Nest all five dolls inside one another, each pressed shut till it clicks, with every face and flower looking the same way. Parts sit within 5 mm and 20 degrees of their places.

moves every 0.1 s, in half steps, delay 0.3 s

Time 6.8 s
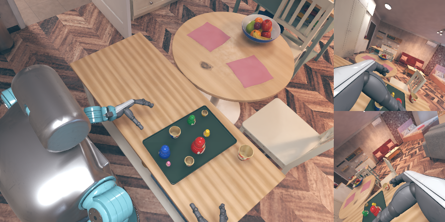C557 R553745309490529595597524503096t515488623i521606624m504606625e466751254 L494745404588539472467506406096t515512623i521394624m504394625e378760397

hold
Rm500498500
Ri498500500m500481499
Ri496500500m500456485
Ri495500500m501445462
Rm502459456
Ri498500500m502482469
Rm501496487
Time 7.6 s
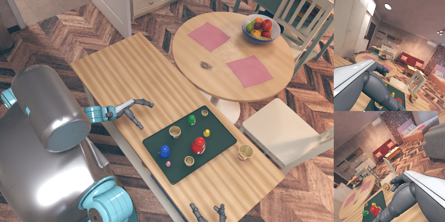C557 R553745309490529595597524503086t515488623i518605624m504572617e466751254 L494745404588539472467506406096t515512623i521394624m504394625e378760397

Rm500499493
Ri499499500m500500495
R506504501499502498500t500506501i499494501 L498500507
R515508503495506497500t500511501i500489501 L492500519500502503500
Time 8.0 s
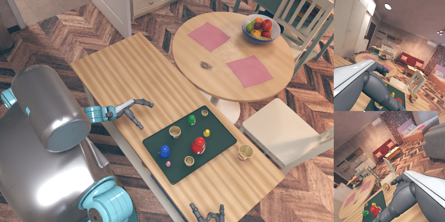C557 R553745309490529595597524503071t515488623i516605624m506544579e466751254 L494745404588539472467506406096t515512623i521394624m504394625e378760397

R528516506488512494500t500512501i500486501 L484502535501504504500
R539524510484516492500t500513500i500487500 L478502550501506507500
R548530513481520492500t500512500i500487500 L471504566501508507500
R554532514478522492500t500513500i500488500 L466504580502510509500e449440594
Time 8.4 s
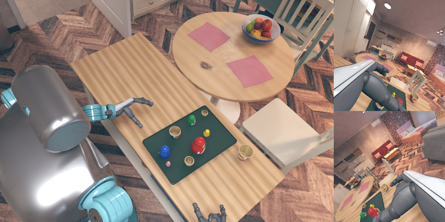C557 R556746309493531595597523500059t515496624i515596625m506544574e467752254 L493745406587540471466506406096t515512623i521394624m504394625e377759399

R554532514477524493500t500513500i500487500 L462506588501510512500
R554532514477524493500t500511500i500490500 L462504591501510512500
R555532515475522494500t500509500i500495500 L462502588500510510500
R557534514475522497500t500500499i500497500 L462502588500510510500
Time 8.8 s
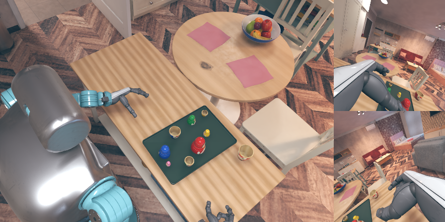C557 R567753311509545589597516483036t515511624i515580625m506544574e471754258 L486746421582546466460504409096t515512623i521394624m504394625e369750415

R555534512475524497500t500509498i501487497m500500498e537510534 L465504581503510510500
R554534514476524499500t500502500i500499500m500499500e536508536 L468504573502508509500
R547528511479520499500t500507500i500494499m500500499 L473502559501506507500
R539522510482516499500t501514497i501488497m500500497 L480502546502504506500
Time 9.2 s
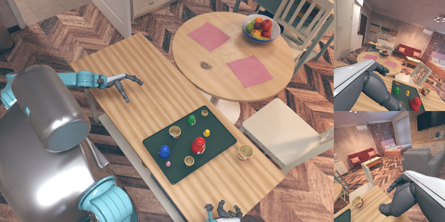C557 R579761314524559577593508465023t515519624i515572625m506544574e478758267 L478747440575553461453502412096t515512623i521394624m504394625e358732432

R528516506487512500500t500499501i500504501m500500501 L488502533501504504500
R517512505493506501500m500500502 L490502520
R508506501496504501500 L495500509
L498500504501500502500
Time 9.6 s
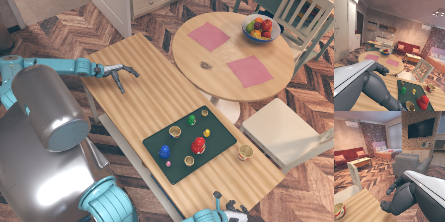C557 R589766316534569565588502453010t515528623i516563624m506543572e485760275 L473748451571556458449501414096t515512623i521394624m504394625e354717439

R500500500500500500500
hold
hold
hold
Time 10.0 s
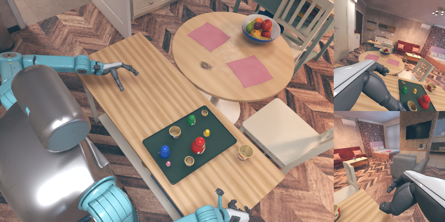C557 R591768316536571561586500449019t515523625i516571626m506543574e487760278 L471748454570557458448500415096t515512623i521394624m504394625e354714440

hold
L500500497
hold
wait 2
B501502500
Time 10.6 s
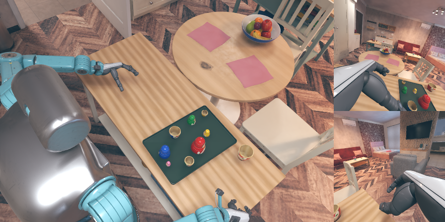C557 R591768316535571561586500450019t515523625i516571626m506543574e487760278 L472748454570558458448500414096t515512623i521394624m504394625e354714440

B502508499
B504516498
B506525497
B507533496
B509539495
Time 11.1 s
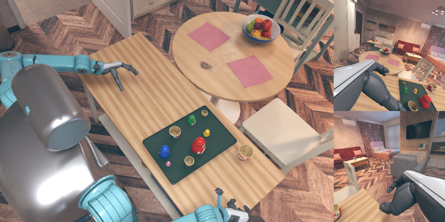C557 R591768317535571561586500450019t515523625i516571626m506543574e486760279 L471748454570558458448500415096t515512623i521394624m504394625e353714442

R498500501 B511545494
B513551494
B514556494
B515560493
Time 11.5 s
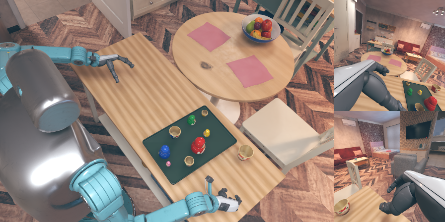C557 R583768327536571561586500449019t515523625i516571626m506543574e479760291 L465748466569558457447500415096t515512623i521394624m504394625e348714455

B515563492
B516565492
B516567492
B516567492
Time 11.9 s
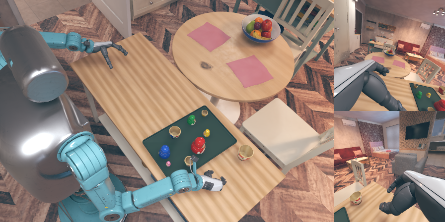C557 R569768349538571560585500447019t515523625i516571626m506543574e465760312 L454748491568558455445500416096t515512623i521394624m504394625e338714478

B516566492
B516564492
B515562492
B514558493
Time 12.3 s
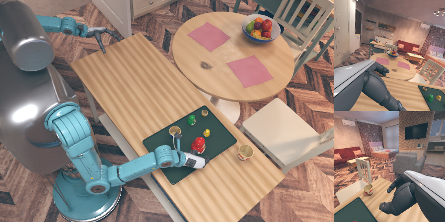C557 R554768372539571559583500444019t515523625i516571626m506543574e450760337 L443748517567558453443500418096t515512623i521394624m504394625e326714507

B513553494
B512548494
B510542494
B509536495
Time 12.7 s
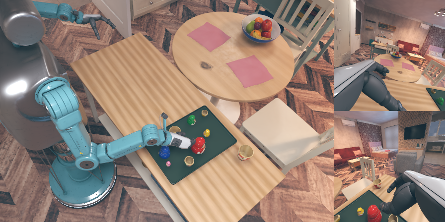C557 R541768393541571558582500443019t515523625i516571626m506543574e436760361 L433748541566557452441500419096t515512623i521394624m504394625e316714534

B507528497
B505520498
B503513499
hold
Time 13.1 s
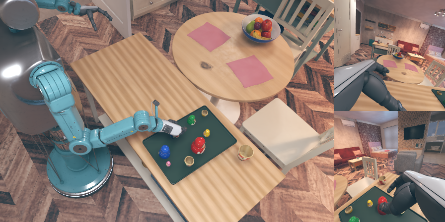C557 R533768406541571557581500441019t515523625i516571626m506543574e426760379 L428748555565557451440500420096t515512623i521394624m504394625e310714553

hold
hold
hold
hold
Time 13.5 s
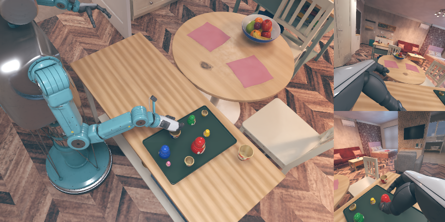C557 R531768412542571557581500441019t515523625i516571626m506543574e423760384 L426748561565557451440500420096t515512623i521394624m504394625e308714559

hold
hold
hold
R500504500 L500504500
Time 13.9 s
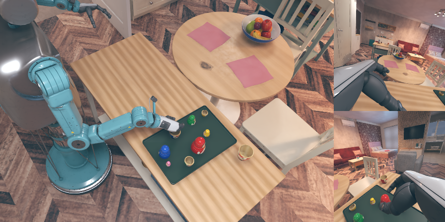C557 R531768411542571557581500441019t515523625i516571626m506543574e423760384 L426748560565558451440500420096t515512623i521394624m504394625e308714559

R500514500e498516514 L500514500e500520497
R500528500e499534524 L500528500e500538497
R501540502e500546526 L500540500e500550497
R501548502e497548522 L501548502e500554497
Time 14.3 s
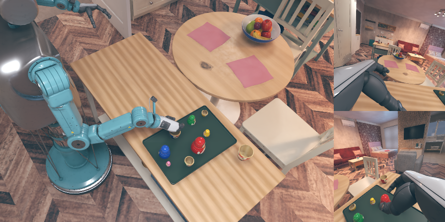C557 R531769411542571557581500441019t515523625i516571626m506543574e423760384 L426748560565558451440500420096t515512623i521394624m504394625e308714559

R500554500e496548521 L500556500e502558496
R499552498e496546518 L500552500e502556496
R500546500e500544513 L500546500e502550499
R500540500e501544512 L500542500e500544500
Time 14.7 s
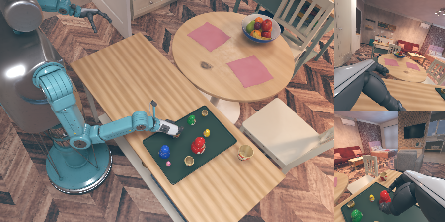C557 R531778411541571557581500441019t515523625i516571626m506543574e423769389 L426758560565558451440500420096t515512623i521394624m504394625e308724558

R500540500e503544510 L500540500e500544500
R500542500e501544512 L500542500e500546500
R500540500e503544510 L500540500e500546500
R500542500e503544510 L500540500e500546500
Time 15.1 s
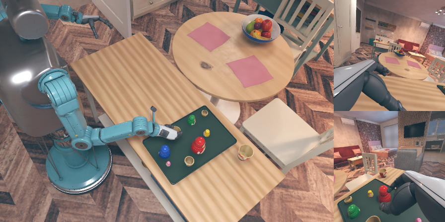C557 R531788411542571557581500441019t515523625i516571626m506543574e422779392 L426768560565558451440500420096t515512623i521394624m504394625e308735558

R500542500e501544512 L500542500e500546500
R500540500e501544512 L500540500e500546500
R500530500e504544512 L500530500e500544500
R500518500e507532512 L500518500e500534500
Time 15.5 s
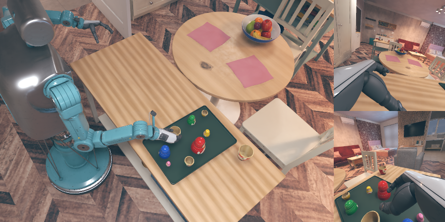C557 R531797411541571557581500441019t515523625i516571626m506543574e422788394 L426777560565558451440500420096t515512623i521394624m504394625e308745558

Re505514509 Le499516498
R500500500 L499500498
hold
hold
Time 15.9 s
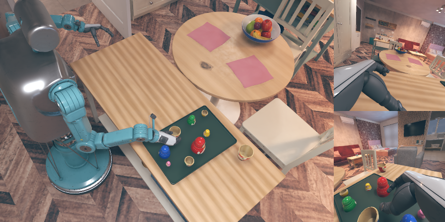C557 R531803411542571557581500441019t515523625i516571626m506543574e423797397 L426783560565558451440500420096t515512623i521394624m504394625e307754558

hold
R495500491500504500500
R491500476502510499500e485500487 L500500500
R486502460502518499500e475498469
R482502445502526499500e469496461
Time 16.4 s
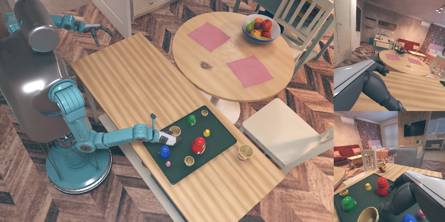C557 R531803411542571557581500441019t515523625i516571626m506543574e423797398 L426783560565558451440500420096t515512623i521394624m504394625e307754557

R479500438503530498500e465494462
R478502433502532496500e464492464
R477512432502532496500e464492470
R477524429502532496500e462490474
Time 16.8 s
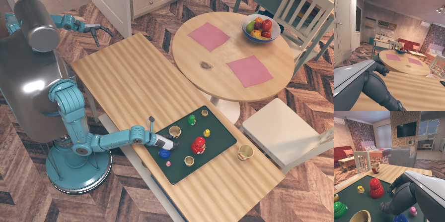C557 R528803403549570552573500431019t515523625i516571626m506543574e419797392 L426782560565558451440500420096t515512623i521394624m504394625e307754558

R477538429503532498500e463488476
R478550430502532496500e466488476
R479554435500532497500e472490481
R479550440500530497500e480492488
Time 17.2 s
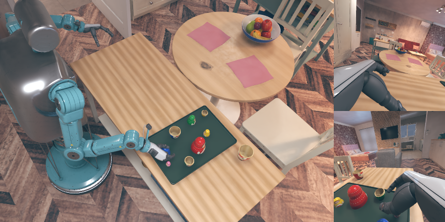C557 R524805388562567540554500416019t515523625i516571626m506543574e410795385 L426782560565558451440500420096t515512623i521394624m504394625e307754558

R485542451500524497500e485494491
R489534463500518497500e494496492
R493522475500512500500e497498492
R495512487500508500500e498498491
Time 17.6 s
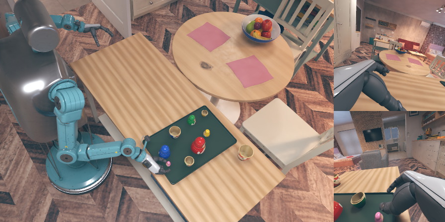C557 R520814375570566527536500407019t515523625i516571626m506543574e404793381 L426782560565558451440500420096t515512623i521394624m504394625e307754557

R498506494e500496487
Re500494487
hold
R499500498
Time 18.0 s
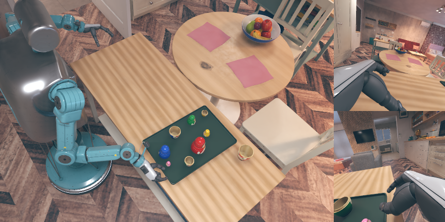C557 R518820367574565519525500403019t515523625i516571626m506543574e403792379 L426783560565558451440500420096t515512623i521394624m504394625e307754558

hold
hold
R503498508e505500496
R508496519e509500495
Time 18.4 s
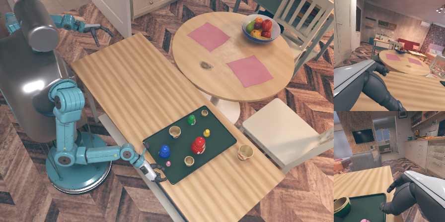C557 R518821366574564518524500403019t515523625i516571626m506543574e403791377 L426782560565558451440500420096t515512623i521394624m504394625e307754557

R510492533e516502495
R513494543e521502494
R515504549e526504497
R515514549e528504501
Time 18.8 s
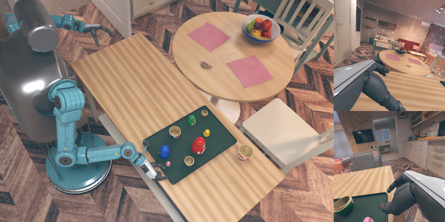C557 R518821368574564518524500403019t515523625i516571626m506543574e404791377 L426782560565558451440500420096t515512623i521394624m504394625e307754557

R512522541502502499500e526502497
R509526531e522498493
R506522521501500502500e519498492
R504514512e512498493
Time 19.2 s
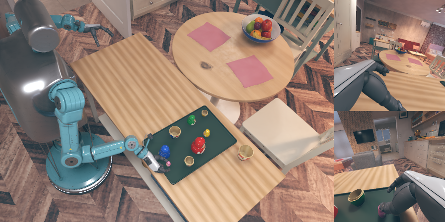C557 R522822379574564518523500403019t515523625i516571626m506543574e409792376 L426782560565558451440500420096t515512623i521394624m504394625e307754558

R502510506e506498495
hold
R500502500
R500502500
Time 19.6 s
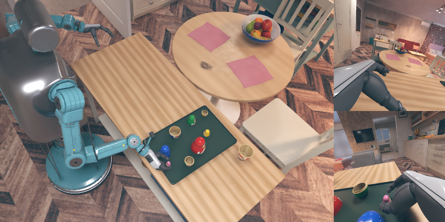C557 R523826383574564518523500403019t515523625i516571626m506543574e413792375 L426783560565558451440500420096t515512623i521394624m504394625e307754558

R500502500
hold
hold
R500502500
hold
R500502500
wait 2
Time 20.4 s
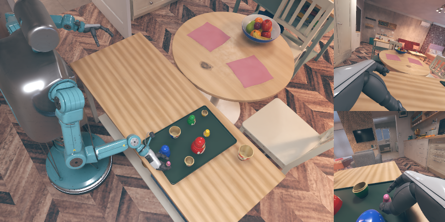C557 R523827383574564518523500403019t515523625i516571626m506543574e413792375 L426782560565558451440500420096t515512623i521394624m504394625e307754557

hold
Rt500507500i499494500
hold
Rt500507500i500494500
Rt500506500i501493500
Rt500505500i501494500
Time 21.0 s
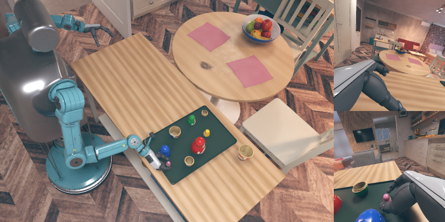C557 R523827383574565518523501403015t515526625i515569626m506543574e413792375 L426782560565558451440500420096t515512623i521394624m504394625e307754557

Rt500505500i501493500
Rt500503499i500497499
Rt500506498i500493498m500500499
Rt501510496i501490496m500500497
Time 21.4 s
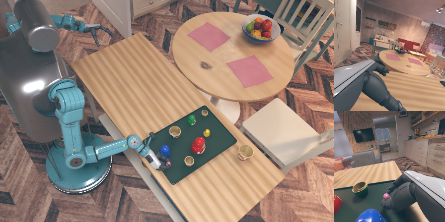C557 R523827383574565518523501403006t515532625i516562626m506543574e413792375 L426782560565558451440500420096t515512623i521394624m504394625e307754557

Rt501512496i502489496
R503498500500494500500t501512496i502488496m500500497
R510494500500486500500i502489497m500500497
R518490496500476500500m500500497
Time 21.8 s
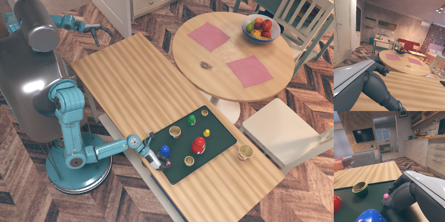C557 R523827383574565518523500403004t515533624i515561625m506544572e413792375 L426783560565558451440500420096t515512623i521394624m504394625e307754557

R523482494500468500500t501511497m500500497
R525474493500464500500e522456424
R526464495500462500500m500500497e528444419
R528460496500462500500e532436421
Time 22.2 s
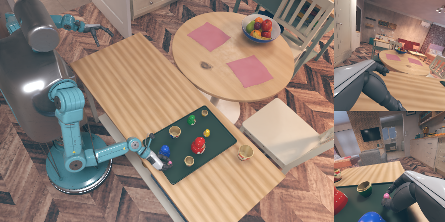C557 R526825383571565527536500407004t515533624i516561626m506544569e414789370 L426783560565558451440500420096t515512623i521394624m504394625e307754557

R528460496500462500500t501512497m500500497e539430426
R526460495500462500500e543422431
R528460496500462500500m500501498e547416437
R528460496500462500500e554408445
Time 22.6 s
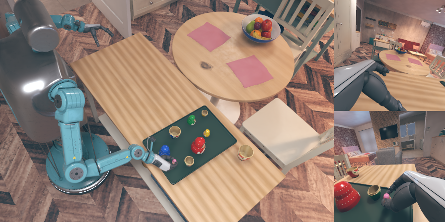C557 R530819383563565544557500418004t515533624i516561626m506544566e420778354 L426782560565558451440500420096t515512623i521394624m504394625e307754557

R528460496500464500500e559402456
R529460495500464500500
R529460495500462500500
R526466497500468500500
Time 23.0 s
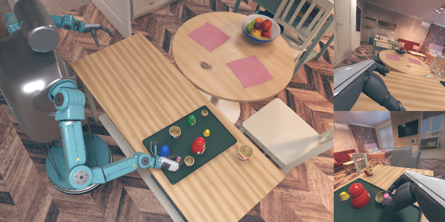C557 R536810383548565559578500437004t515533625i516561626m507545564e430760340 L426783560565558451440500420096t515512623i521394624m504394625e307754558

R520478502500478500500
R513486500500484500500
R512486499502484499500
R513486500502486499500e518488506
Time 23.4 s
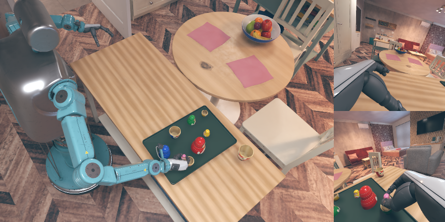C557 R541802382531565570592500460004t515533625i516561626m507545564e444739336 L426783560565558451440500420096t515512623i521394624m504394625e307754557

R514490502500484500500e513504507
R517492499500478500500e525502513
R516492498500476500500e530496515
R513494497500484500500e525500513
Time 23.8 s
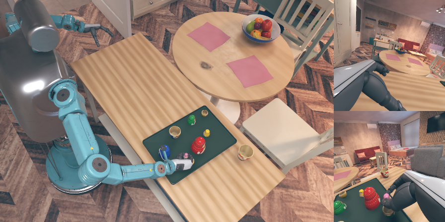C557 R544799383521564574596500472004t515533625i516561626m507545564e450733337 L426783560565558451440500420096t515512623i521394624m504394625e307754557

R509498498500490500500e512504509
Re502504503
hold
hold
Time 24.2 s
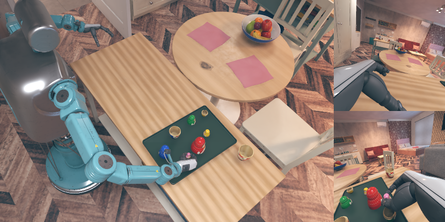C557 R547797382510564576599500486004t515533625i516561626m507545564e455733340 L426782560565558451440500420096t515512623i521394624m504394625e307754558

hold
hold
B499495507
R501500502 B496486519
R503502500500498500500 B494476534
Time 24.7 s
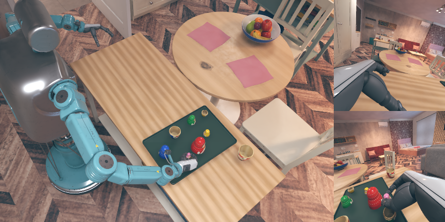C557 R547798382509564576599500488004t515533625i516561626m507545564e456733340 L426782560565558451440500420096t515512623i521394624m504394625e307754558

R502502496 B492468547
B491460558
B490454565
B490451570
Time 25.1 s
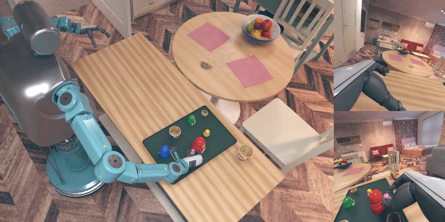C557 R554798389503564577600500496004t515533625i516561626m507545564e464734340 L420782557569557456446500416096t515512623i521394624m504394625e303754549

B490451571
B490452569
B490456564
B491461557
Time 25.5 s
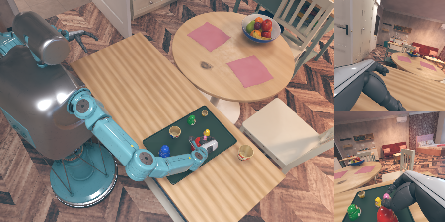C557 R569797406490564576599500514004t515533625i516561626m507545564e492733343 L407782548575558468461500408096t515512623i521394624m504394625e293754516

B493468546
B495477533
B497488519
hold
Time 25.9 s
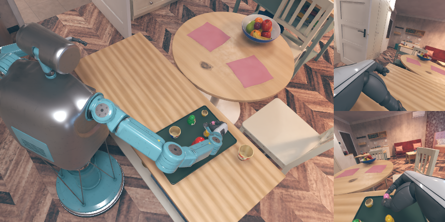C557 R581798428475564572594500533004t515533625i516561626m507545564e519733351 L395782536580558484481500402096t515512623i521394624m504394625e289754481

hold
hold
hold
hold
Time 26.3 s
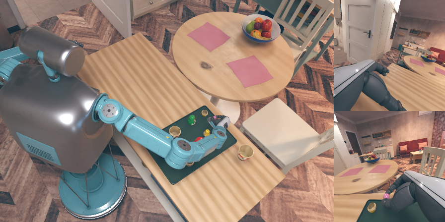C557 R585798437470564570592500540004t515533625i516561626m507545564e527733356 L392782531581558490487500401096t515512623i521394624m504394625e290754470

hold
R497500510
R496502521
R493508536
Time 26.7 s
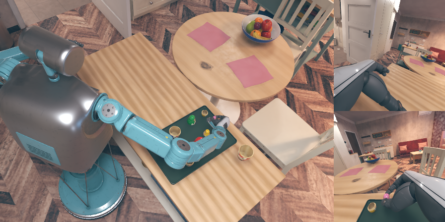C557 R584798437470564571592500539004t515533625i516561626m507545564e527733355 L392782531581558489487500401096t515512623i521394624m504394625e290754470

R490516546
R490520549
R492522542
R492522539
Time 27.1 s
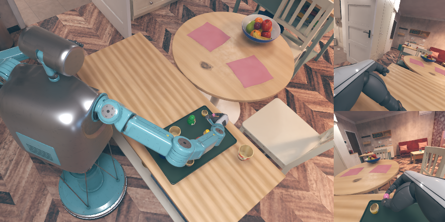C557 R583799442470564571592500539004t515533625i516561626m507545564e528733358 L392782531581558489487500401096t515512623i521394624m504394625e290754470

R494524538
R492532542
R492540545
R492544542
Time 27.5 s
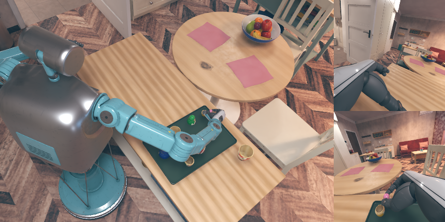C557 R582804451470564571592500539004t515533625i516561626m507545564e531736364 L392782531581558489487500401096t515512623i521394624m504394625e290754470

R493546536
R493546526
R495542517
R499536508t502511496m500500499
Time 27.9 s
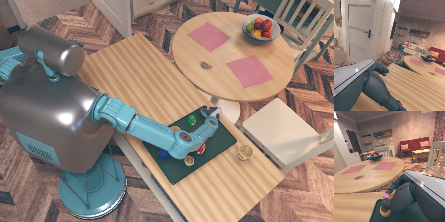C557 R580812460470564571592500539004t515533625i516561626m507545564e530745370 L392783531581558489487500401096t515512623i521394624m504394625e290754470

R500530503
R500522500
R500514500
R500510500
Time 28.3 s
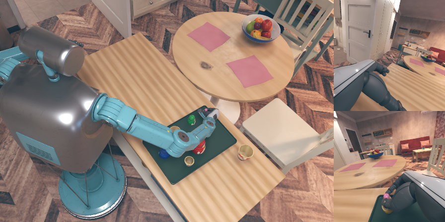C557 R579820463470564571592500539004t515533625i516561626m507545563e529754376 L392782531581558489487500401096t515512623i521394624m504394625e290754470

hold
R500502500
R500502500
hold
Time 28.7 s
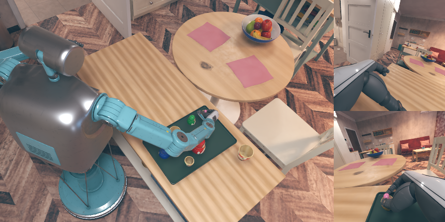C557 R579824463470564571592500539004t516533624i516561626m507545563e528757378 L392782531581558489487500401096t515512623i521394624m504394625e290754470

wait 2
Rt501509498i501490497
R500500500t500504499i500496499
R500498500t500499500i500501500
R499498498
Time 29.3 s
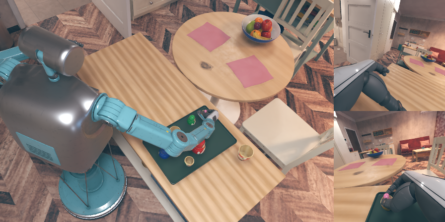C557 R579824463470564571592500539004t516533624i516561626m507545563e527757378 L391783531581558489487500401096t515512623i521394624m504394625e290754470

R498492491500510500500t500499500i500502500
R499486486501520502500t500498500i500502500
R494476479503528500500t500496500i500505500m500500501
R493466475503534500500t500490500i500509500m500500502
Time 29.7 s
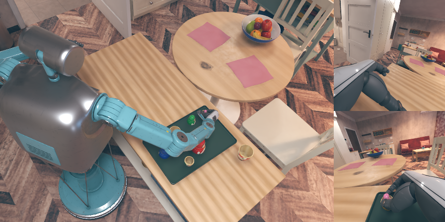C557 R579824463470564570592500539007t516531624i516562626m507545563e528757377 L392783531581558489487500401096t515512623i521394624m504394625e290754470

R493452472504536502500t499487500i499512500m500498507
R495442474504536502500t499490500m500498508
R495444474504538499500m500499507
R495452474504538499500i500501499m500501505
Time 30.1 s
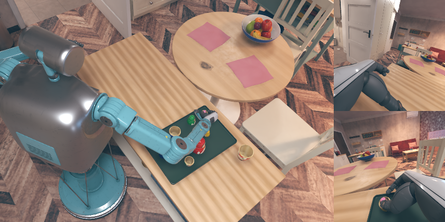C557 R579819459484563576598500520014t516527624i516567626m507545564e525754367 L392782531581558489487500401096t515512623i521394624m504394625e290754470

R495464474504538499500
R493476475504538499500
R493488475504538499500
R493496475502536499500e474538500
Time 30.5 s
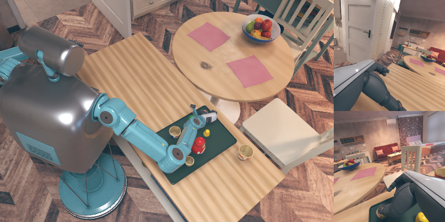C557 R578807454506561579600500493027t515517624i515576626m507543572e521753357 L391783531581558489487500401096t515512623i521394624m504394625e290754470

R494502477502536499500e478538507
R494502477503538498500e474544513
R494502477503538498500e474546518
R493500478503538498500e476542521
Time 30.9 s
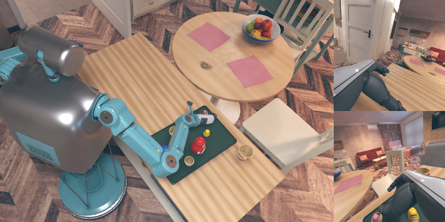C557 R577804448528559576594500465028t515517624i515576625m507544574e515761354 L392783531581558489487500401096t515512623i521394624m504394625e290754470

R493502478503536498500
R496500478503536498500e468550533
R496502478502538499500e459556542
R494502479502538499500
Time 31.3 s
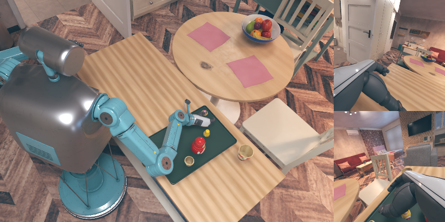C557 R577804442549557566580500441028t515517624i515576625m507544574e509770358 L392782531581558489487500401096t515512623i521394624m504394625e290754470

R494502479502538496500
R496502478502538496500
R496500478502538496500
R496500478502536496500e471532553
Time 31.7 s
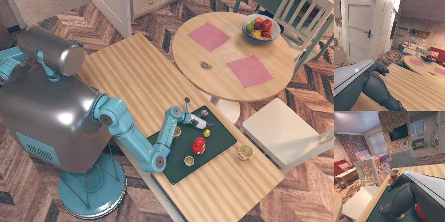C557 R576804437566555551561500421028t515517624i515576625m507544574e502780366 L391782531581558489487500401096t515512623i521394624m504394625e290754470

R497502480500536497500e458538563
R497502480500538497500e457534569
R496500482500534497500e465524566
R498500484500528497500e472516555
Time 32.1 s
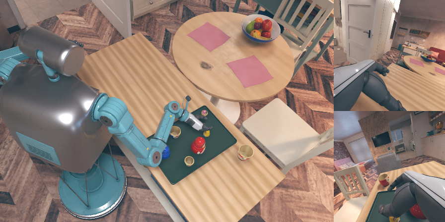C557 R576804431579552532537500407028t515517624i515576625m507544574e497787376 L392782531581558489487500401096t515512623i521394624m504394625e290754470

R499500488500520497500e481510540
R499500493499514498500e488506527
R499500496
R499500498500504500500e490504513
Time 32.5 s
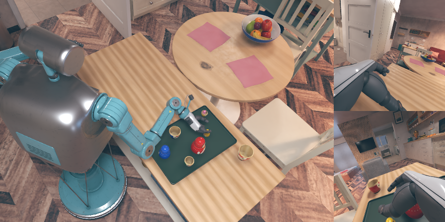C557 R575804427586551511513500401028t515517624i515576625m507544574e490793389 L392782531581558489487500401096t515512623i521394624m504394625e290754470

Re490502510
hold
hold
R500502500
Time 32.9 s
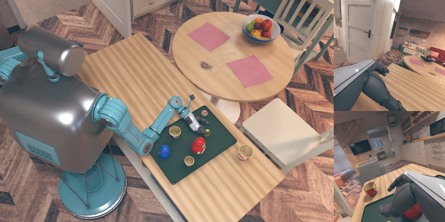C557 R575804425586550505506500400028t515517624i515576625m507544574e488794394 L392782531581558489487500401096t515512623i521394624m504394625e290754470

R501502502
R505510509
R509520518
R513532526
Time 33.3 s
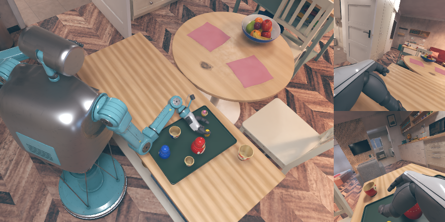C557 R575804425586550505506500400028t515517624i515576625m507544574e487794394 L392783531581558489487500401096t515512623i521394624m504394625e290754470

R515542529
R510550523
R507554515502498499500
R503552508
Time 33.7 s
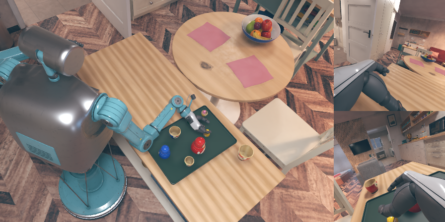C557 R577808429586550505506500400028t515517624i515576625m507544574e488793398 L392782531581558489487500401096t515512623i521394624m504394625e290754470

R501548502
R499540498
R497530500
R498522501
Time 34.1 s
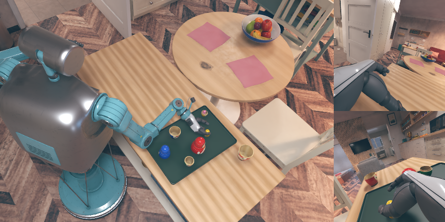C557 R579819432587549506506500400028t515517624i515576625m507544574e488793402 L392782531581558489487500401096t515512623i521394624m504394625e290754470

R500516500
R500510500
R500506500
hold
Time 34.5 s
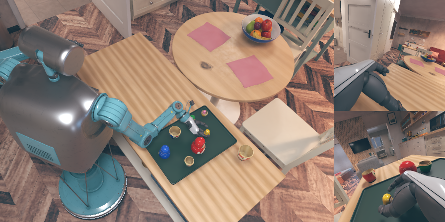C557 R579826432587549506507500400028t515517624i515576625m507544574e488792403 L392782531581558489487500401096t515512623i521394624m504394625e290754470

R500502500
hold
hold
hold
Rt500506500i500496500
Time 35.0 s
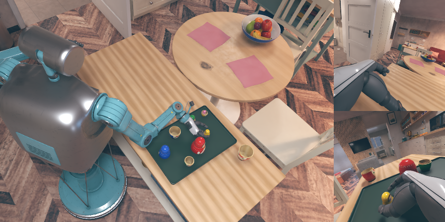C557 R579828432587549506506500400028t515517624i515576625m507544574e488792404 L392783531581558489487500401096t515512623i521394624m504394625e290754470

hold
Ri500496500
Rt500505500i500496500
Rt500504500i500496500
Rt500504500i500496500
Rt500504500i500496500
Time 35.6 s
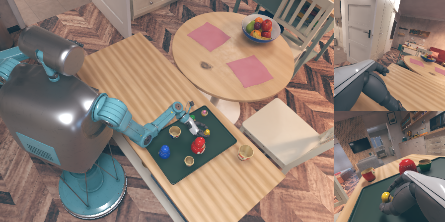C557 R579828432587549506506500400020t515522624i515572625m507544574e488792404 L392783531581558489487500401096t515512623i521394624m504394625e290754470

Rt500505500i500496500
Rt500505500i500496500
Rt500501500i500499500
Rt501505498i501495498m500500499
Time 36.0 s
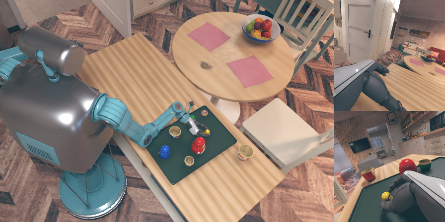C557 R579828432587549506506500400013t515527625i515567625m507544574e488792404 L392783531581558489487500401096t515512623i521394624m504394625e290754470

Rt501511497i502489497m500500497
Rt501514495i502487496
Rt501513496m500500497
R501498502500496500500t501513496m500500497
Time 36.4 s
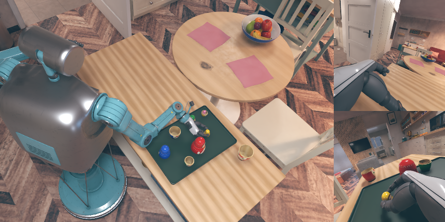C557 R579828432587549506506500400011t515529625i516566625m507544574e488792404 L392783531581558489487500401096t515512623i521394624m504394625e290754470

R502496506500486500500m500500497
R502492509500476500500m500500497
R503484510500470500500m500500497
R505476513500466500500e501504443
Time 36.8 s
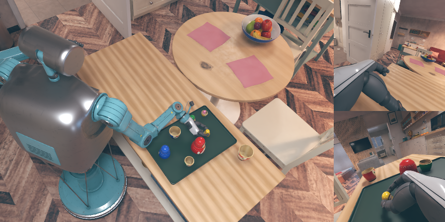C557 R579828433587549507508500400009t515530624i516565625m507544570e488792403 L392783531581558489487500401096t515512623i521394624m504394625e290754470

R505470516500464500500m500500497e506500439
R505466516500464500500e507496441
R504464515500464500500
R505468513500464500500i501488497m500501498
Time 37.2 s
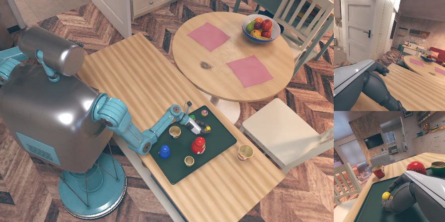C557 R579824436582550527531500405009t515531624i516565625m507544566e487794394 L392783531581558489487500401096t515512623i521394624m504394625e290754470

R507472515500464500500
R506478518500464500500
R505484516500464500500
R507490515502464499500e527472451
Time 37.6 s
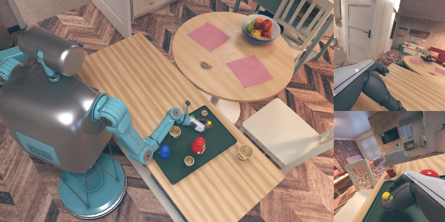C557 R580817440572550548555500417009t515531624i516565625m507545563e489792382 L391782531581558489487500401096t515512623i521394624m504394625e290754470

R507496515503464500500
R507500515501464502500
R508500517500464500500
R506500518500464500500
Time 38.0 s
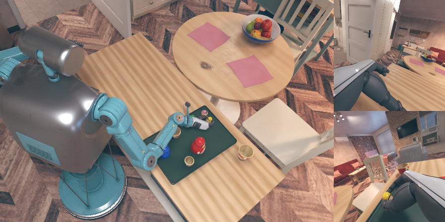C557 R581814445557549566576500435009t515531624i515565625m507545562e493788371 L392782531581558489487500401096t515512623i521394624m504394625e290754470

R506500518500464500500
R508500517500464500500
R508500517500464500500
R506500518500464500500
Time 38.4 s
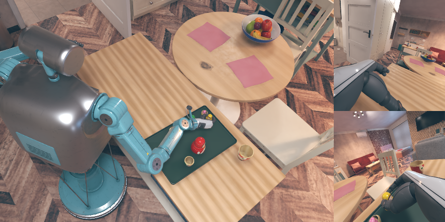C557 R581814449537549579590501457009t515531624i515565625m507545562e500781364 L392783531581558489487500401096t515512623i521394624m504394625e290754470

R508500519500464500500
R509500518500466500500
R508500517500470500500
R504500512500476500500
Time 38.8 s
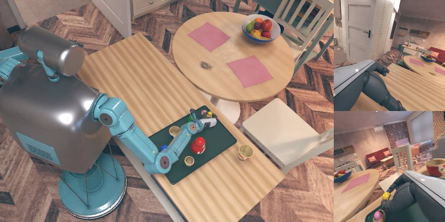C557 R582814453515549586599501483009t515531624i515565625m507545562e508773361 L392782531581558489487500401096t515512623i521394624m504394625e290754470

R502498506500484500500
R502498503500492500500
hold
R501500502500498500500
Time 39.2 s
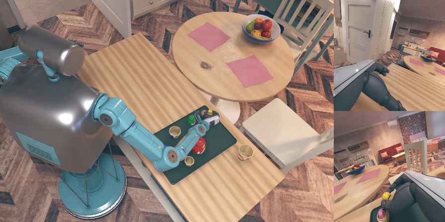C557 R583814456498549587600500502009t515531624i515565625m507545562e517765362 L392783531581558489487500401096t515512623i521394624m504394625e290754470

hold
hold
hold
R493500511
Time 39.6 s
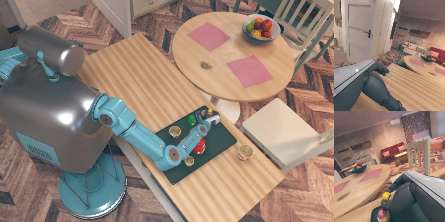C557 R583814457494549587600500506009t515531624i515565625m507545562e518763363 L392783531581558489487500401096t515512623i521394624m504394625e290754470

R485500520
R483500526499500498500
R481502528
R486510521499500498500
R490518513
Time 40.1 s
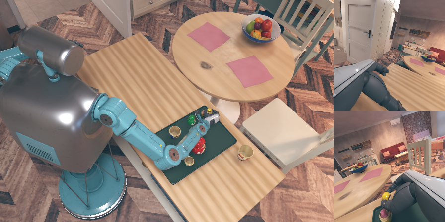C557 R581814459494549587600501506009t515531624i515565625m507545562e518764364 L392782531581558489487500401096t515512623i521394624m504394625e290754470

R497522505
R498524501
R500522500
R498516501
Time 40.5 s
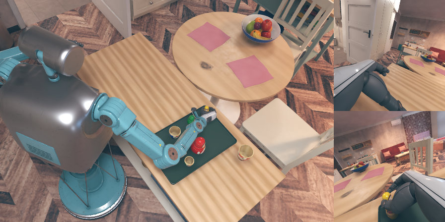C557 R578816463495550586600499506009t515531624i515565625m507545562e517767366 L392783531581558489487500401096t515512623i521394624m504394625e290754470

R500508500
R500504500
R500504500
hold
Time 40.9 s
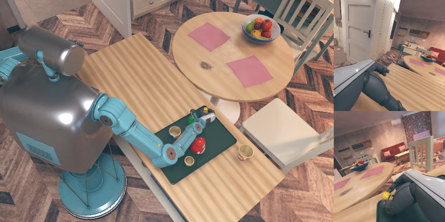C557 R578820464495550587600499506009t515531624i515565625m507545562e515770368 L392782531581558489487500401096t515512623i521394624m504394625e290754470

hold
Rt500509498i501490497
R500500500t500503499i500497499
Rt500499500i500501500
R500498500t500499500
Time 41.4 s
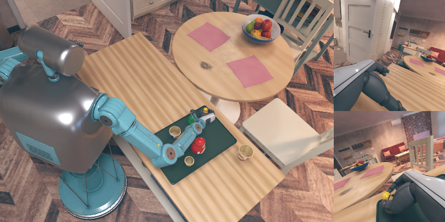C557 R578821464495550587600499506009t516531624i516565625m507545562e515771369 L391782531581558489487500401096t515512623i521394624m504394625e290754470

R499498498498508501500t500498500i500502500
R497498500497518500500t500498500i500502500e486514495
R496500501497526500500t500493500i500506500m500499502
R497500502497532500500t500490500i500508500m500499505
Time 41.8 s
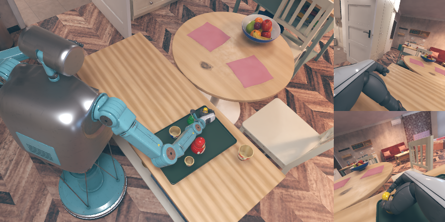C557 R578820464495550586600499506012t515529624i515567625m507545562e515770368 L392783531581558489487500401096t515512623i521394624m504394625e290754470

R494500502497534500500m500499506
R494500502497536500500m500500506
R496502501496536501500m500500506
R497502502497536502500m499500505e467534536
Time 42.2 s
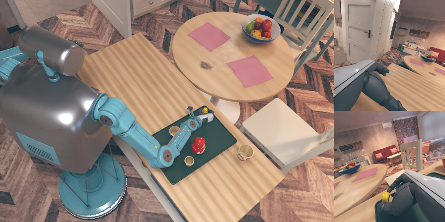C557 R578821464510552585599500488020t515523624i515572625m507544565e510775369 L392782531581558489487500401096t515512623i521394624m504394625e290754470

R495500504497536502500
R495500504497534502500m500500502
R495500504498534501500
R495500504497534500500
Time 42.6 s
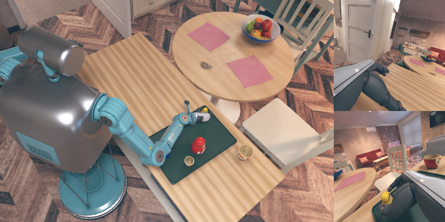C557 R578821464529554579594500466026t515518624i515576625m507544572e502784375 L392783531581558489487500401096t515512623i521394624m504394625e290754470

R495500504496532501500
R497500502497528502500
R498500501498518501500
R498500501500510500500e500500516
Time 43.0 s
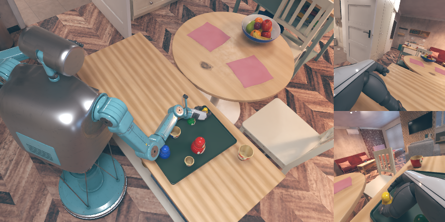C557 R578821464550556566580500440027t515518624i515576625m506544574e496790386 L392782531581558489487500401096t515512623i521394624m504394625e290754470

R500500500500506500500
R500500500500504500500
hold
hold
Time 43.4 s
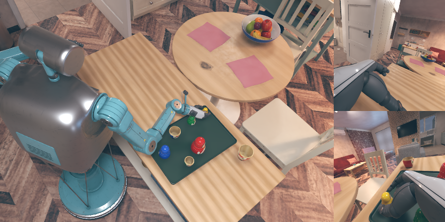C557 R577821464558557558571500430027t515518624i515576625m506544574e493791393 L392783531581558489487500401096t515512623i521394624m504394625e290754470

Rt500504500i500496500
hold
Rt500504500i500496500
Rt500504500i500496500
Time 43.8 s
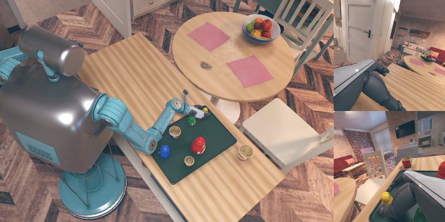C557 R577821464559557557569500428027t515518624i515576625m506544574e493791394 L392783531581558489487500401096t515512623i521394624m504394625e290754470

hold
Rt500503500i500496500
Rt500503500i500496500
Rt500503500
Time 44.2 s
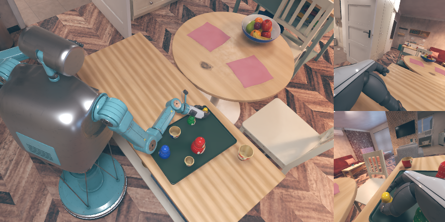C557 R577821464559557557569500428019t515523624i515571625m507544574e493791394 L392782531581558489487500401096t515512623i521394624m504394625e290754470

Rt500503500i500496500
Rt500503500i500496500
Rt500503500i500496500
Rt500501500i500499500
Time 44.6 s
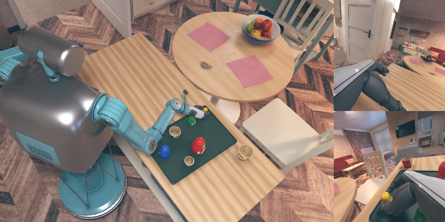C557 R577821464559557557569500428014t516526624i515567625m507544574e493791394 L392783531581558489487500401096t515512623i521394624m504394625e290754470

Rt500507498i501494498m500500498
Rt501512497i502489496m500500497
R500500500500496500500t501513496i502487496m500500497
R502496499500488500500t501513496m500500497
R505494496500478500500m500500497
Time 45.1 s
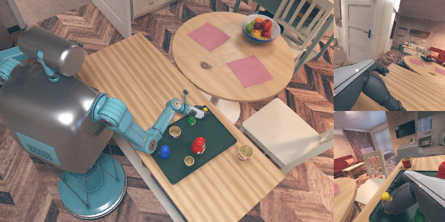C557 R577821464559557557569500428011t516528624i516564625m507544573e493791394 L392783531581558489487500401096t515512623i521394624m504394625e290754470

R505494496500468500500i501487496m500500497
R505494496500464500500t500512497m500500497
R505496496500464500500
R505498496500464500500m500500497e538468445
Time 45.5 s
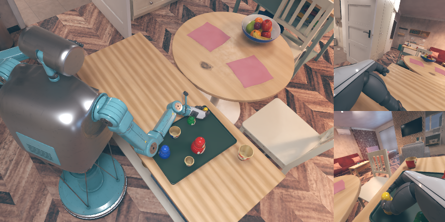C557 R578820464552557563577500436010t516529624i516564625m507544569e495790389 L392783531581558489487500401096t515512623i521394624m504394625e290754470

R505500496500464500500
R506500498501464502500t501513497m500500497
R506500498498464501500
R506500498498462501500
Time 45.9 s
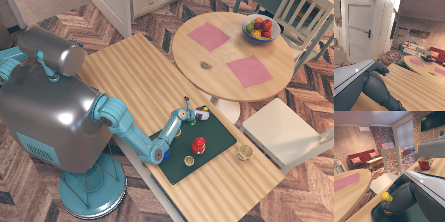C557 R578819464534558575591499459010t515528624i515563625m507544566e501786377 L392783531581558489487500401096t515512623i521394624m504394625e290754470

R504500499500462500500m500501499
R503504498500466500500
R504508499500470500500
R504510499501476502500
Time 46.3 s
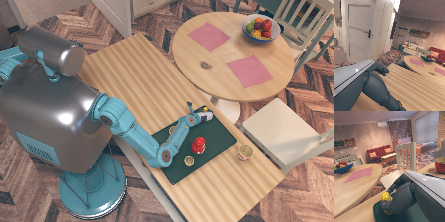C557 R578819464511558581599500486010t515529624i515563625m507544564e510776369 L392782531581558489487500401096t515512623i521394624m504394625e290754470

R504506499501484502500
R502504499500492500500
hold
R500504500500498500500
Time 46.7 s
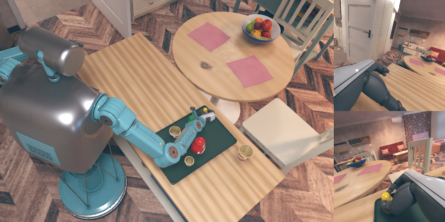C557 R578821463495557582600500506010t516528624i515563625m507545563e518767368 L392783531581558489487500401096t515512623i521394624m504394625e290754470

hold
hold
R500510500
R500514500
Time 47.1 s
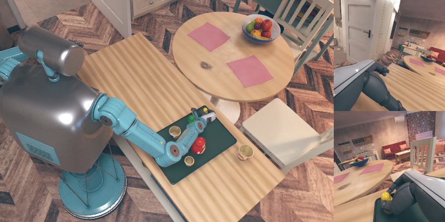C557 R578821463493557582600500509010t516528624i515563625m507545563e519766368 L391783531581558489487500401096t515512623i521394624m504394625e290754470

R499518498
R499520498
R499520498
R497514500
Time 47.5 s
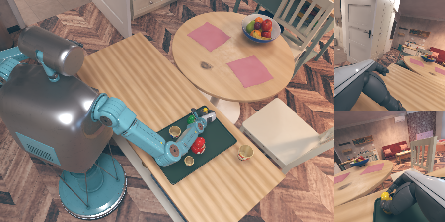C557 R579821463492557582600500510011t517528624i515563625m507545563e519766369 L391782531581558489487500401096t515512623i521394624m504394625e290754470

R497504500t496514496
R499496498
R500488500
R500478500
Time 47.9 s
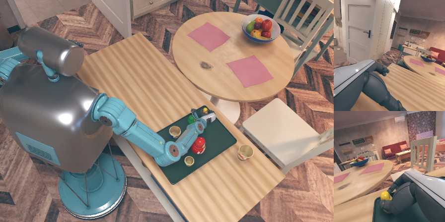C557 R579822463492556582600500510011t518528624i515563625m507545563e518767369 L391783531581558489487500401096t515512623i521394624m504394625e290754470

R500466503
R498462501
R500468500t502513496
R500476500
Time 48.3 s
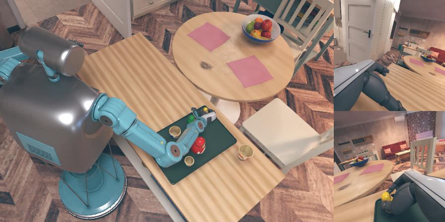C557 R579820463492557582600500509011t514529624i515564625m507545563e520765368 L392783531581558489487500401096t515512623i521394624m504394625e290754470

R500486500
R500494500
hold
hold
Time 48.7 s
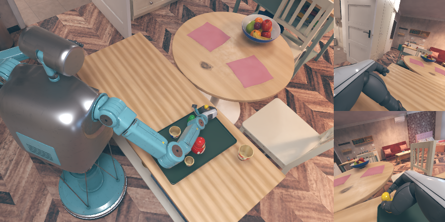C557 R578812463492557582600500509011t514528624i515564625m507545563e522760365 L392782531581558489487500401096t515512623i521394624m504394625e290754470

hold
R489494499498502501500
R474488500498506501500e492500483
R456478499500510500500e482506474
R439466497501514502500e474512467
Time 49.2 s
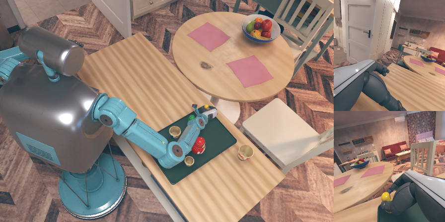C557 R578812463492557582600500509011t514528624i515564625m507545563e522759365 L392782531581558489487500401096t515512623i521394624m504394625e290754470

R424450496500518503500
R414442497500520503500
R418444496500518503500t503513497
R429452497501516504500e480518490
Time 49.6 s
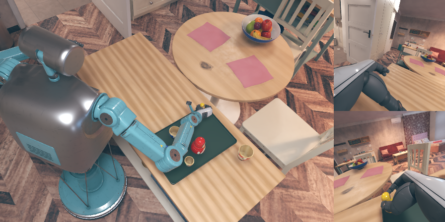C557 R570807463498557582600501502011t514528624i515564625m507545563e518760359 L392782531581558489487500401096t515512623i521394624m504394625e290754470

R443464499501514504500e486516498
R456476499501510502500e488514501
R472488499500506500500
R484498502
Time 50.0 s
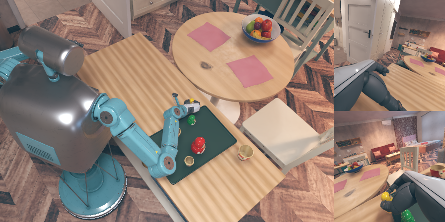C557 R555797462507558581599503490011t515528624i515564625m507545563e512764354 L391782531581558489487500401096t515512623i521394624m504394625e290754470

R491502502
hold
hold
hold
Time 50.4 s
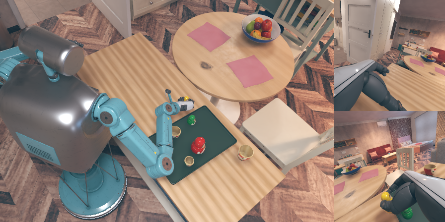C557 R546792462512558581598504482011t516528624i515564625m507545563e510767355 L391782531581558489487500401096t515512623i521394624m504394625e290754470

B500500499
B500500492
B500500480
B500500465
B500500452
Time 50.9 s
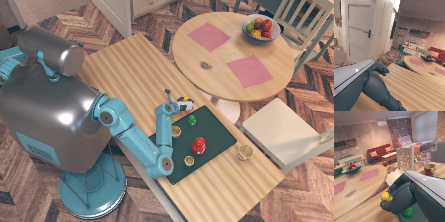C557 R546792462512558581598504483011t516528624i515564625m507545563e510767355 L392783531581558489487500401096t515512623i521394624m504394625e290754470

B500500442
Rt500514496i502488496 B500500435
B500500430
B500500429
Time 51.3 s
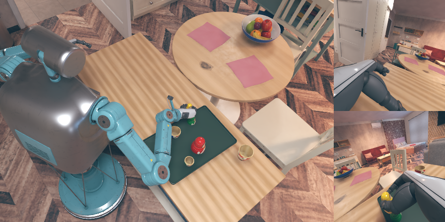C557 R550792450518558580597504475011t516528624i515564625m507545563e505767344 L402783532580558483479500402096t515512623i521394624m504394625e297754481

R500500500500502500500 B500500431
B500500436
B500500444
B500500454
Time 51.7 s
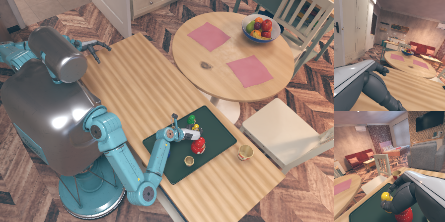C557 R557793418534558574590504456011t515528624i515564625m507545563e491767323 L429783529575558467460500408096t515512623i521394624m504394625e316754501

B500500467
B500500481
hold
hold
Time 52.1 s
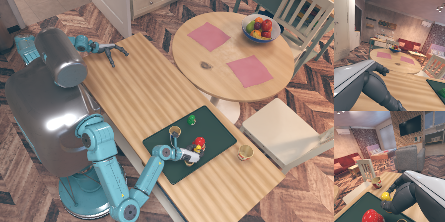C557 R558793386549558566578504438011t515528624i515564625m507545563e476767309 L454783520567558453442500419096t515512623i521394624m504394625e335754514

hold
hold
hold
R492508506502500499500
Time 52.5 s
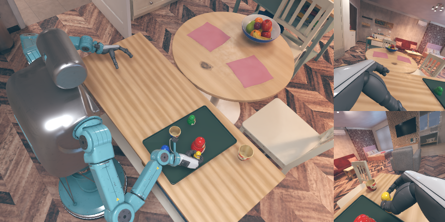C557 R557792381551558564576504435011t515528624i515564625m507545563e472767307 L458783518565558450439500421096t515512623i521394624m504394625e339754516

R481520512
R475530517502502496500
R474538518502502496500
R480546516502500496500e471530518
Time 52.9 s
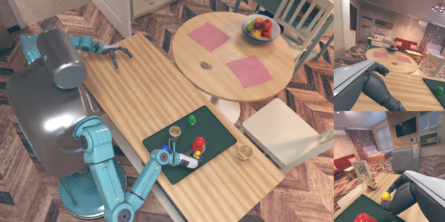C557 R556793381551557564576504435011t515528624i515564625m507545563e472768307 L458782518565558450439500420096t515512623i521394624m504394625e339754516

R487552510e477522516
R494554505e480520516
R497552502e482518516
R499548498e485516514
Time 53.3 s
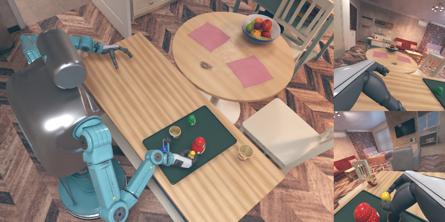C557 R551802385553555565576503435011t515528624i515564625m507545563e466775311 L458783518565558450439500420096t515512623i521394624m504394625e339754516

R499544498e487514513
R500536500e490512513
R500528500e493510511
R500520500e495508507
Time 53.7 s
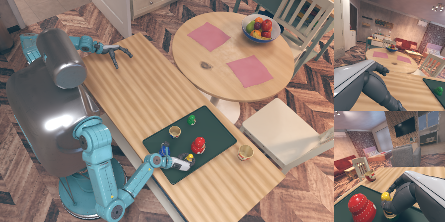C557 R551813385553555565576503435011t515528624i515564625m507545563e462779314 L458783518565558450439500420096t515512623i521394624m504394625e339754516

R500514500e497506505
R500508500e498502504
R500506500e500500503
hold
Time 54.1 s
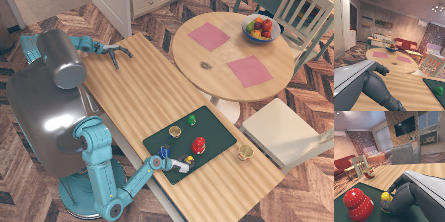C557 R551819386553555565576503435011t515528624i515564625m507545563e460781316 L458783518565558450439500420096t515512623i521394624m504394625e339754516

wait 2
Rt501507499i501494499
Rt501500500i500499500
R502498499t500499500i500501500
R502496499t500498500i500501500
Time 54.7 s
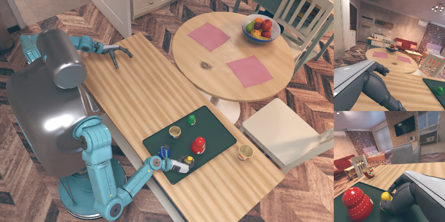C557 R551820386553555565576503435011t515528624i515564625m507545563e460782317 L458783518565558450439500420096t515512623i521394624m504394625e339754516

R500492500t500498500i500502500
R498488501t500498500i500503500
R500478510500498500500t500492500i500509500m500499504
R503468523500494500500t500488500i500513500m500500506
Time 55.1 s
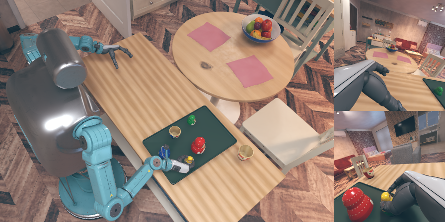C557 R551820386553555565576503435014t515526624i515566625m507545563e460782317 L458782518565558450439500420096t515512623i521394624m504394625e339754516

R502456542500488500500t500489500i500511500m500500506
R503448556500484500500m499500506e548488500
R506448572498480501500m499499505
R507456583497476500500i500501500
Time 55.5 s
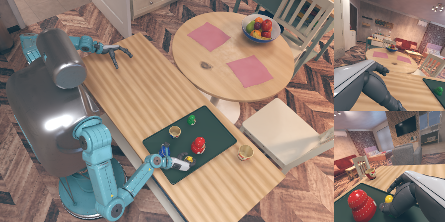C557 R551815388552555566577503437025t515519624i515574625m507544566e462781316 L458782518565558450439500420096t515512623i521394624m504394625e339754516

R505466588499474498500m500499502
R505478588500474500500
R507488586500474500500e552500540
R507498586499474498500e550500545
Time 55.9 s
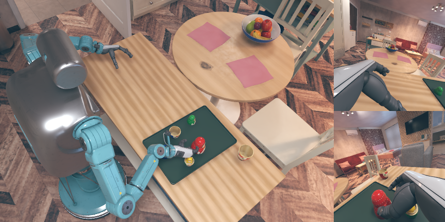C557 R552805403542556572585502448034t515513624i515580625m506544573e473779319 L458783518565558450439500420096t515512623i521394624m504394625e339754516

R507510586497474500500
R505522588497474500500
R505534580500476500500
R503542569500480500500
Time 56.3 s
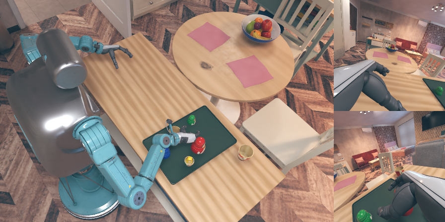C557 R552802420530556577593502463034t515513624i515580625m506543574e484780328 L458783518565558450439500420096t515512623i521394624m504394625e339754516

R504542553499484498500
R501534540500488500500
R501522524500492500500
R501512514
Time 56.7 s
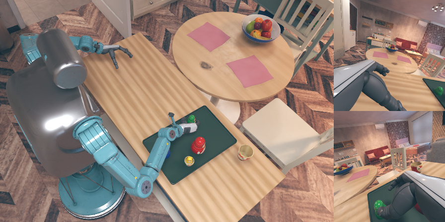C557 R553807438515557581598501481034t515512624i515580625m506543574e489782340 L458783518565558450439500420096t515512623i521394624m504394625e339754516

R501506507
hold
R500502500
hold
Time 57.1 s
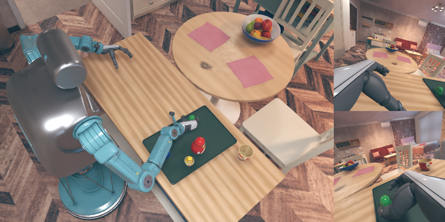C557 R553814446509557581599500488034t515512624i515580625m506543574e491783345 L458782518565558450439500420096t515512623i521394624m504394625e339754516

hold
hold
R508508507500498500500
R515518513
R520528520
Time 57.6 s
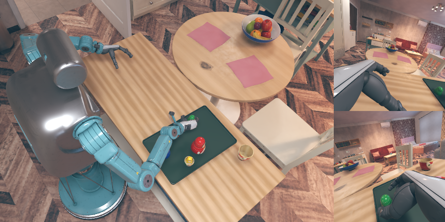C557 R553814446509557581599500488034t515512624i515580625m506543574e490784346 L458783518565558450439500420096t515512623i521394624m504394625e339754516

R520534522
R515532516
R510526510e503500520
R505520503
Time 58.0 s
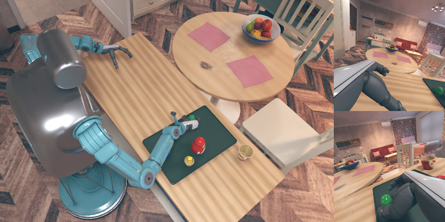C557 R555817448509557582599500489034t515512624i515580625m506543574e491784350 L458783518565558450439500420096t515512623i521394624m504394625e339754516

R501514502
R500508500
R500504500
hold
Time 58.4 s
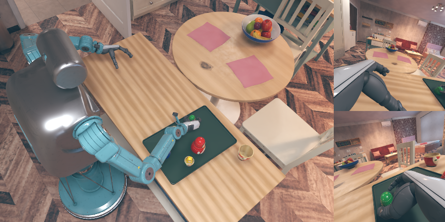C557 R558823451509557582599500489034t515512624i515580625m506543574e491785354 L458782518565558450439500420096t515512623i521394624m504394625e339754516

R500502500
hold
hold
hold
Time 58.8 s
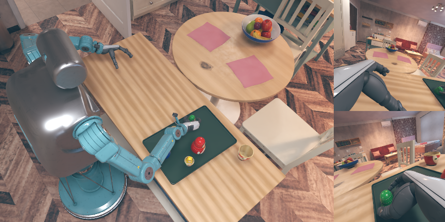C557 R558825452509557582599500489034t515512624i515580625m506543574e491785355 L458782518565558450439500420096t515512623i521394624m504394625e339754516

Rt500505500i500495500
hold
Rt500505500i500495500
Rt500504500i500495500
Rt500504500i500495500
Rt500504500i500496500
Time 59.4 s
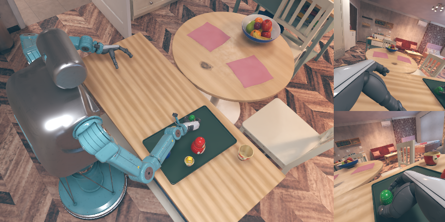C557 R558825452509557582599500489029t515516624i515577625m506543574e491785355 L458782518565558450439500420096t515512623i521394624m504394625e339754516

Rt500504500i500496500
Rt500504500i500496500
Rt500504500i500496500
Rt500501500i500498500
Rt500504499i500495499
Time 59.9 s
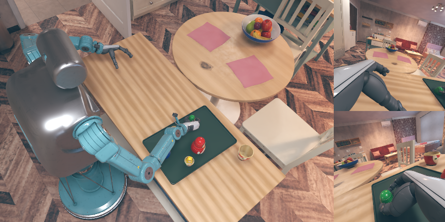C557 R558825452509557582599500489020t515522624i515570625m506543574e491785355 L458783518565558450439500420096t515512623i521394624m504394625e339754516

Rt500510498i501490498m500500497
Rt501514496i502486496
Rm500500497
R500498500t501515497i502486496m500500497
R500492500m500500497
R500480500m500500497
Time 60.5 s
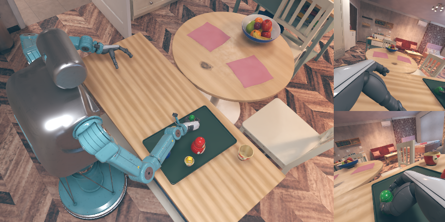C557 R558825452509557582599500489016t515524624i515568625m506543572e491785355 L458783518565558450439500420096t515512623i521394624m504394625e339754516

R500466500m500500497
R503452495500502500500
R508440484500508500500m500500497
R515432468500514500500e512486470
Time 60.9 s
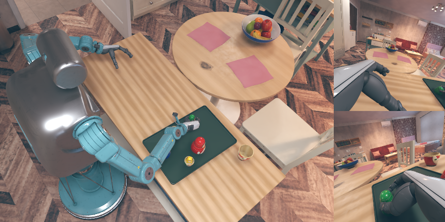C557 R558823451509557581599500489016t515524624i516568625m506543568e491785354 L458783518565558450439500420096t515512623i521394624m504394625e339754516

R523430454500522500500e511486469
R530432441500530500500m500501498
R533442431500534500500
R536456426500536500500
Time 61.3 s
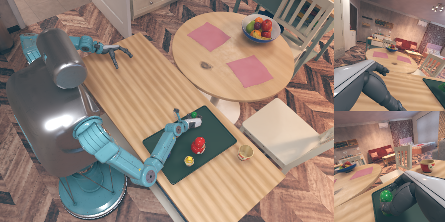C557 R560811448513557581599500484016t515524624i516568625m506543565e494782350 L458783518565558450439500420096t515512623i521394624m504394625e339754516

R539470426500536500500
R537482428500536500500e495500491
R537492428500536500500e495500494
R537502428500536500500e493504498
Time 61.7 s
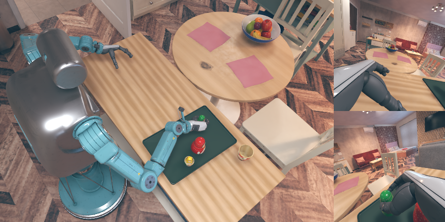C557 R568798433532557575592500460016t515524624i516568625m506544563e493781344 L458782518565558450439500420096t515512623i521394624m504394625e339754516

R538510429500538500500e492506503
R535516432500536500500e495506507
R533522436500534500500e495506509
R530524444499528498500
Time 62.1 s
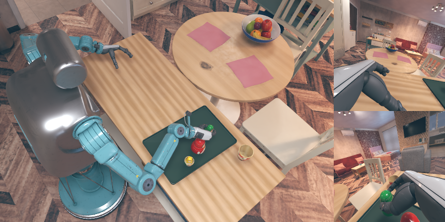C557 R577796417551557564578501438016t515524624i516568625m506544563e492781343 L458782518565558450439500420096t515512623i521394624m504394625e339754516

R524520456499522498500
R515514470500516500500
R509508483500510500500
R505504491498506501500
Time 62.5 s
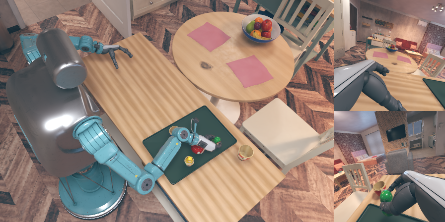C557 R585800402565557550561500420016t515524624i516568625m506544563e491782344 L458782518565558450439500420096t515512623i521394624m504394625e339754516

R503502495
R502500499500502500500
hold
Rt502515497m500501500
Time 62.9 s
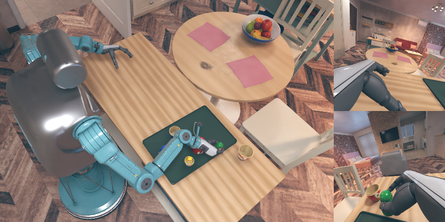C557 R587802397569557544554500416016t515524624i516568625m506544563e491783345 L458783518565558450439500420096t515512623i521394624m504394625e339754516

hold
hold
B500503497
B498513489
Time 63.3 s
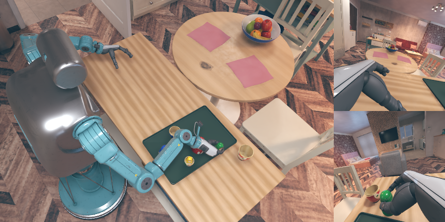C557 R587802397569558543553500415016t515524624i516568625m506544563e491783346 L458783518565558450439500420096t515512623i521394624m504394625e339754516

B496527477
B495540465
B494550457
B494556451
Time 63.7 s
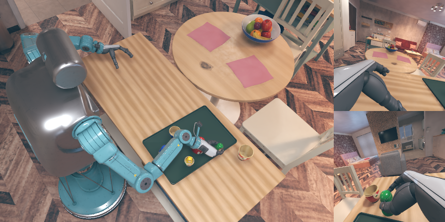C557 R587802396570558543552500415017t516524625i516568625m506545563e488783346 L458782518565558450439500421096t515512623i521394624m504394625e339754518

B494558449
B494557450
B494553454
B495545460
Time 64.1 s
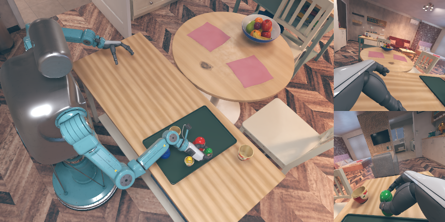C557 R569802388575557533541500409017t516524625i516568625m506545563e467783351 L458782526557558442429500430096t515512623i521394624m504394625e340754541

B496534470
B498520481
B499507493
hold
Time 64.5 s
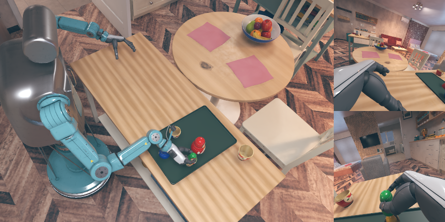C557 R550802382579557522527500404017t516524625i516568625m506545563e443783359 L459783534549557434419500441096t515512623i521394624m504394625e345754565

hold
hold
hold
hold
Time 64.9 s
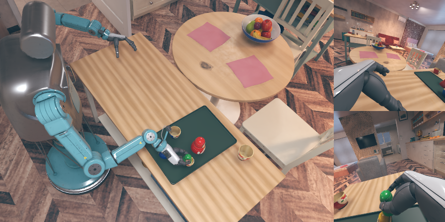C557 R545802381580557519524500403017t516524625i516568625m506545563e437783362 L460783536546558432417500444096t515512623i521394624m504394625e346754571

R501500502
R506500508
R512500516502498499500
R519500521
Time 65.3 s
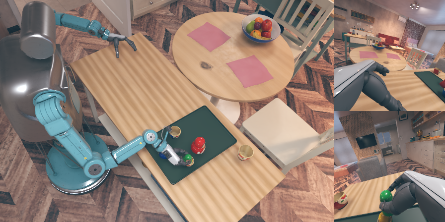C557 R545802380579557519524500403017t516524625i516568625m506545563e438783362 L460782536546558433418500443096t515512623i521394624m504394625e346754571

R520502522502498499500
R516510518
R510520513
R505532506
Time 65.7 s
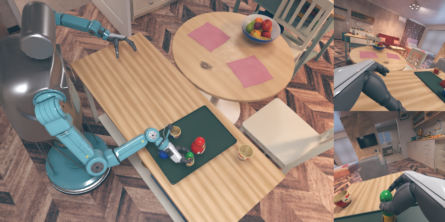C557 R548802384580557521525501403017t516524625i516568625m506545563e440783364 L460782536546558433418500443096t515512623i521394624m504394625e346754571

R501542502
R499540498
R499532498
R500524500
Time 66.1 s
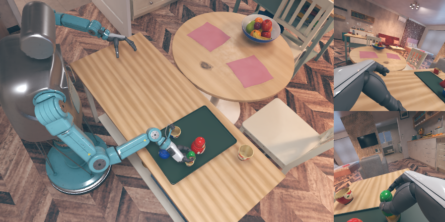C557 R550808386580557521525501403017t516524625i516568625m506545563e441784368 L460783536546558433418500443096t515512623i521394624m504394625e346754571

R500518500
R500510500
R500506500
Re502496493
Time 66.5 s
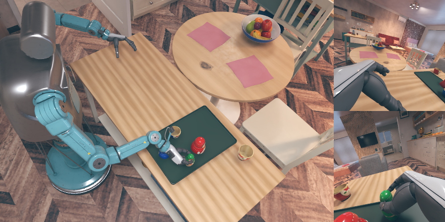C557 R550814386580557521525501403017t516524625i516568625m506545563e440785370 L460782536546558433418500443096t515512623i521394624m504394625e346754571

hold
hold
hold
R500510500
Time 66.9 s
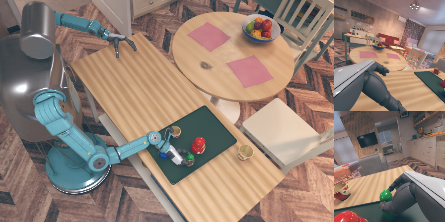C557 R550815386580556521525501403017t516524625i516568625m506545563e440785370 L460783536546558433418500443096t515512623i521394624m504394625e346754571

R500516500
R500518500
R498520501
R498518501
hold
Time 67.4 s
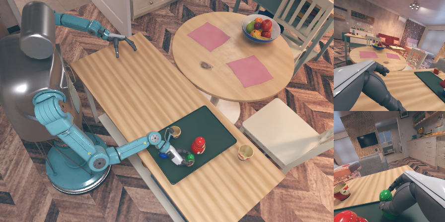C557 R550815386580556521525501403017t517524625i516568625m506545563e440785370 L460782536546558433418500443096t515512623i521394624m504394625e346754571

R500506500t497515496i501487497
R500496500
R500486500
R500478500
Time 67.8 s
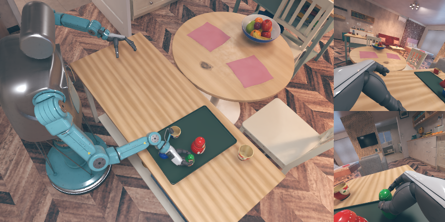C557 R550816386580556521525501403017t519524625i516568625m506545563e440785370 L460782536546558433418500443096t515512623i521394624m504394625e346754571

R500466500
R501462502
R501468502
R502476499
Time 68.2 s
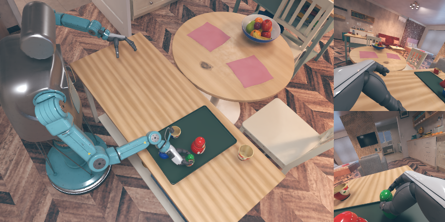C557 R550814386580557521525501403017t516525624i516569625m506545563e440785369 L460783536546558433418500443096t515512623i521394624m504394625e346754571

R500486497
R500492500
hold
hold
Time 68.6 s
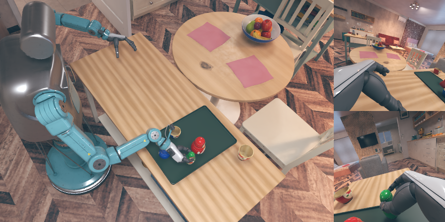C557 R550808386580557521525501403017t515525624i516569625m506545563e441784368 L460782536546558433418500443096t515512623i521394624m504394625e346754571

hold
R495498509500494500500
R489494521502488499500e492498483
R480490536502482499500
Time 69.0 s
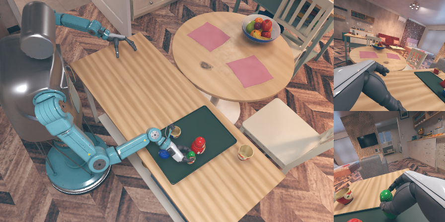C557 R550806386580557521525501403017t515525624i516569625m506545563e441784368 L460782536546558433418500443096t515512623i521394624m504394625e346754571

R473484549503476500500
R467478562503470500500
R465474568503466500500e487496474
R465476568503468500500e491494476
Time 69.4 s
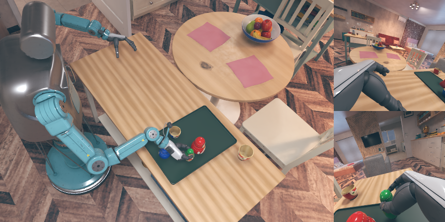C557 R548805391578556528533502405017t515525624i516569625m506545563e439784366 L460782536546558433418500443096t515512623i521394624m504394625e346754571

R469478560503470500500e495494481
R474484548503476500500e496494485
R482490535503482500500
R489494524500488500500
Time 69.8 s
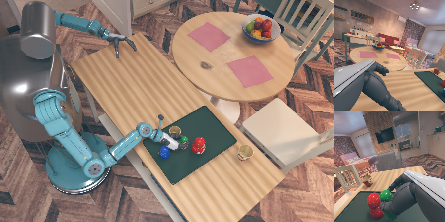C557 R540800405569555546553503415017t515525624i516569625m506545563e436784361 L460782536546558433418500443096t515512623i521394624m504394625e346754571

R494498515500492500500
R498500507
hold
R500500500
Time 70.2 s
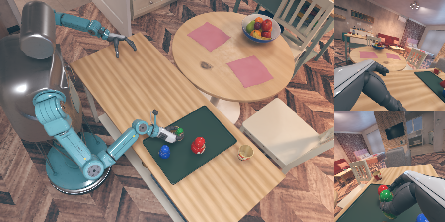C557 R536797414562555556565504424017t515525624i516569625m506545563e436783359 L460782536546558433418500443096t515512623i521394624m504394625e346754571

hold
hold
R497498510
R496494521
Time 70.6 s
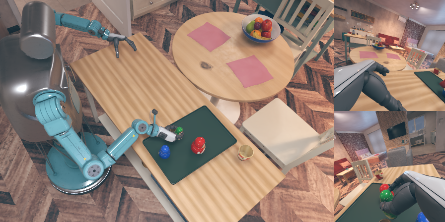C557 R535797415561555557566505425017t515525624i516569625m506545563e436783359 L460782536546558433418500443096t515512623i521394624m504394625e346754571

R492490535501500502500
R489490544
R491500543500500503500
R493512533e506506523
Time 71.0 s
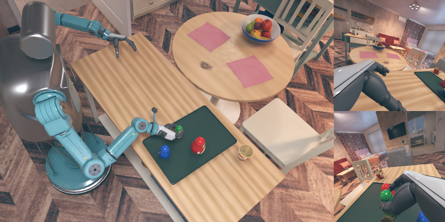C557 R535797418561555557566505425017t515525624i516569625m506545563e436783361 L460782536546558433418500443096t515512623i521394624m504394625e346754571

R494530522e498508514
R497544512e489510511
R498552507e487510510
R498550501
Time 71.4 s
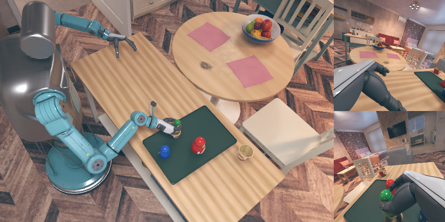C557 R533798426560556557566506425017t515525624i516569625m506545563e437785367 L460783536546558433418500443096t515512623i521394624m504394625e346754571

R500542500
R500532500
R500524500
R499518498
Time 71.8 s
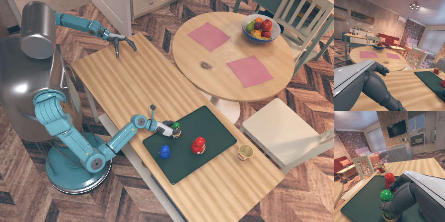C557 R532808428560556557566506425017t515525624i516569625m506545563e435787369 L460783536546558433418500443096t515512623i521394624m504394625e346754571

R500510500t502514496i501485496
R500506500
hold
R500502500
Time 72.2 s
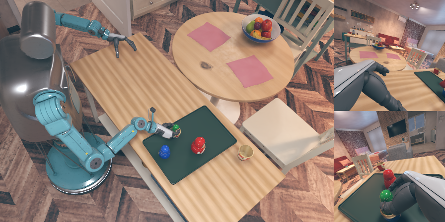C557 R532813428560556557566506425017t515525624i516569625m506545563e433789370 L460782536546558433418500443096t515512623i521394624m504394625e346754571

hold
hold
hold
Rt500507499i501492499
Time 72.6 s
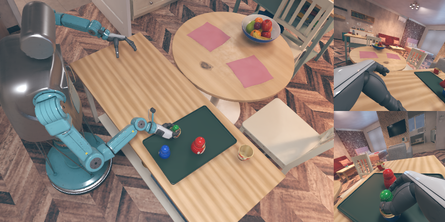C557 R533814428560556557566506425017t516525624i514569625m506545563e433789370 L460782536546558433418500443096t515512623i521394624m504394625e346754571

R500498500t501500500i500499500
R500496500t500499500i500501500
Rt500499500i500501500
R500494500t500498500i500502500
R499488498500502500500t500497500i500503500
R494478489500508500500t499492500i500508500m500499504
R485472481500514500500t499487500i500513500m500499506
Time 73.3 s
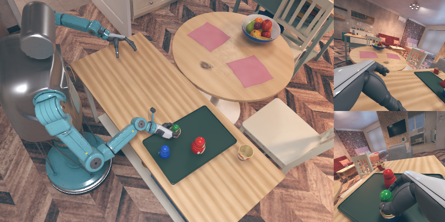C557 R533813428560556557566506425019t516523624i514571626m506545563e433789370 L460782536546558433418500443096t515512623i521394624m504394625e346754571

R477474470500524497500t500488500i501512500m500500506e483508501
R470482462499532496500t500492500m500500506e475512507
R468492459499534496500m500500505e471514515
R468498459499534496500m500499504e471516518
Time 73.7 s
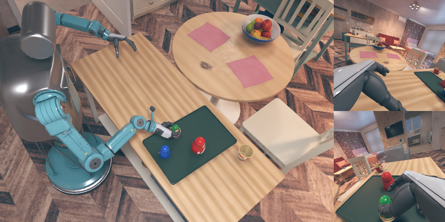C557 R531809425563556554562506421030t515516624i514578626m506544566e432789370 L460783536546558433418500443096t515512623i521394624m504394625e346754571

R469502461499534496500e472514519
R469504461499536496500e476512521
R471506459499536496500m500500501
R471512459498534497500
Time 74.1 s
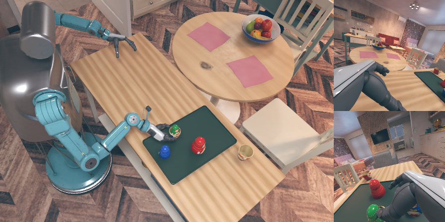C557 R525806416576554537541504409042t516508624i515586626m506544573e426792372 L460783536546558433418500443096t515512623i521394624m504394625e346754571

R471518459498534497500
R469524461499534498500
R473524465499530498500
R479518470498526497500
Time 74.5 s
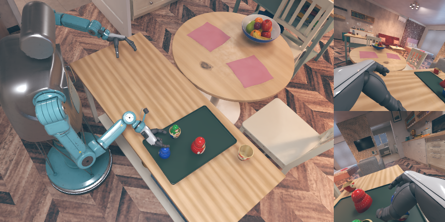C557 R519808407584552515517502401042t515508624i515586626m506543574e421794377 L460783536546558433418500443096t515512623i521394624m504394625e346754571

R486512478499518498500
R491506489500510500500
R496502495498506501500
R499502498
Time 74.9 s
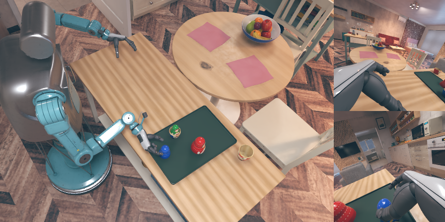C557 R513812398587550495494501400042t515508624i515586626m506543574e418796381 L460782536546558433418500443096t515512623i521394624m504394625e346754571

hold
hold
hold
R508506504500492500500
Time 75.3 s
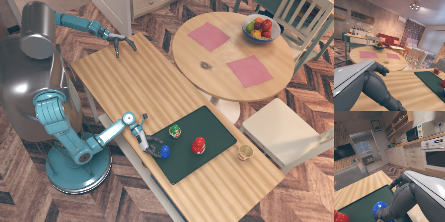C557 R512813396586550490489500401042t515508624i515586626m506543574e417796382 L460783536546558433418500443096t515512623i521394624m504394625e346754571

R519514508500486500500
R524524511500482500500e510496480
R525528513502480499500
R520528510502484499500
R512522506500490500500
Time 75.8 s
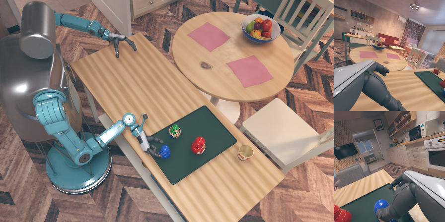C557 R514814397586550495494500400042t515508624i515586626m506543574e418796381 L460782536546558433418500443096t515512623i521394624m504394625e346754571

R505516503500494500500
R503512500
R500508500
R500504500
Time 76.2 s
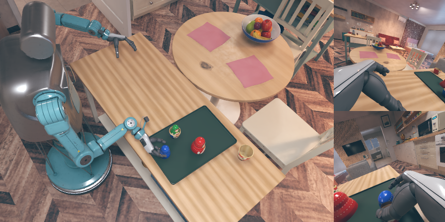C557 R518820400587550504505500400042t515508624i515586626m506543574e419795378 L460782536546558433418500443096t515512623i521394624m504394625e346754571

hold
hold
hold
Rt500505500i500496500
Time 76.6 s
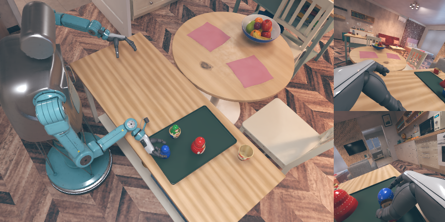C557 R518822400587550506506500400042t515508624i515586626m506543574e419795378 L460782536546558433418500443096t515512623i521394624m504394625e346754571

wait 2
Rt500503500i500496500
Rt500503500i500496500
Rt500503500i500495500
Rt500504500i500495500
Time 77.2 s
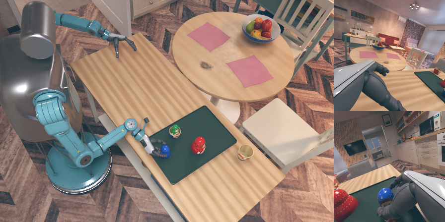C557 R518822400587550506506501400036t516512624i515582626m506543574e419795378 L460783536546558433418500443096t515512623i521394624m504394625e346754571

Rt500504500i500494500
Rt500504500i500494500
Rt500504500i500494500
Rt500502500i500497499
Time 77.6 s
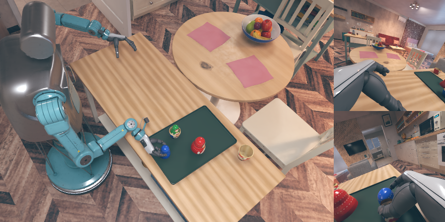C557 R518822400587550506506501400030t515515624i515577626m506543574e419795378 L460782536546558433418500443096t515512623i521394624m504394625e346754571

Rt500508499i501492498m500500498
Rt500513498i501487497m500500497
Rt501515497i502486497m500500497
R498498501500496500500t501516497i502485497m500500497
R498496507500486500500m500500497
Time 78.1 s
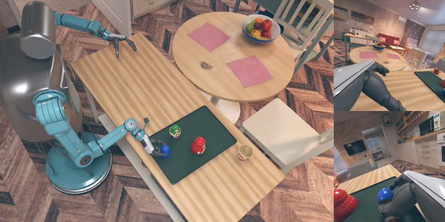C557 R518822400587550506506501400026t515517625i515573626m506543574e419795378 L460783536546558433418500443096t515512623i521394624m504394625e346754571

R496490511500476500500i501485497m500500497
R494482515500470500500m500500497
R494472518500466500500e494484441
R494464518500462500500m500500497
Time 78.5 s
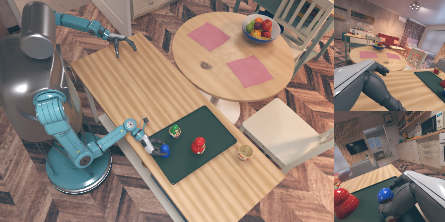C557 R518822401586550510511501401023t515519624i516572625m506544570e418795376 L460783536546558433418500443096t515512623i521394624m504394625e346754571

R494460518500462500500
R495458517500464500500m500500497
R496460518500464500500
R496460518500462500500
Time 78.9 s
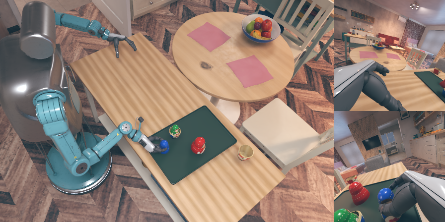C557 R516816405581550531535501406023t515519624i515572625m506544567e417792364 L460782536546558433418500443096t515512623i521394624m504394625e346754571

R495458519500462500500m500501499e520458438
R495458519500464500500e526452442
R496458518500464500500e526450446
R498458520502464499500e528446448
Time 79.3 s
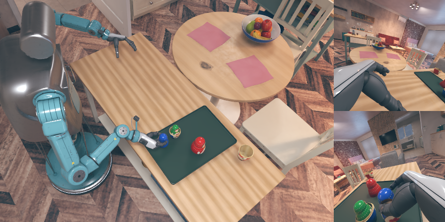C557 R515807410570550551559500419023t515519624i515572625m506544564e418786352 L460783536546558433418500443096t515512623i521394624m504394625e346754571

R498462520502464499500e530442454
R496468521500462500500e531440458
R496474521500462500500
R498482520501464502500
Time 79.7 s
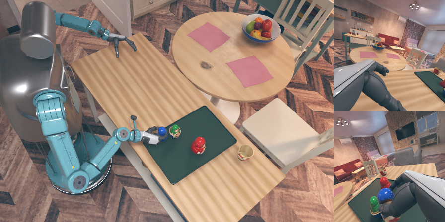C557 R513798415554550568579500438024t515519624i515572625m506545563e424775340 L460783536546558433418500443096t515512623i521394624m504394625e346754571

R498488520501464502500
R498496520500464500500
R496500521500462500500
R497500522500462500500
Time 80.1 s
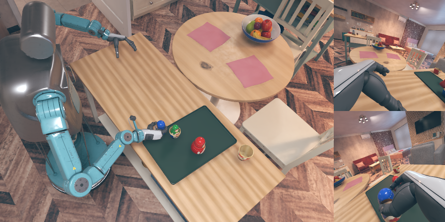C557 R512792420533550580592501462024t515519624i515572625m506545563e430763333 L460783536546558433418500443096t515512623i521394624m504394625e346754571

R497498522500464500500
R496500521500468500500
R496500518500470500500
R498500514500474500500
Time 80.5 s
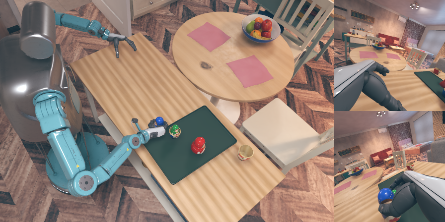C557 R510792425509549586599501489024t515519624i515572625m506545563e437754331 L460782536546558433418500443096t515512623i521394624m504394625e346754571

R500500513500478500500
R499500511498482501500
R499500508498486501500
R498502504498492501500
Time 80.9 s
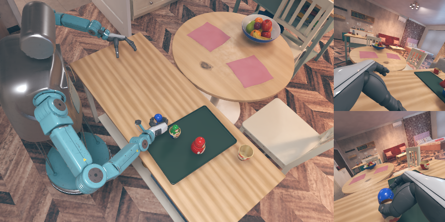C557 R509792429490549587599500511024t515519624i515572625m506545563e447743333 L460783536546558433418500443096t515512623i521394624m504394625e346754571

R498502501500496500500
R498500501
R498500501500498500500
hold
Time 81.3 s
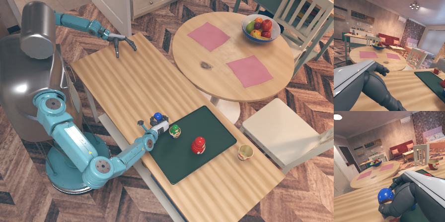C557 R509792431481549585598501521024t515519624i515572625m506545563e454736336 L460783536546558433418500443096t515512623i521394624m504394625e346754571

hold
B500499500
B499497503
B497493508
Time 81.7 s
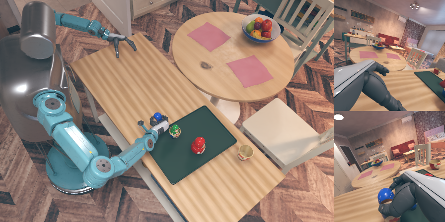C557 R508792431480549585597500522024t515519624i515572625m506545563e454735336 L460783536546558433418500443096t515512623i521394624m504394625e346754571

R500500500 B495487513
B494482518
B492477523
B490472528
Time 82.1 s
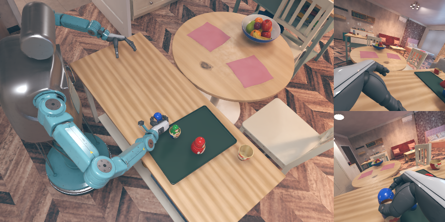C557 R508792431479549585597501523024t515519624i515572625m506545563e455735335 L459783535547558433418500442096t515512623i521394624m504394625e345754569

B488467532
B487462537
B486458542
B485454546
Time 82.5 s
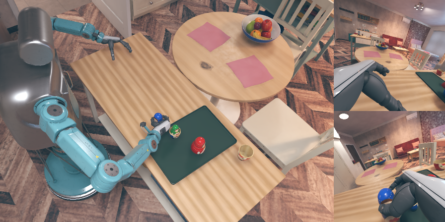C557 R509792430474549583595501530024t515519624i515572625m506545563e462735331 L452783531552558436422500437096t515512623i521394624m504394625e336754556

B484450549
B482447552
B481443556
B481440559
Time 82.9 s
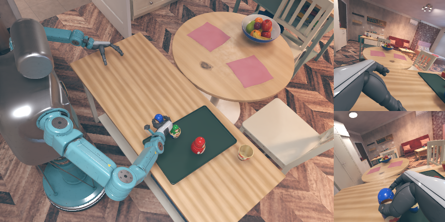C557 R510792429463549579591501542024t515519624i515572625m506545563e477735325 L441783521559557444431500428096t515512623i521394624m504394625e323754532

B481438561
B480436563
B479434565
B479433567
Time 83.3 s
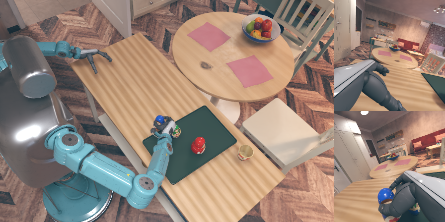C557 R512792427452549573584501555024t515519624i515572625m506545563e497735318 L430782508567557453442500418096t515512623i521394624m504394625e310754496

B479432568
B479431568
B478431568
B478431567
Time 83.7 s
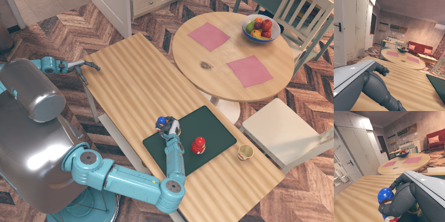C557 R514792425437549560569501572024t515519624i515572625m506545563e521735316 L416782486576557469462500407096t515512623i521394624m504394625e302754453

B479432567
B480433566
B480435564
B480437562
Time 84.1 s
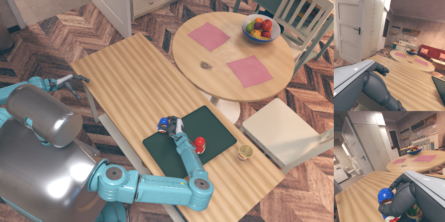C557 R517792424426549545552501585024t515519624i515572625m506545563e547735319 L409782463581557486483500402096t515512623i521394624m504394625e304754407

B480439560
B481442558
B482445555
B483448551
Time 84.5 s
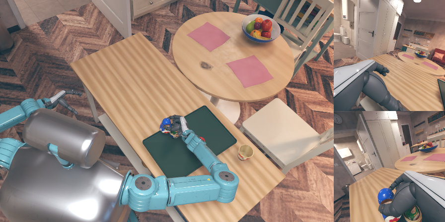C557 R521792423418549530534501594024t515519624i515572625m506545563e570735326 L406782440582557502503500400096t515512623i521394624m504394625e315754364

B484452547
B485456544
B487461540
B488465535
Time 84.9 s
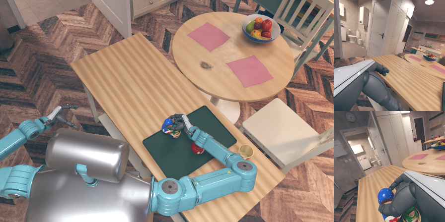C557 R523792424414549515518501598024t515519624i515572625m506545563e589735336 L408782420580557516520500402096t515512623i521394624m504394625e331754330

B489470530
B491474525
B493479521
B494485516
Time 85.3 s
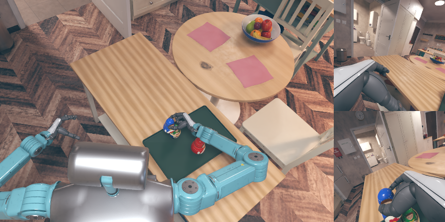C557 R525792424413549504505501600024t515519624i515572625m506545563e601735346 L411782406578558526532500405096t515512623i521394624m504394625e346754307

B496490510
B498495505
hold
hold
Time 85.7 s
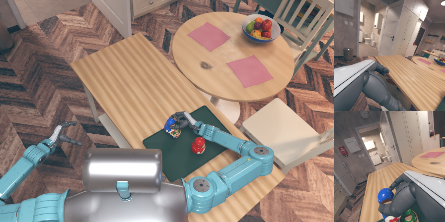C557 R526792424413549499499501600024t515519624i515572625m506545563e607735351 L413782399576558531538500408096t515512623i521394624m504394625e355754295

hold
hold
R503500500
R511498507
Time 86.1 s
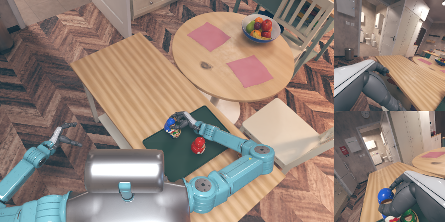C557 R526792424413549498498501600024t515519624i515572625m506545563e608735352 L413783398575558532539500408096t515512623i521394624m504394625e356754294

R521496511500498500500
R531502517
R532514518500498500500
R524530514
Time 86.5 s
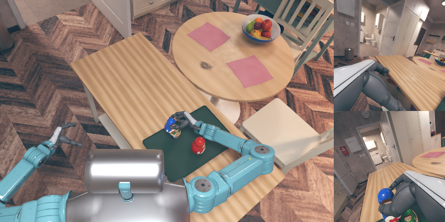C557 R526792424413549498498501600024t515519624i515572625m506545563e608735352 L413782398575558532539500408096t515512623i521394624m504394625e356754294

R517542509
R508548504
R503548500
R500542500
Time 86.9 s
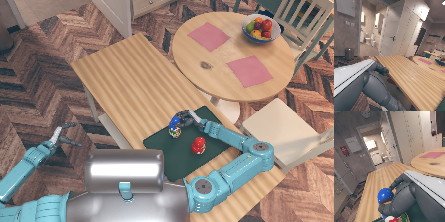C557 R532793428413549497496501600024t515519624i515572625m506545563e607733354 L413782398575558532539500408096t515512623i521394624m504394625e356754294

R500534500
R500524500
R500518500
R500510500
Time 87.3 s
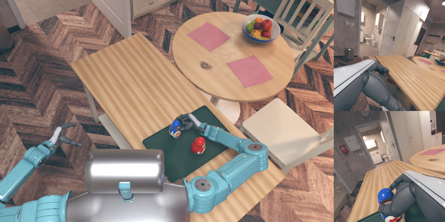C557 R534804429413549496496501600024t515519624i515572625m506545563e604740356 L413783398575558532539500408096t515512623i521394624m504394625e356754294

R500506500
R500504500
hold
hold
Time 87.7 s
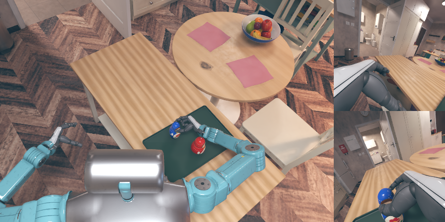C557 R534809429413549497496501600024t515519624i515572625m506545563e603742357 L413783398575558532539500408096t515512623i521394624m504394625e356754294

R500508500
R500514500
R500518500t499515497
R500520497
R500518497
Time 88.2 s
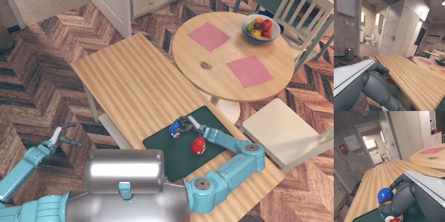C557 R534809429413549497497500600024t516519624i515572625m506545563e602743357 L413782398575558532539500408096t515512623i521394624m504394625e356754294

hold
R502506499t495515497
R500496497
R500486497
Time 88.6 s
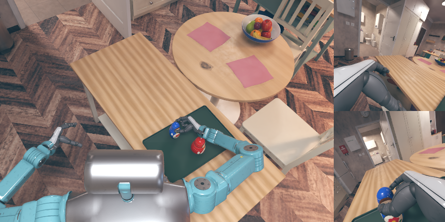C557 R534810429413548497496500600024t518519624i516572626m506545563e602744357 L413782398575558532539500408096t515512623i521394624m504394625e356754294

R500478500
R500468500t501514497
R500462500
R500466500
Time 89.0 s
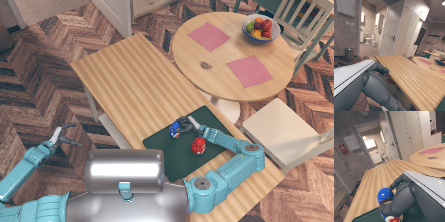C557 R534809429413549497497501600024t514519624i515572626m506545563e603742357 L413783398575558532539500408096t515512623i521394624m504394625e356754294

R500476500
R500486500
hold
R500498500500498500500t503515498
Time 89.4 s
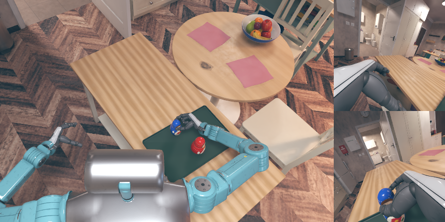C557 R534802429413549497497501600024t513519624i515572626m506545563e605738355 L413782398575558532539500408096t515512623i521394624m504394625e356754294

hold
hold
hold
hold
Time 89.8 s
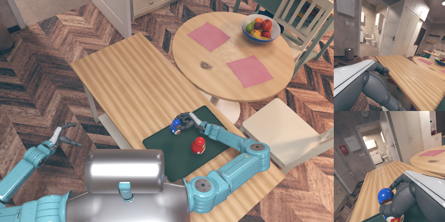C557 R534800429413549496496501600024t514519624i515572626m506545563e605737355 L413782398575558532539500408096t515512623i521394624m504394625e356754294

R505496509500510500500
R509492518501520502500
R513486526500528503500
R515482529498532501500
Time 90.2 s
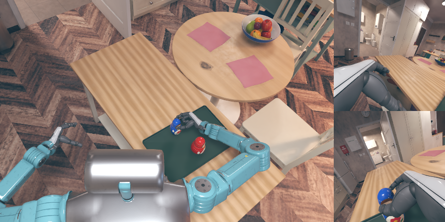C557 R534800429413549496496501600024t515519624i515572626m506545563e605737355 L413782398575558532539500408096t515512623i521394624m504394625e356754294

R513480526497528500500
R510480520498522501500
R509476521501520502500
R511476524500522500500
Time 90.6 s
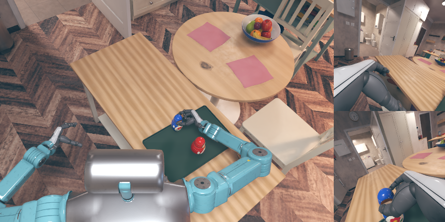C557 R536797434413548512515501599024t515519624i515572626m506545563e607741350 L413782398575558532539500408096t515512623i521394624m504394625e356754294

R513472530500530500500
R517472535501536502500
R521478537501538502500
R520482538500538503500
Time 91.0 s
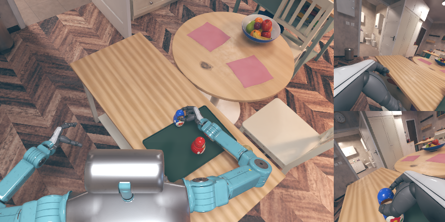C557 R538794438416549524528502596024t515519624i515572626m506545563e607751344 L413782398575558532539500408096t515512623i521394624m504394625e356754294

R517490538500538503500
R514496537501538502500
R513500533500534500500
R511500527500528500500
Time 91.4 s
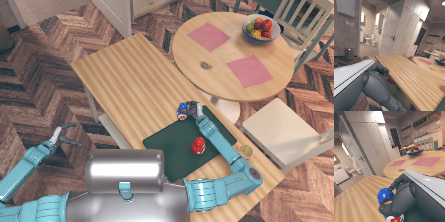C557 R542789446424548544551503586024t515519624i515572626m506545563e600765341 L413782398575558532539500408096t515512623i521394624m504394625e356754294

R508498519501520502500
R503498513501514502500
hold
R500500503
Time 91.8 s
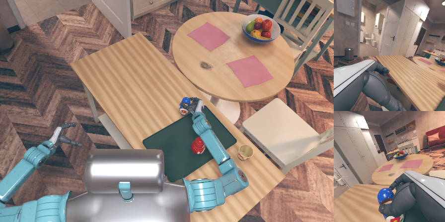C557 R546788455439548563573504568024t515519624i515572626m506545563e590775343 L413783398575558532539500408096t515512623i521394624m504394625e356754294

hold
R500500500500500500500
hold
hold
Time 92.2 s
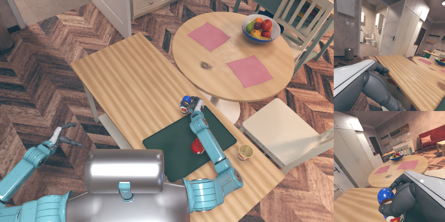C557 R547788457443547567577504563024t515519624i515572626m506545563e586777344 L413783398575558532539500408096t515512623i521394624m504394625e356754294

hold
hold
hold
hold
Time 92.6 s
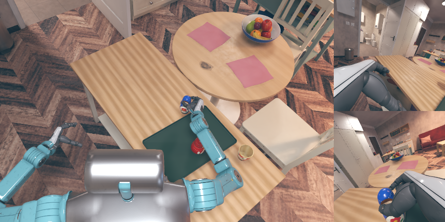C557 R547788457443547567577504563024t515519624i515572626m506545563e586777344 L413783398575558532539500408096t515512623i521394624m504394625e356754294

hold
Rt503515497 B500500498
B500500489
B500500475
B500500461
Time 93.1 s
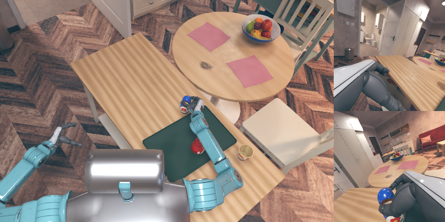C557 R547788457443547567577504563024t515519624i515572626m506545563e586777344 L413783398575558532539500408096t515512623i521394624m504394625e356754294

B500500450
B500500440
B500500433
B500500429
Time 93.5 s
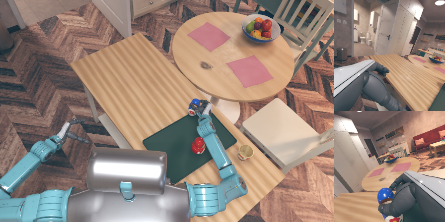C557 R562788451449547572583504556024t516519624i515572626m506545563e590777337 L423783404578558525530500405096t515512623i521394624m504394625e357754303

B500500429
B500500431
B500500436
Rt500515497 B500500444
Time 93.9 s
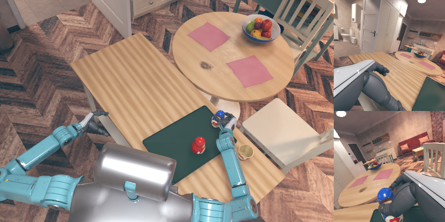C557 R594788432465547581593504538024t516519624i515572626m506545563e597777315 L449783415581558508510500400096t515512623i521394624m504394625e362754329

B500500455
B500500467
B500500481
hold
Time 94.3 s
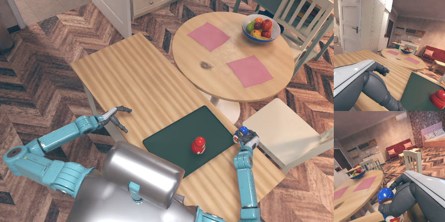C557 R617788411479547586598504521024t516519624i515572626m506545563e600777293 L471783420581558494493500400096t515512623i521394624m504394625e372754353

hold
B500500500
hold
hold
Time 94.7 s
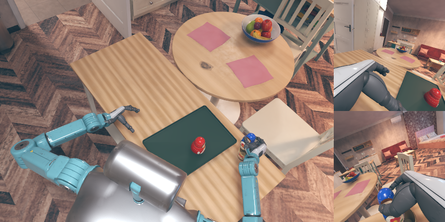C557 R624788402485547587599504515024t515519624i515572626m506545563e600777285 L479783420581558489486500401096t515512623i521394624m504394625e377754360

hold
hold
hold
hold
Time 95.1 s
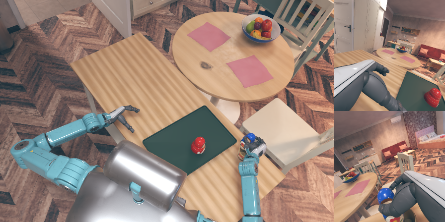C557 R624788402485547587599504514024t515519624i515572626m506545563e600777285 L479783420581558489486500401096t515512623i521394624m504394625e377754360

R505500493
R511500489499500498500
R515508483
R516518482498502497500
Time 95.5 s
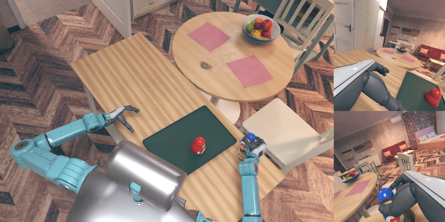C557 R624788402485547587599504515024t515519624i515572626m506545563e600777285 L479783420581558489486500401096t515512623i521394624m504394625e377754360

R513528485
R508536491
R503546498
R502548499
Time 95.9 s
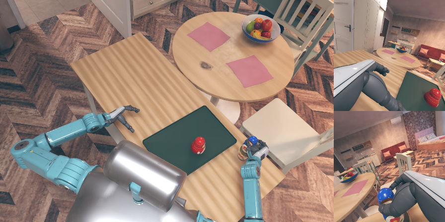C557 R628791399487548586599503514024t515519624i515572626m506545563e601776282 L479782420581558489486500401096t515512623i521394624m504394625e377754360

R500546500
R500542500e487512503
R498534501e490508503
R499528498
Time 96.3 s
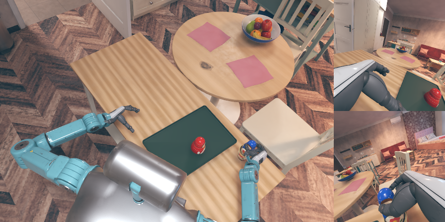C557 R628799398487549586599503514024t515519624i515572626m506545563e598779281 L479783420581558489486500401096t515512623i521394624m504394625e377754360

R499520498
R500514500
R501508502
R500504500
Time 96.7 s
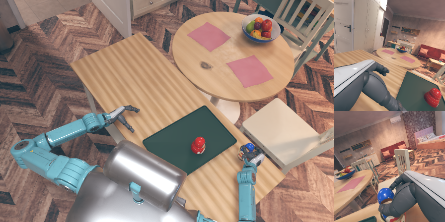C557 R628807398487549586599503514024t515519624i515572626m506545563e595782282 L479782420581558489486500401096t515512623i521394624m504394625e377754360

R500502500
hold
hold
Rt501511498i502488497
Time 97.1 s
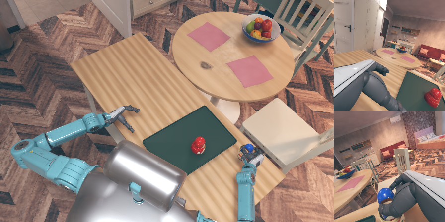C557 R628809398487549586599503514024t515519624i515572626m506545563e594782282 L479783420581558489486500401096t515512623i521394624m504394625e377754360

R500498500t500504500i500496500
Rt500499500i500501500
R500496500t500499500i500501500
R500492500t500498500i500502500
R500486500t500498500i500502500
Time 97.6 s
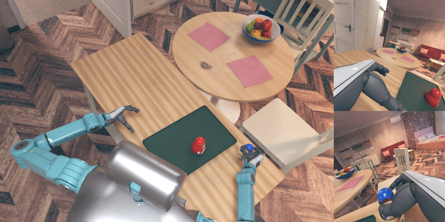C557 R628809398487549586599503514025t515518624i515572626m506545563e594782282 L479783420581558489486500401096t515512623i521394624m504394625e377754360

R500476500t500495500i500506500m500500502
R497466500t500490500i500511500m500499506
R488452501500494500500t500486500i500515500m500498507
R475442504499486498500t500490500m500499507e538468490
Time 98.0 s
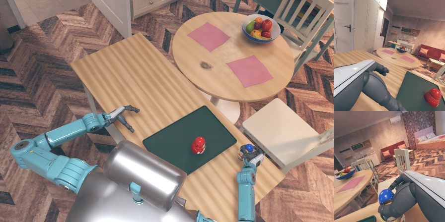C557 R628807398487548586599503514028t515516624i515575626m506545563e594782282 L479782420581558489486500401096t515512623i521394624m504394625e377754360

R458444508499476498500m500500505
R445454510496468498500
R437464511496464498500m500501502
R435478511496464498500
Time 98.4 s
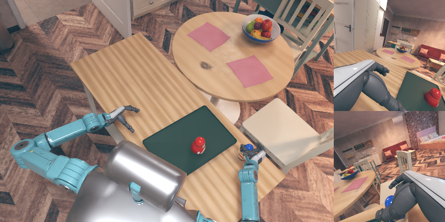C557 R625798398483549586598502518047t515504625i515590626m506543570e599778281 L479783420581558489486500401096t515512623i521394624m504394625e377754360

R433498512496464498500m500500501
R431516513498462497500
R434534513499462498500
R434544513499462498500
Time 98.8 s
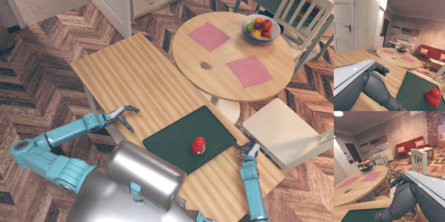C557 R612790400464552578591501542050t515502624i515591626m506544574e607770280 L479782420581558489486500401096t515512623i521394624m504394625e377754360

R433552512498464497500e513476533
R431556513498464497500e512472544
R431554513498462497500e513466556
R431548513498464497500
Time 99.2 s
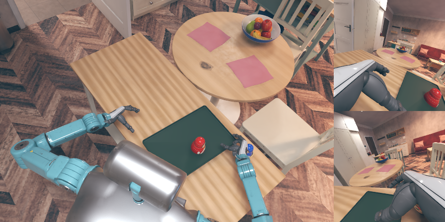C557 R598795403447553566578501562050t515502624i515591626m506543574e610766284 L479783420581558489486500401096t515512623i521394624m504394625e377754360

R443538512498470497500
R458530508499478498500
R474522503499486498500
R483514501499490498500
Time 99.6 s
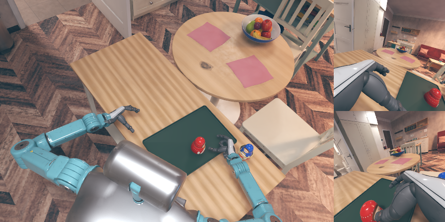C557 R581808405431556546556500583050t515502624i515591626m506543574e612759295 L479783420581558489486500401096t515512623i521394624m504394625e377754360

R492508499
R494504499497498500500
hold
hold
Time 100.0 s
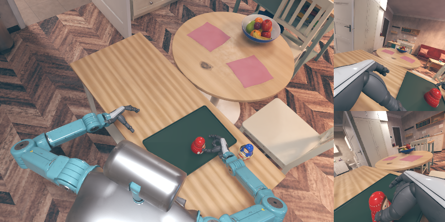C557 R574812406427557538545499589050t515502624i515591626m506543574e613749307 L479783420581558489486500401096t515512623i521394624m504394625e377754360

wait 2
Rt500499500i501502500m500500503
Rt500495500i503507500m499504520
Rt500490499i506511499m498525542
Rt500488499i506511499m500549545
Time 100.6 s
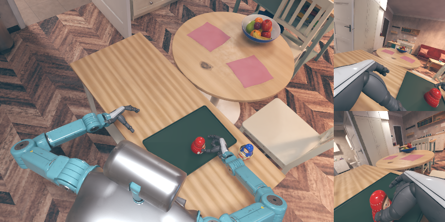C557 R574813406427557536545500590050t515502624i515591626m506543574e613749308 L479783420581558489486500401096t515512623i521394624m504394625e377754360

Rt500490499i506507499m501557529
Ri503504499m502533509
Ri502501500m501519500
hold
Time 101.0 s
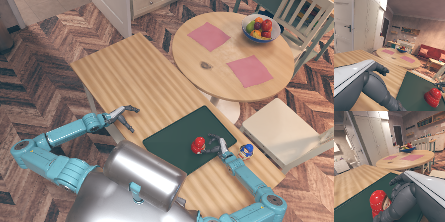C557 R574813406427557536545500590075t515493624i520602625m504565616e613749308 L479783420581558489486500401096t515512623i521394624m504394625e377754360

hold
hold
R498502501t500502501i500499500m500499500
R491508505t500510502i500494501m500494500
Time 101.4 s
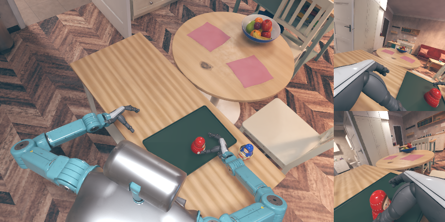C557 R574813406427557536545500590096t515488623i524605625m506602626e613749308 L479782420581558489486500401096t515512623i521394624m504394625e377754360

R481512508i500489501m500488500
R474516513i500488501m500488500
R473520514t500504500i500495500m500495500
R477516510i500497500m500496500
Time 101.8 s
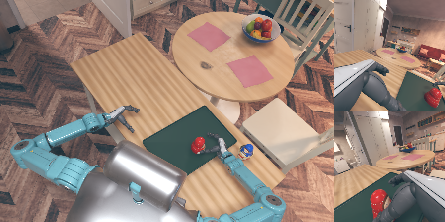C557 R572814407427557536545500590093t515493624i524601625m506602625e613750308 L479782420581558489486500401096t515512623i521394624m504394625e377754360

R485512507502498499500t500503500
R495508504t500503500
R498504501
R500502500t500500499
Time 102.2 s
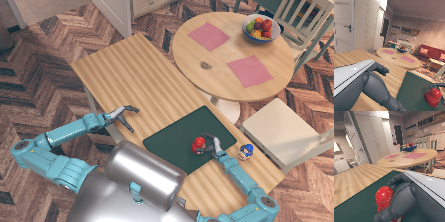C557 R567817409427557536544500590078t515499625i524592626m506593625e609757309 L479783420581558489486500401096t515512623i521394624m504394625e377754360

Rt500501500m500498500
Rt500507501i500496500m500496500
Rt500501500i500499500m500501500
Rt500501500i500499500m500498500
Rt500501499i500496500m500495500
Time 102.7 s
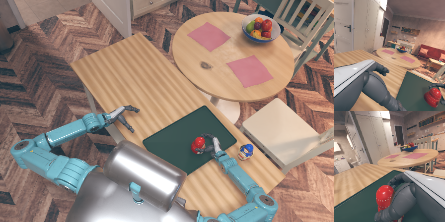C557 R567818410427558536544500590074t515501624i524592626m506591625e608757310 L479782420581558489486500401096t515512623i521394624m504394625e377754360

Rt500503500i500497500m500495500
Rt500504500i500497500m500495500
Rt500505500i500496500m500495500
Rm500495500
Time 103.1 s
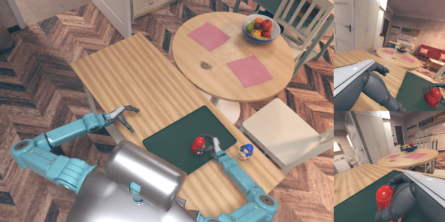C557 R567818410427558536544500590068t515505625i524589626m506588625e608757310 L479782420581558489486500401096t515512623i521394624m504394625e377754360

Rt500504500i500496500m500495500
Rt500504500i500496500m500495500
Rt500504500i500496500m500495500
Rt500499500i500495500m501500500
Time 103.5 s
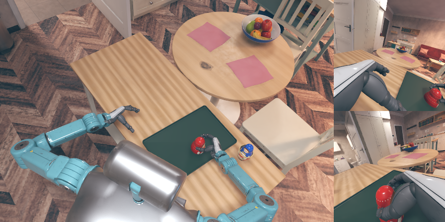C557 R567818410427558536544500590059t515509625i524585626m506582625e608757310 L479783420581558489486500401096t515512623i521394624m504394625e377754360

Ri500495500
Ri500495500
Ri500494500
Ri500494500
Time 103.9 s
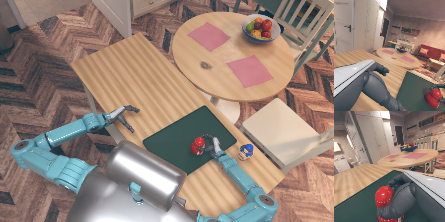C557 R567818410427558536544500590052t515511625i524579626m506578626e608757310 L479783420581558489486500401096t515512623i521394624m504394625e377754360

Rt500506499i500498499m499497499
Rt501513499i500497499m499494499
R498500501500502500500t501518498i499495498m499493498
R503494500500508500500t501515499i499493499
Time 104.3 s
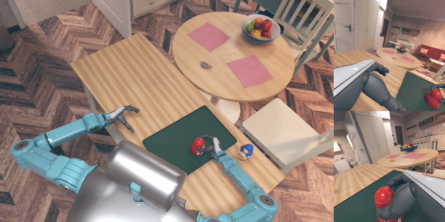C557 R567818409427558536544500590051t515510625i524574626m507579626e608757310 L479782420581558489486500401096t515512623i521394624m504394625e377754360

R513490497500514500500t501515499i499491499m500492499
R526480495500520500500
R535464496501528502500
R543448497501536502500e468552446
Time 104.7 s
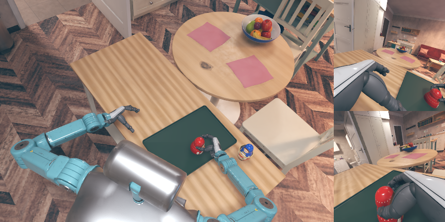C557 R567818410427558537545500589048t515513624i524575625m506577625e607761307 L479783420581558489486500401096t515512623i521394624m504394625e377754360

R549432497502538499500
R547420499502538499500
R543420497502538499500
R540420496500538500500
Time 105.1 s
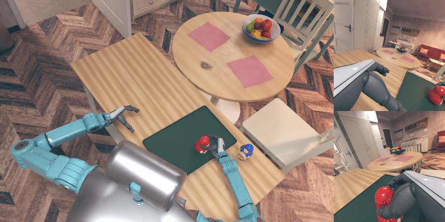C557 R574811409436557551562501578047t515512625i524574626m506576625e601774294 L479782420581558489486500401096t515512623i521394624m504394625e377754360

R540420496500536500500
R540426499500536500500e490504520
R540434499502536499500
R539448498502536499500
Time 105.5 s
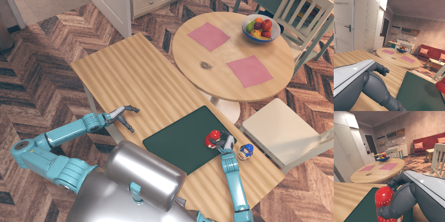C557 R583796408451558565580500561047t515512625i524574626m506576625e596780291 L479783420581558489486500401096t515512623i521394624m504394625e377754360

R537464499500536500500
R537480499500536500500
R540492499500536500500
R540500499499536498500e481504528
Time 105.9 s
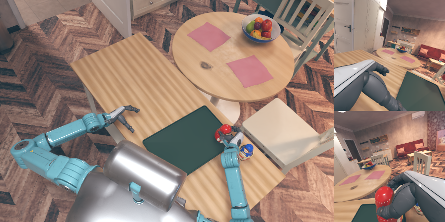C557 R593781408470557576593500537047t515512625i524574626m506576625e593781295 L479783420581558489486500401096t515512623i521394624m504394625e377754360

R540500499499536498500e482502529
R537500499500536500500e481502530
R537500499500536500500
R538502500500536500500
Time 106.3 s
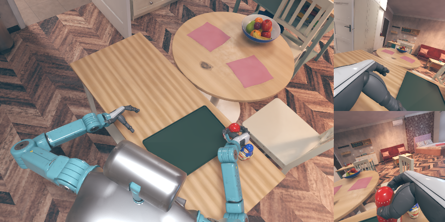C557 R603777408494558582600500507047t515512625i524574626m506576625e588783301 L479783420581558489486500401096t515512623i521394624m504394625e377754360

R541500501500536500500
R540500499500536500500t500516498
R540500499499536498500
R538500500499536498500
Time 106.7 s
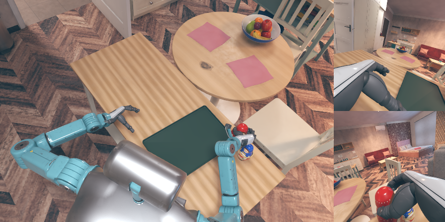C557 R613777408516557580598500481047t515512625i524574626m506576625e584783308 L479782420581558489486500401096t515512623i521394624m504394625e377754360

R540500502500538500500
R540500502500538500500
R540500502500536500500e496468544
R538500500500534500500
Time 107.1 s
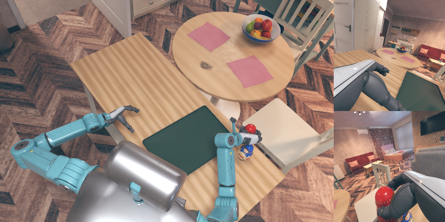C557 R622777407537558573589499455047t515512625i524574626m506576626e580780317 L479782420581558489486500401096t515512623i521394624m504394625e377754360

R534500501500530500500
R526500500500524500500
R516498500500516500500
R510498500500508500500
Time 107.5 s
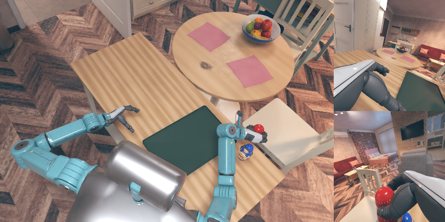C557 R630778407553558562576500435047t515512625i524574626m506576626e579773327 L479783420581558489486500401096t515512623i521394624m504394625e377754360

R506500501500504500500
hold
Rt502516498m500493498
hold
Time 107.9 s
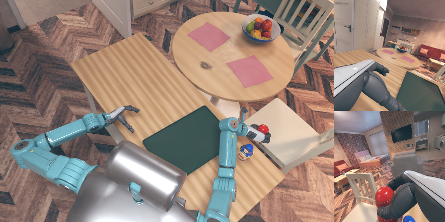C557 R636777407563558553565500424047t515512625i524574626m506576626e578769332 L479783420581558489486500401096t515512623i521394624m504394625e377754360

hold
R494498492
R485496484
R475502474500498503500
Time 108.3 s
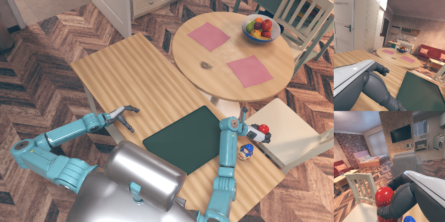C557 R636777407563558552564500423047t515512625i524574626m506576625e578768333 L479783420581558489486500401096t515512623i521394624m504394625e377754360

R470510468498498504500
R473524468498498504500
R477538474
R485546484498500501500
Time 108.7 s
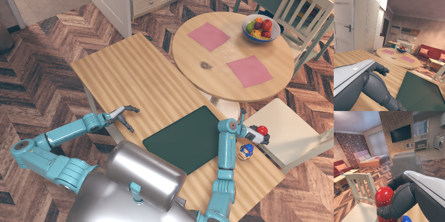C557 R633777404562558553565500424047t515512625i524574626m506576625e577772330 L479783420581558489486500401096t515512623i521394624m504394625e377754360

R491550492
R495552497
R499554498e497510487
R500548500
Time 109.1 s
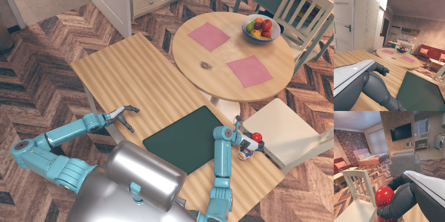C557 R628783398560560553565501424047t515512625i524574626m506576625e575778324 L479782420581558489486500401096t515512623i521394624m504394625e377754360

R500544500
R498536501
R500528500
R500520500
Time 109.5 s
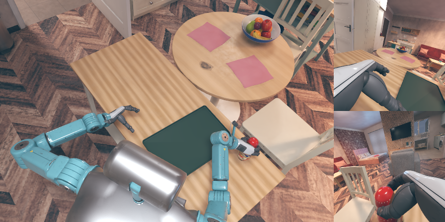C557 R627794398560560552565500424047t515512625i524574626m506576625e574780322 L479782420581558489486500401096t515512623i521394624m504394625e377754360

R500514500
R500510500
hold
R500506500
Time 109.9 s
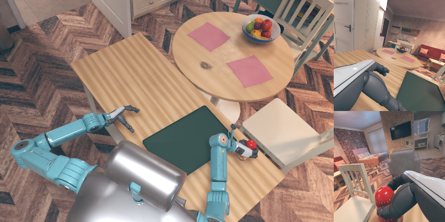C557 R627802398560560552565500424047t515512625i524574626m506576625e572781321 L479782420581558489486500401096t515512623i521394624m504394625e377754360

R500508500
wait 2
R500512500
R500518500
R500522500
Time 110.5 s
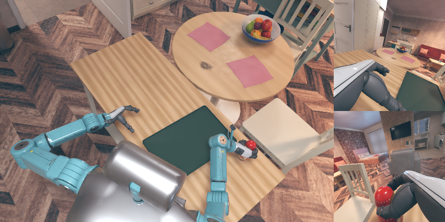C557 R627803398561560553565500424047t516512625i524574626m507576625e572781321 L479782420581558489486500401096t515512623i521394624m504394625e377754360

R500524500t498516498
R500522500
R502518499t495516498
R502508499
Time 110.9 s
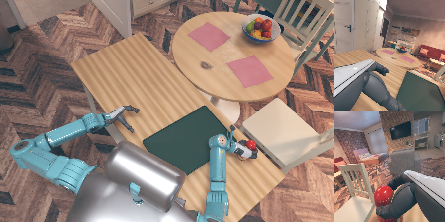C557 R627803398561559553565500424048t518512625i524574626m507576625e572781321 L479782420581558489486500401096t515512623i521394624m504394625e377754360

R502498499
R502492499
R500486500
R500482500
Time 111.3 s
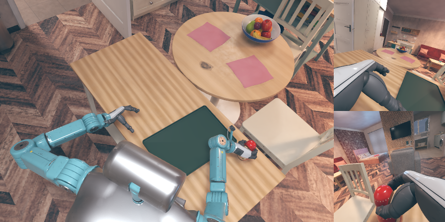C557 R627804398561559553565501424048t518512624i524574626m507576625e572782321 L479783420581558489486500401096t515512623i521394624m504394625e377754360

R501482502
R500486500
R500492500
R500496500
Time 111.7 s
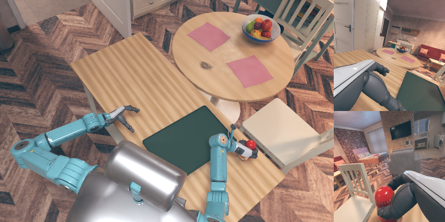C557 R627802398560560552565501424048t513512624i524574626m506577625e572781321 L479782420581558489486500401096t515512623i521394624m504394625e377754360

R500496500t502516498
hold
hold
hold
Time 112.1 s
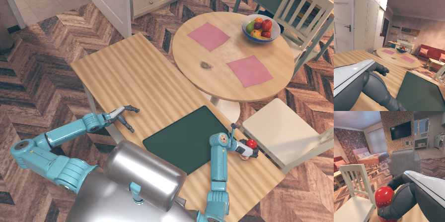C557 R627800398560560552565500424048t513512624i524574626m506577625e572781321 L479782420581558489486500401096t515512623i521394624m504394625e377754360

R500506500501500502500
R500512500502500506500
R500516500502500506500
R500514500504500505500
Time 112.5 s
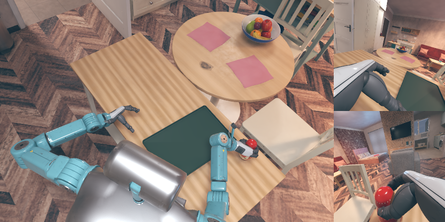C557 R627799398560560552565501424048t514512624i524574626m506577625e572781321 L479782420581558489486500401096t515512623i521394624m504394625e377754360

R500510500t503516498
R500506500501498502500
R500504500500500503500
hold
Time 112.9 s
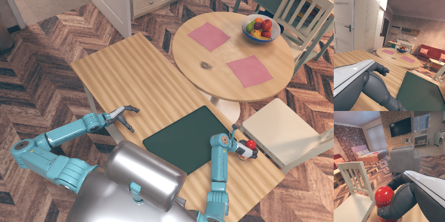C557 R627803398558561554565505424048t514512624i524574626m506577625e572781321 L479782420581558489486500401096t515512623i521394624m504394625e377754360

R500502500
hold
hold
R500500500t500508499i499496499m500496499
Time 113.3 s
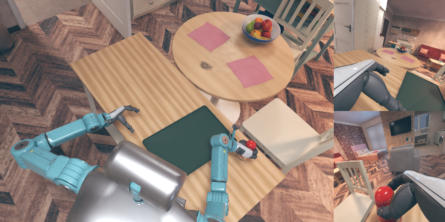C557 R627803398557562554565506424048t515512624i524574626m506577625e572781321 L479782420581558489486500401096t515512623i521394624m504394625e377754360

Rt499500500i499500500m500500501
R500498500t500499500i500501500m500501500
R500496500t500499500i500502500m500502500
R500492500t500499500i500502500m500502500
R500488500t500498500i500503500m500503500
R500480500t500493500i500512500m500509500
R500470500t500489500i500516500m500513500e512494499
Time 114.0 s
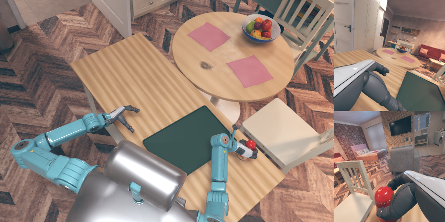C557 R627803398557562554565506424052t515510624i524576626m507578626e572781321 L479783420581558489486500401096t515512623i521394624m504394625e377754360

R495458494t500489500i500515500m500514500
R486450485t500494500
R475452474t500499500
R466458466
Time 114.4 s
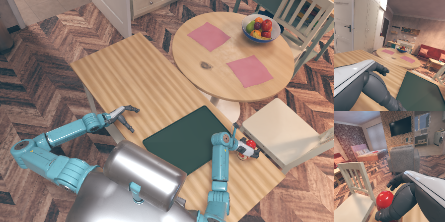C557 R627798398557562554565506424073t515501624i524589626m507589626e573781321 L479782420581558489486500401096t515512623i521394624m504394625e377754360

R455470456
R449480451
R451492454500500500500
R456498461e492518471
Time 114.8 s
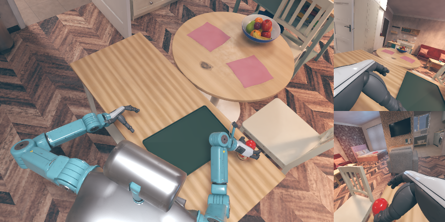C557 R622789393557562554565506424082t515498624i524595626m507595626e573782319 L479783420581558489486500401096t515512623i521394624m504394625e377754360

R465500469
R474500477
R483502485
R491502492
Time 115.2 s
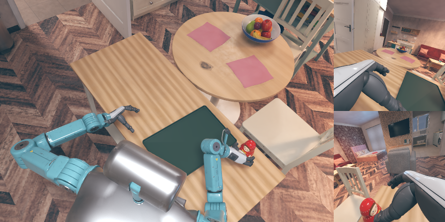C557 R612786383557562554565506425082t515498624i524595626m507596626e570787312 L479782420581558489486500401096t515512623i521394624m504394625e377754360

R498500497
R499500498
hold
hold
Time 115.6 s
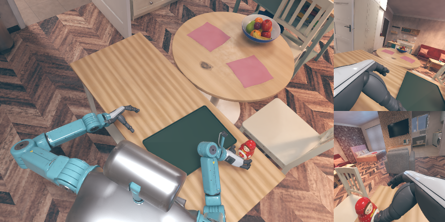C557 R608786379557562554565506424082t515498624i524595626m507596626e569789309 L479782420581558489486500401096t515512623i521394624m504394625e377754360

hold
hold
hold
hold
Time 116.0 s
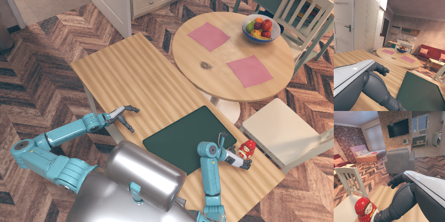C557 R608786379557562554565506424082t515498624i524595626m507596626e569789309 L479782420581558489486500401096t515512623i521394624m504394625e377754360

hold
hold
hold
hold
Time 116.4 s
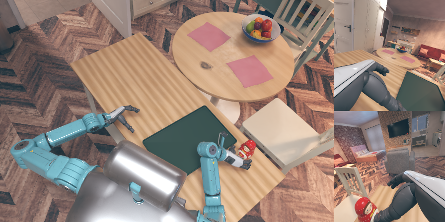C557 R608786379557562554565506424082t515498624i524595626m507596626e569789309 L479783420581558489486500401096t515512623i521394624m504394625e377754360

done
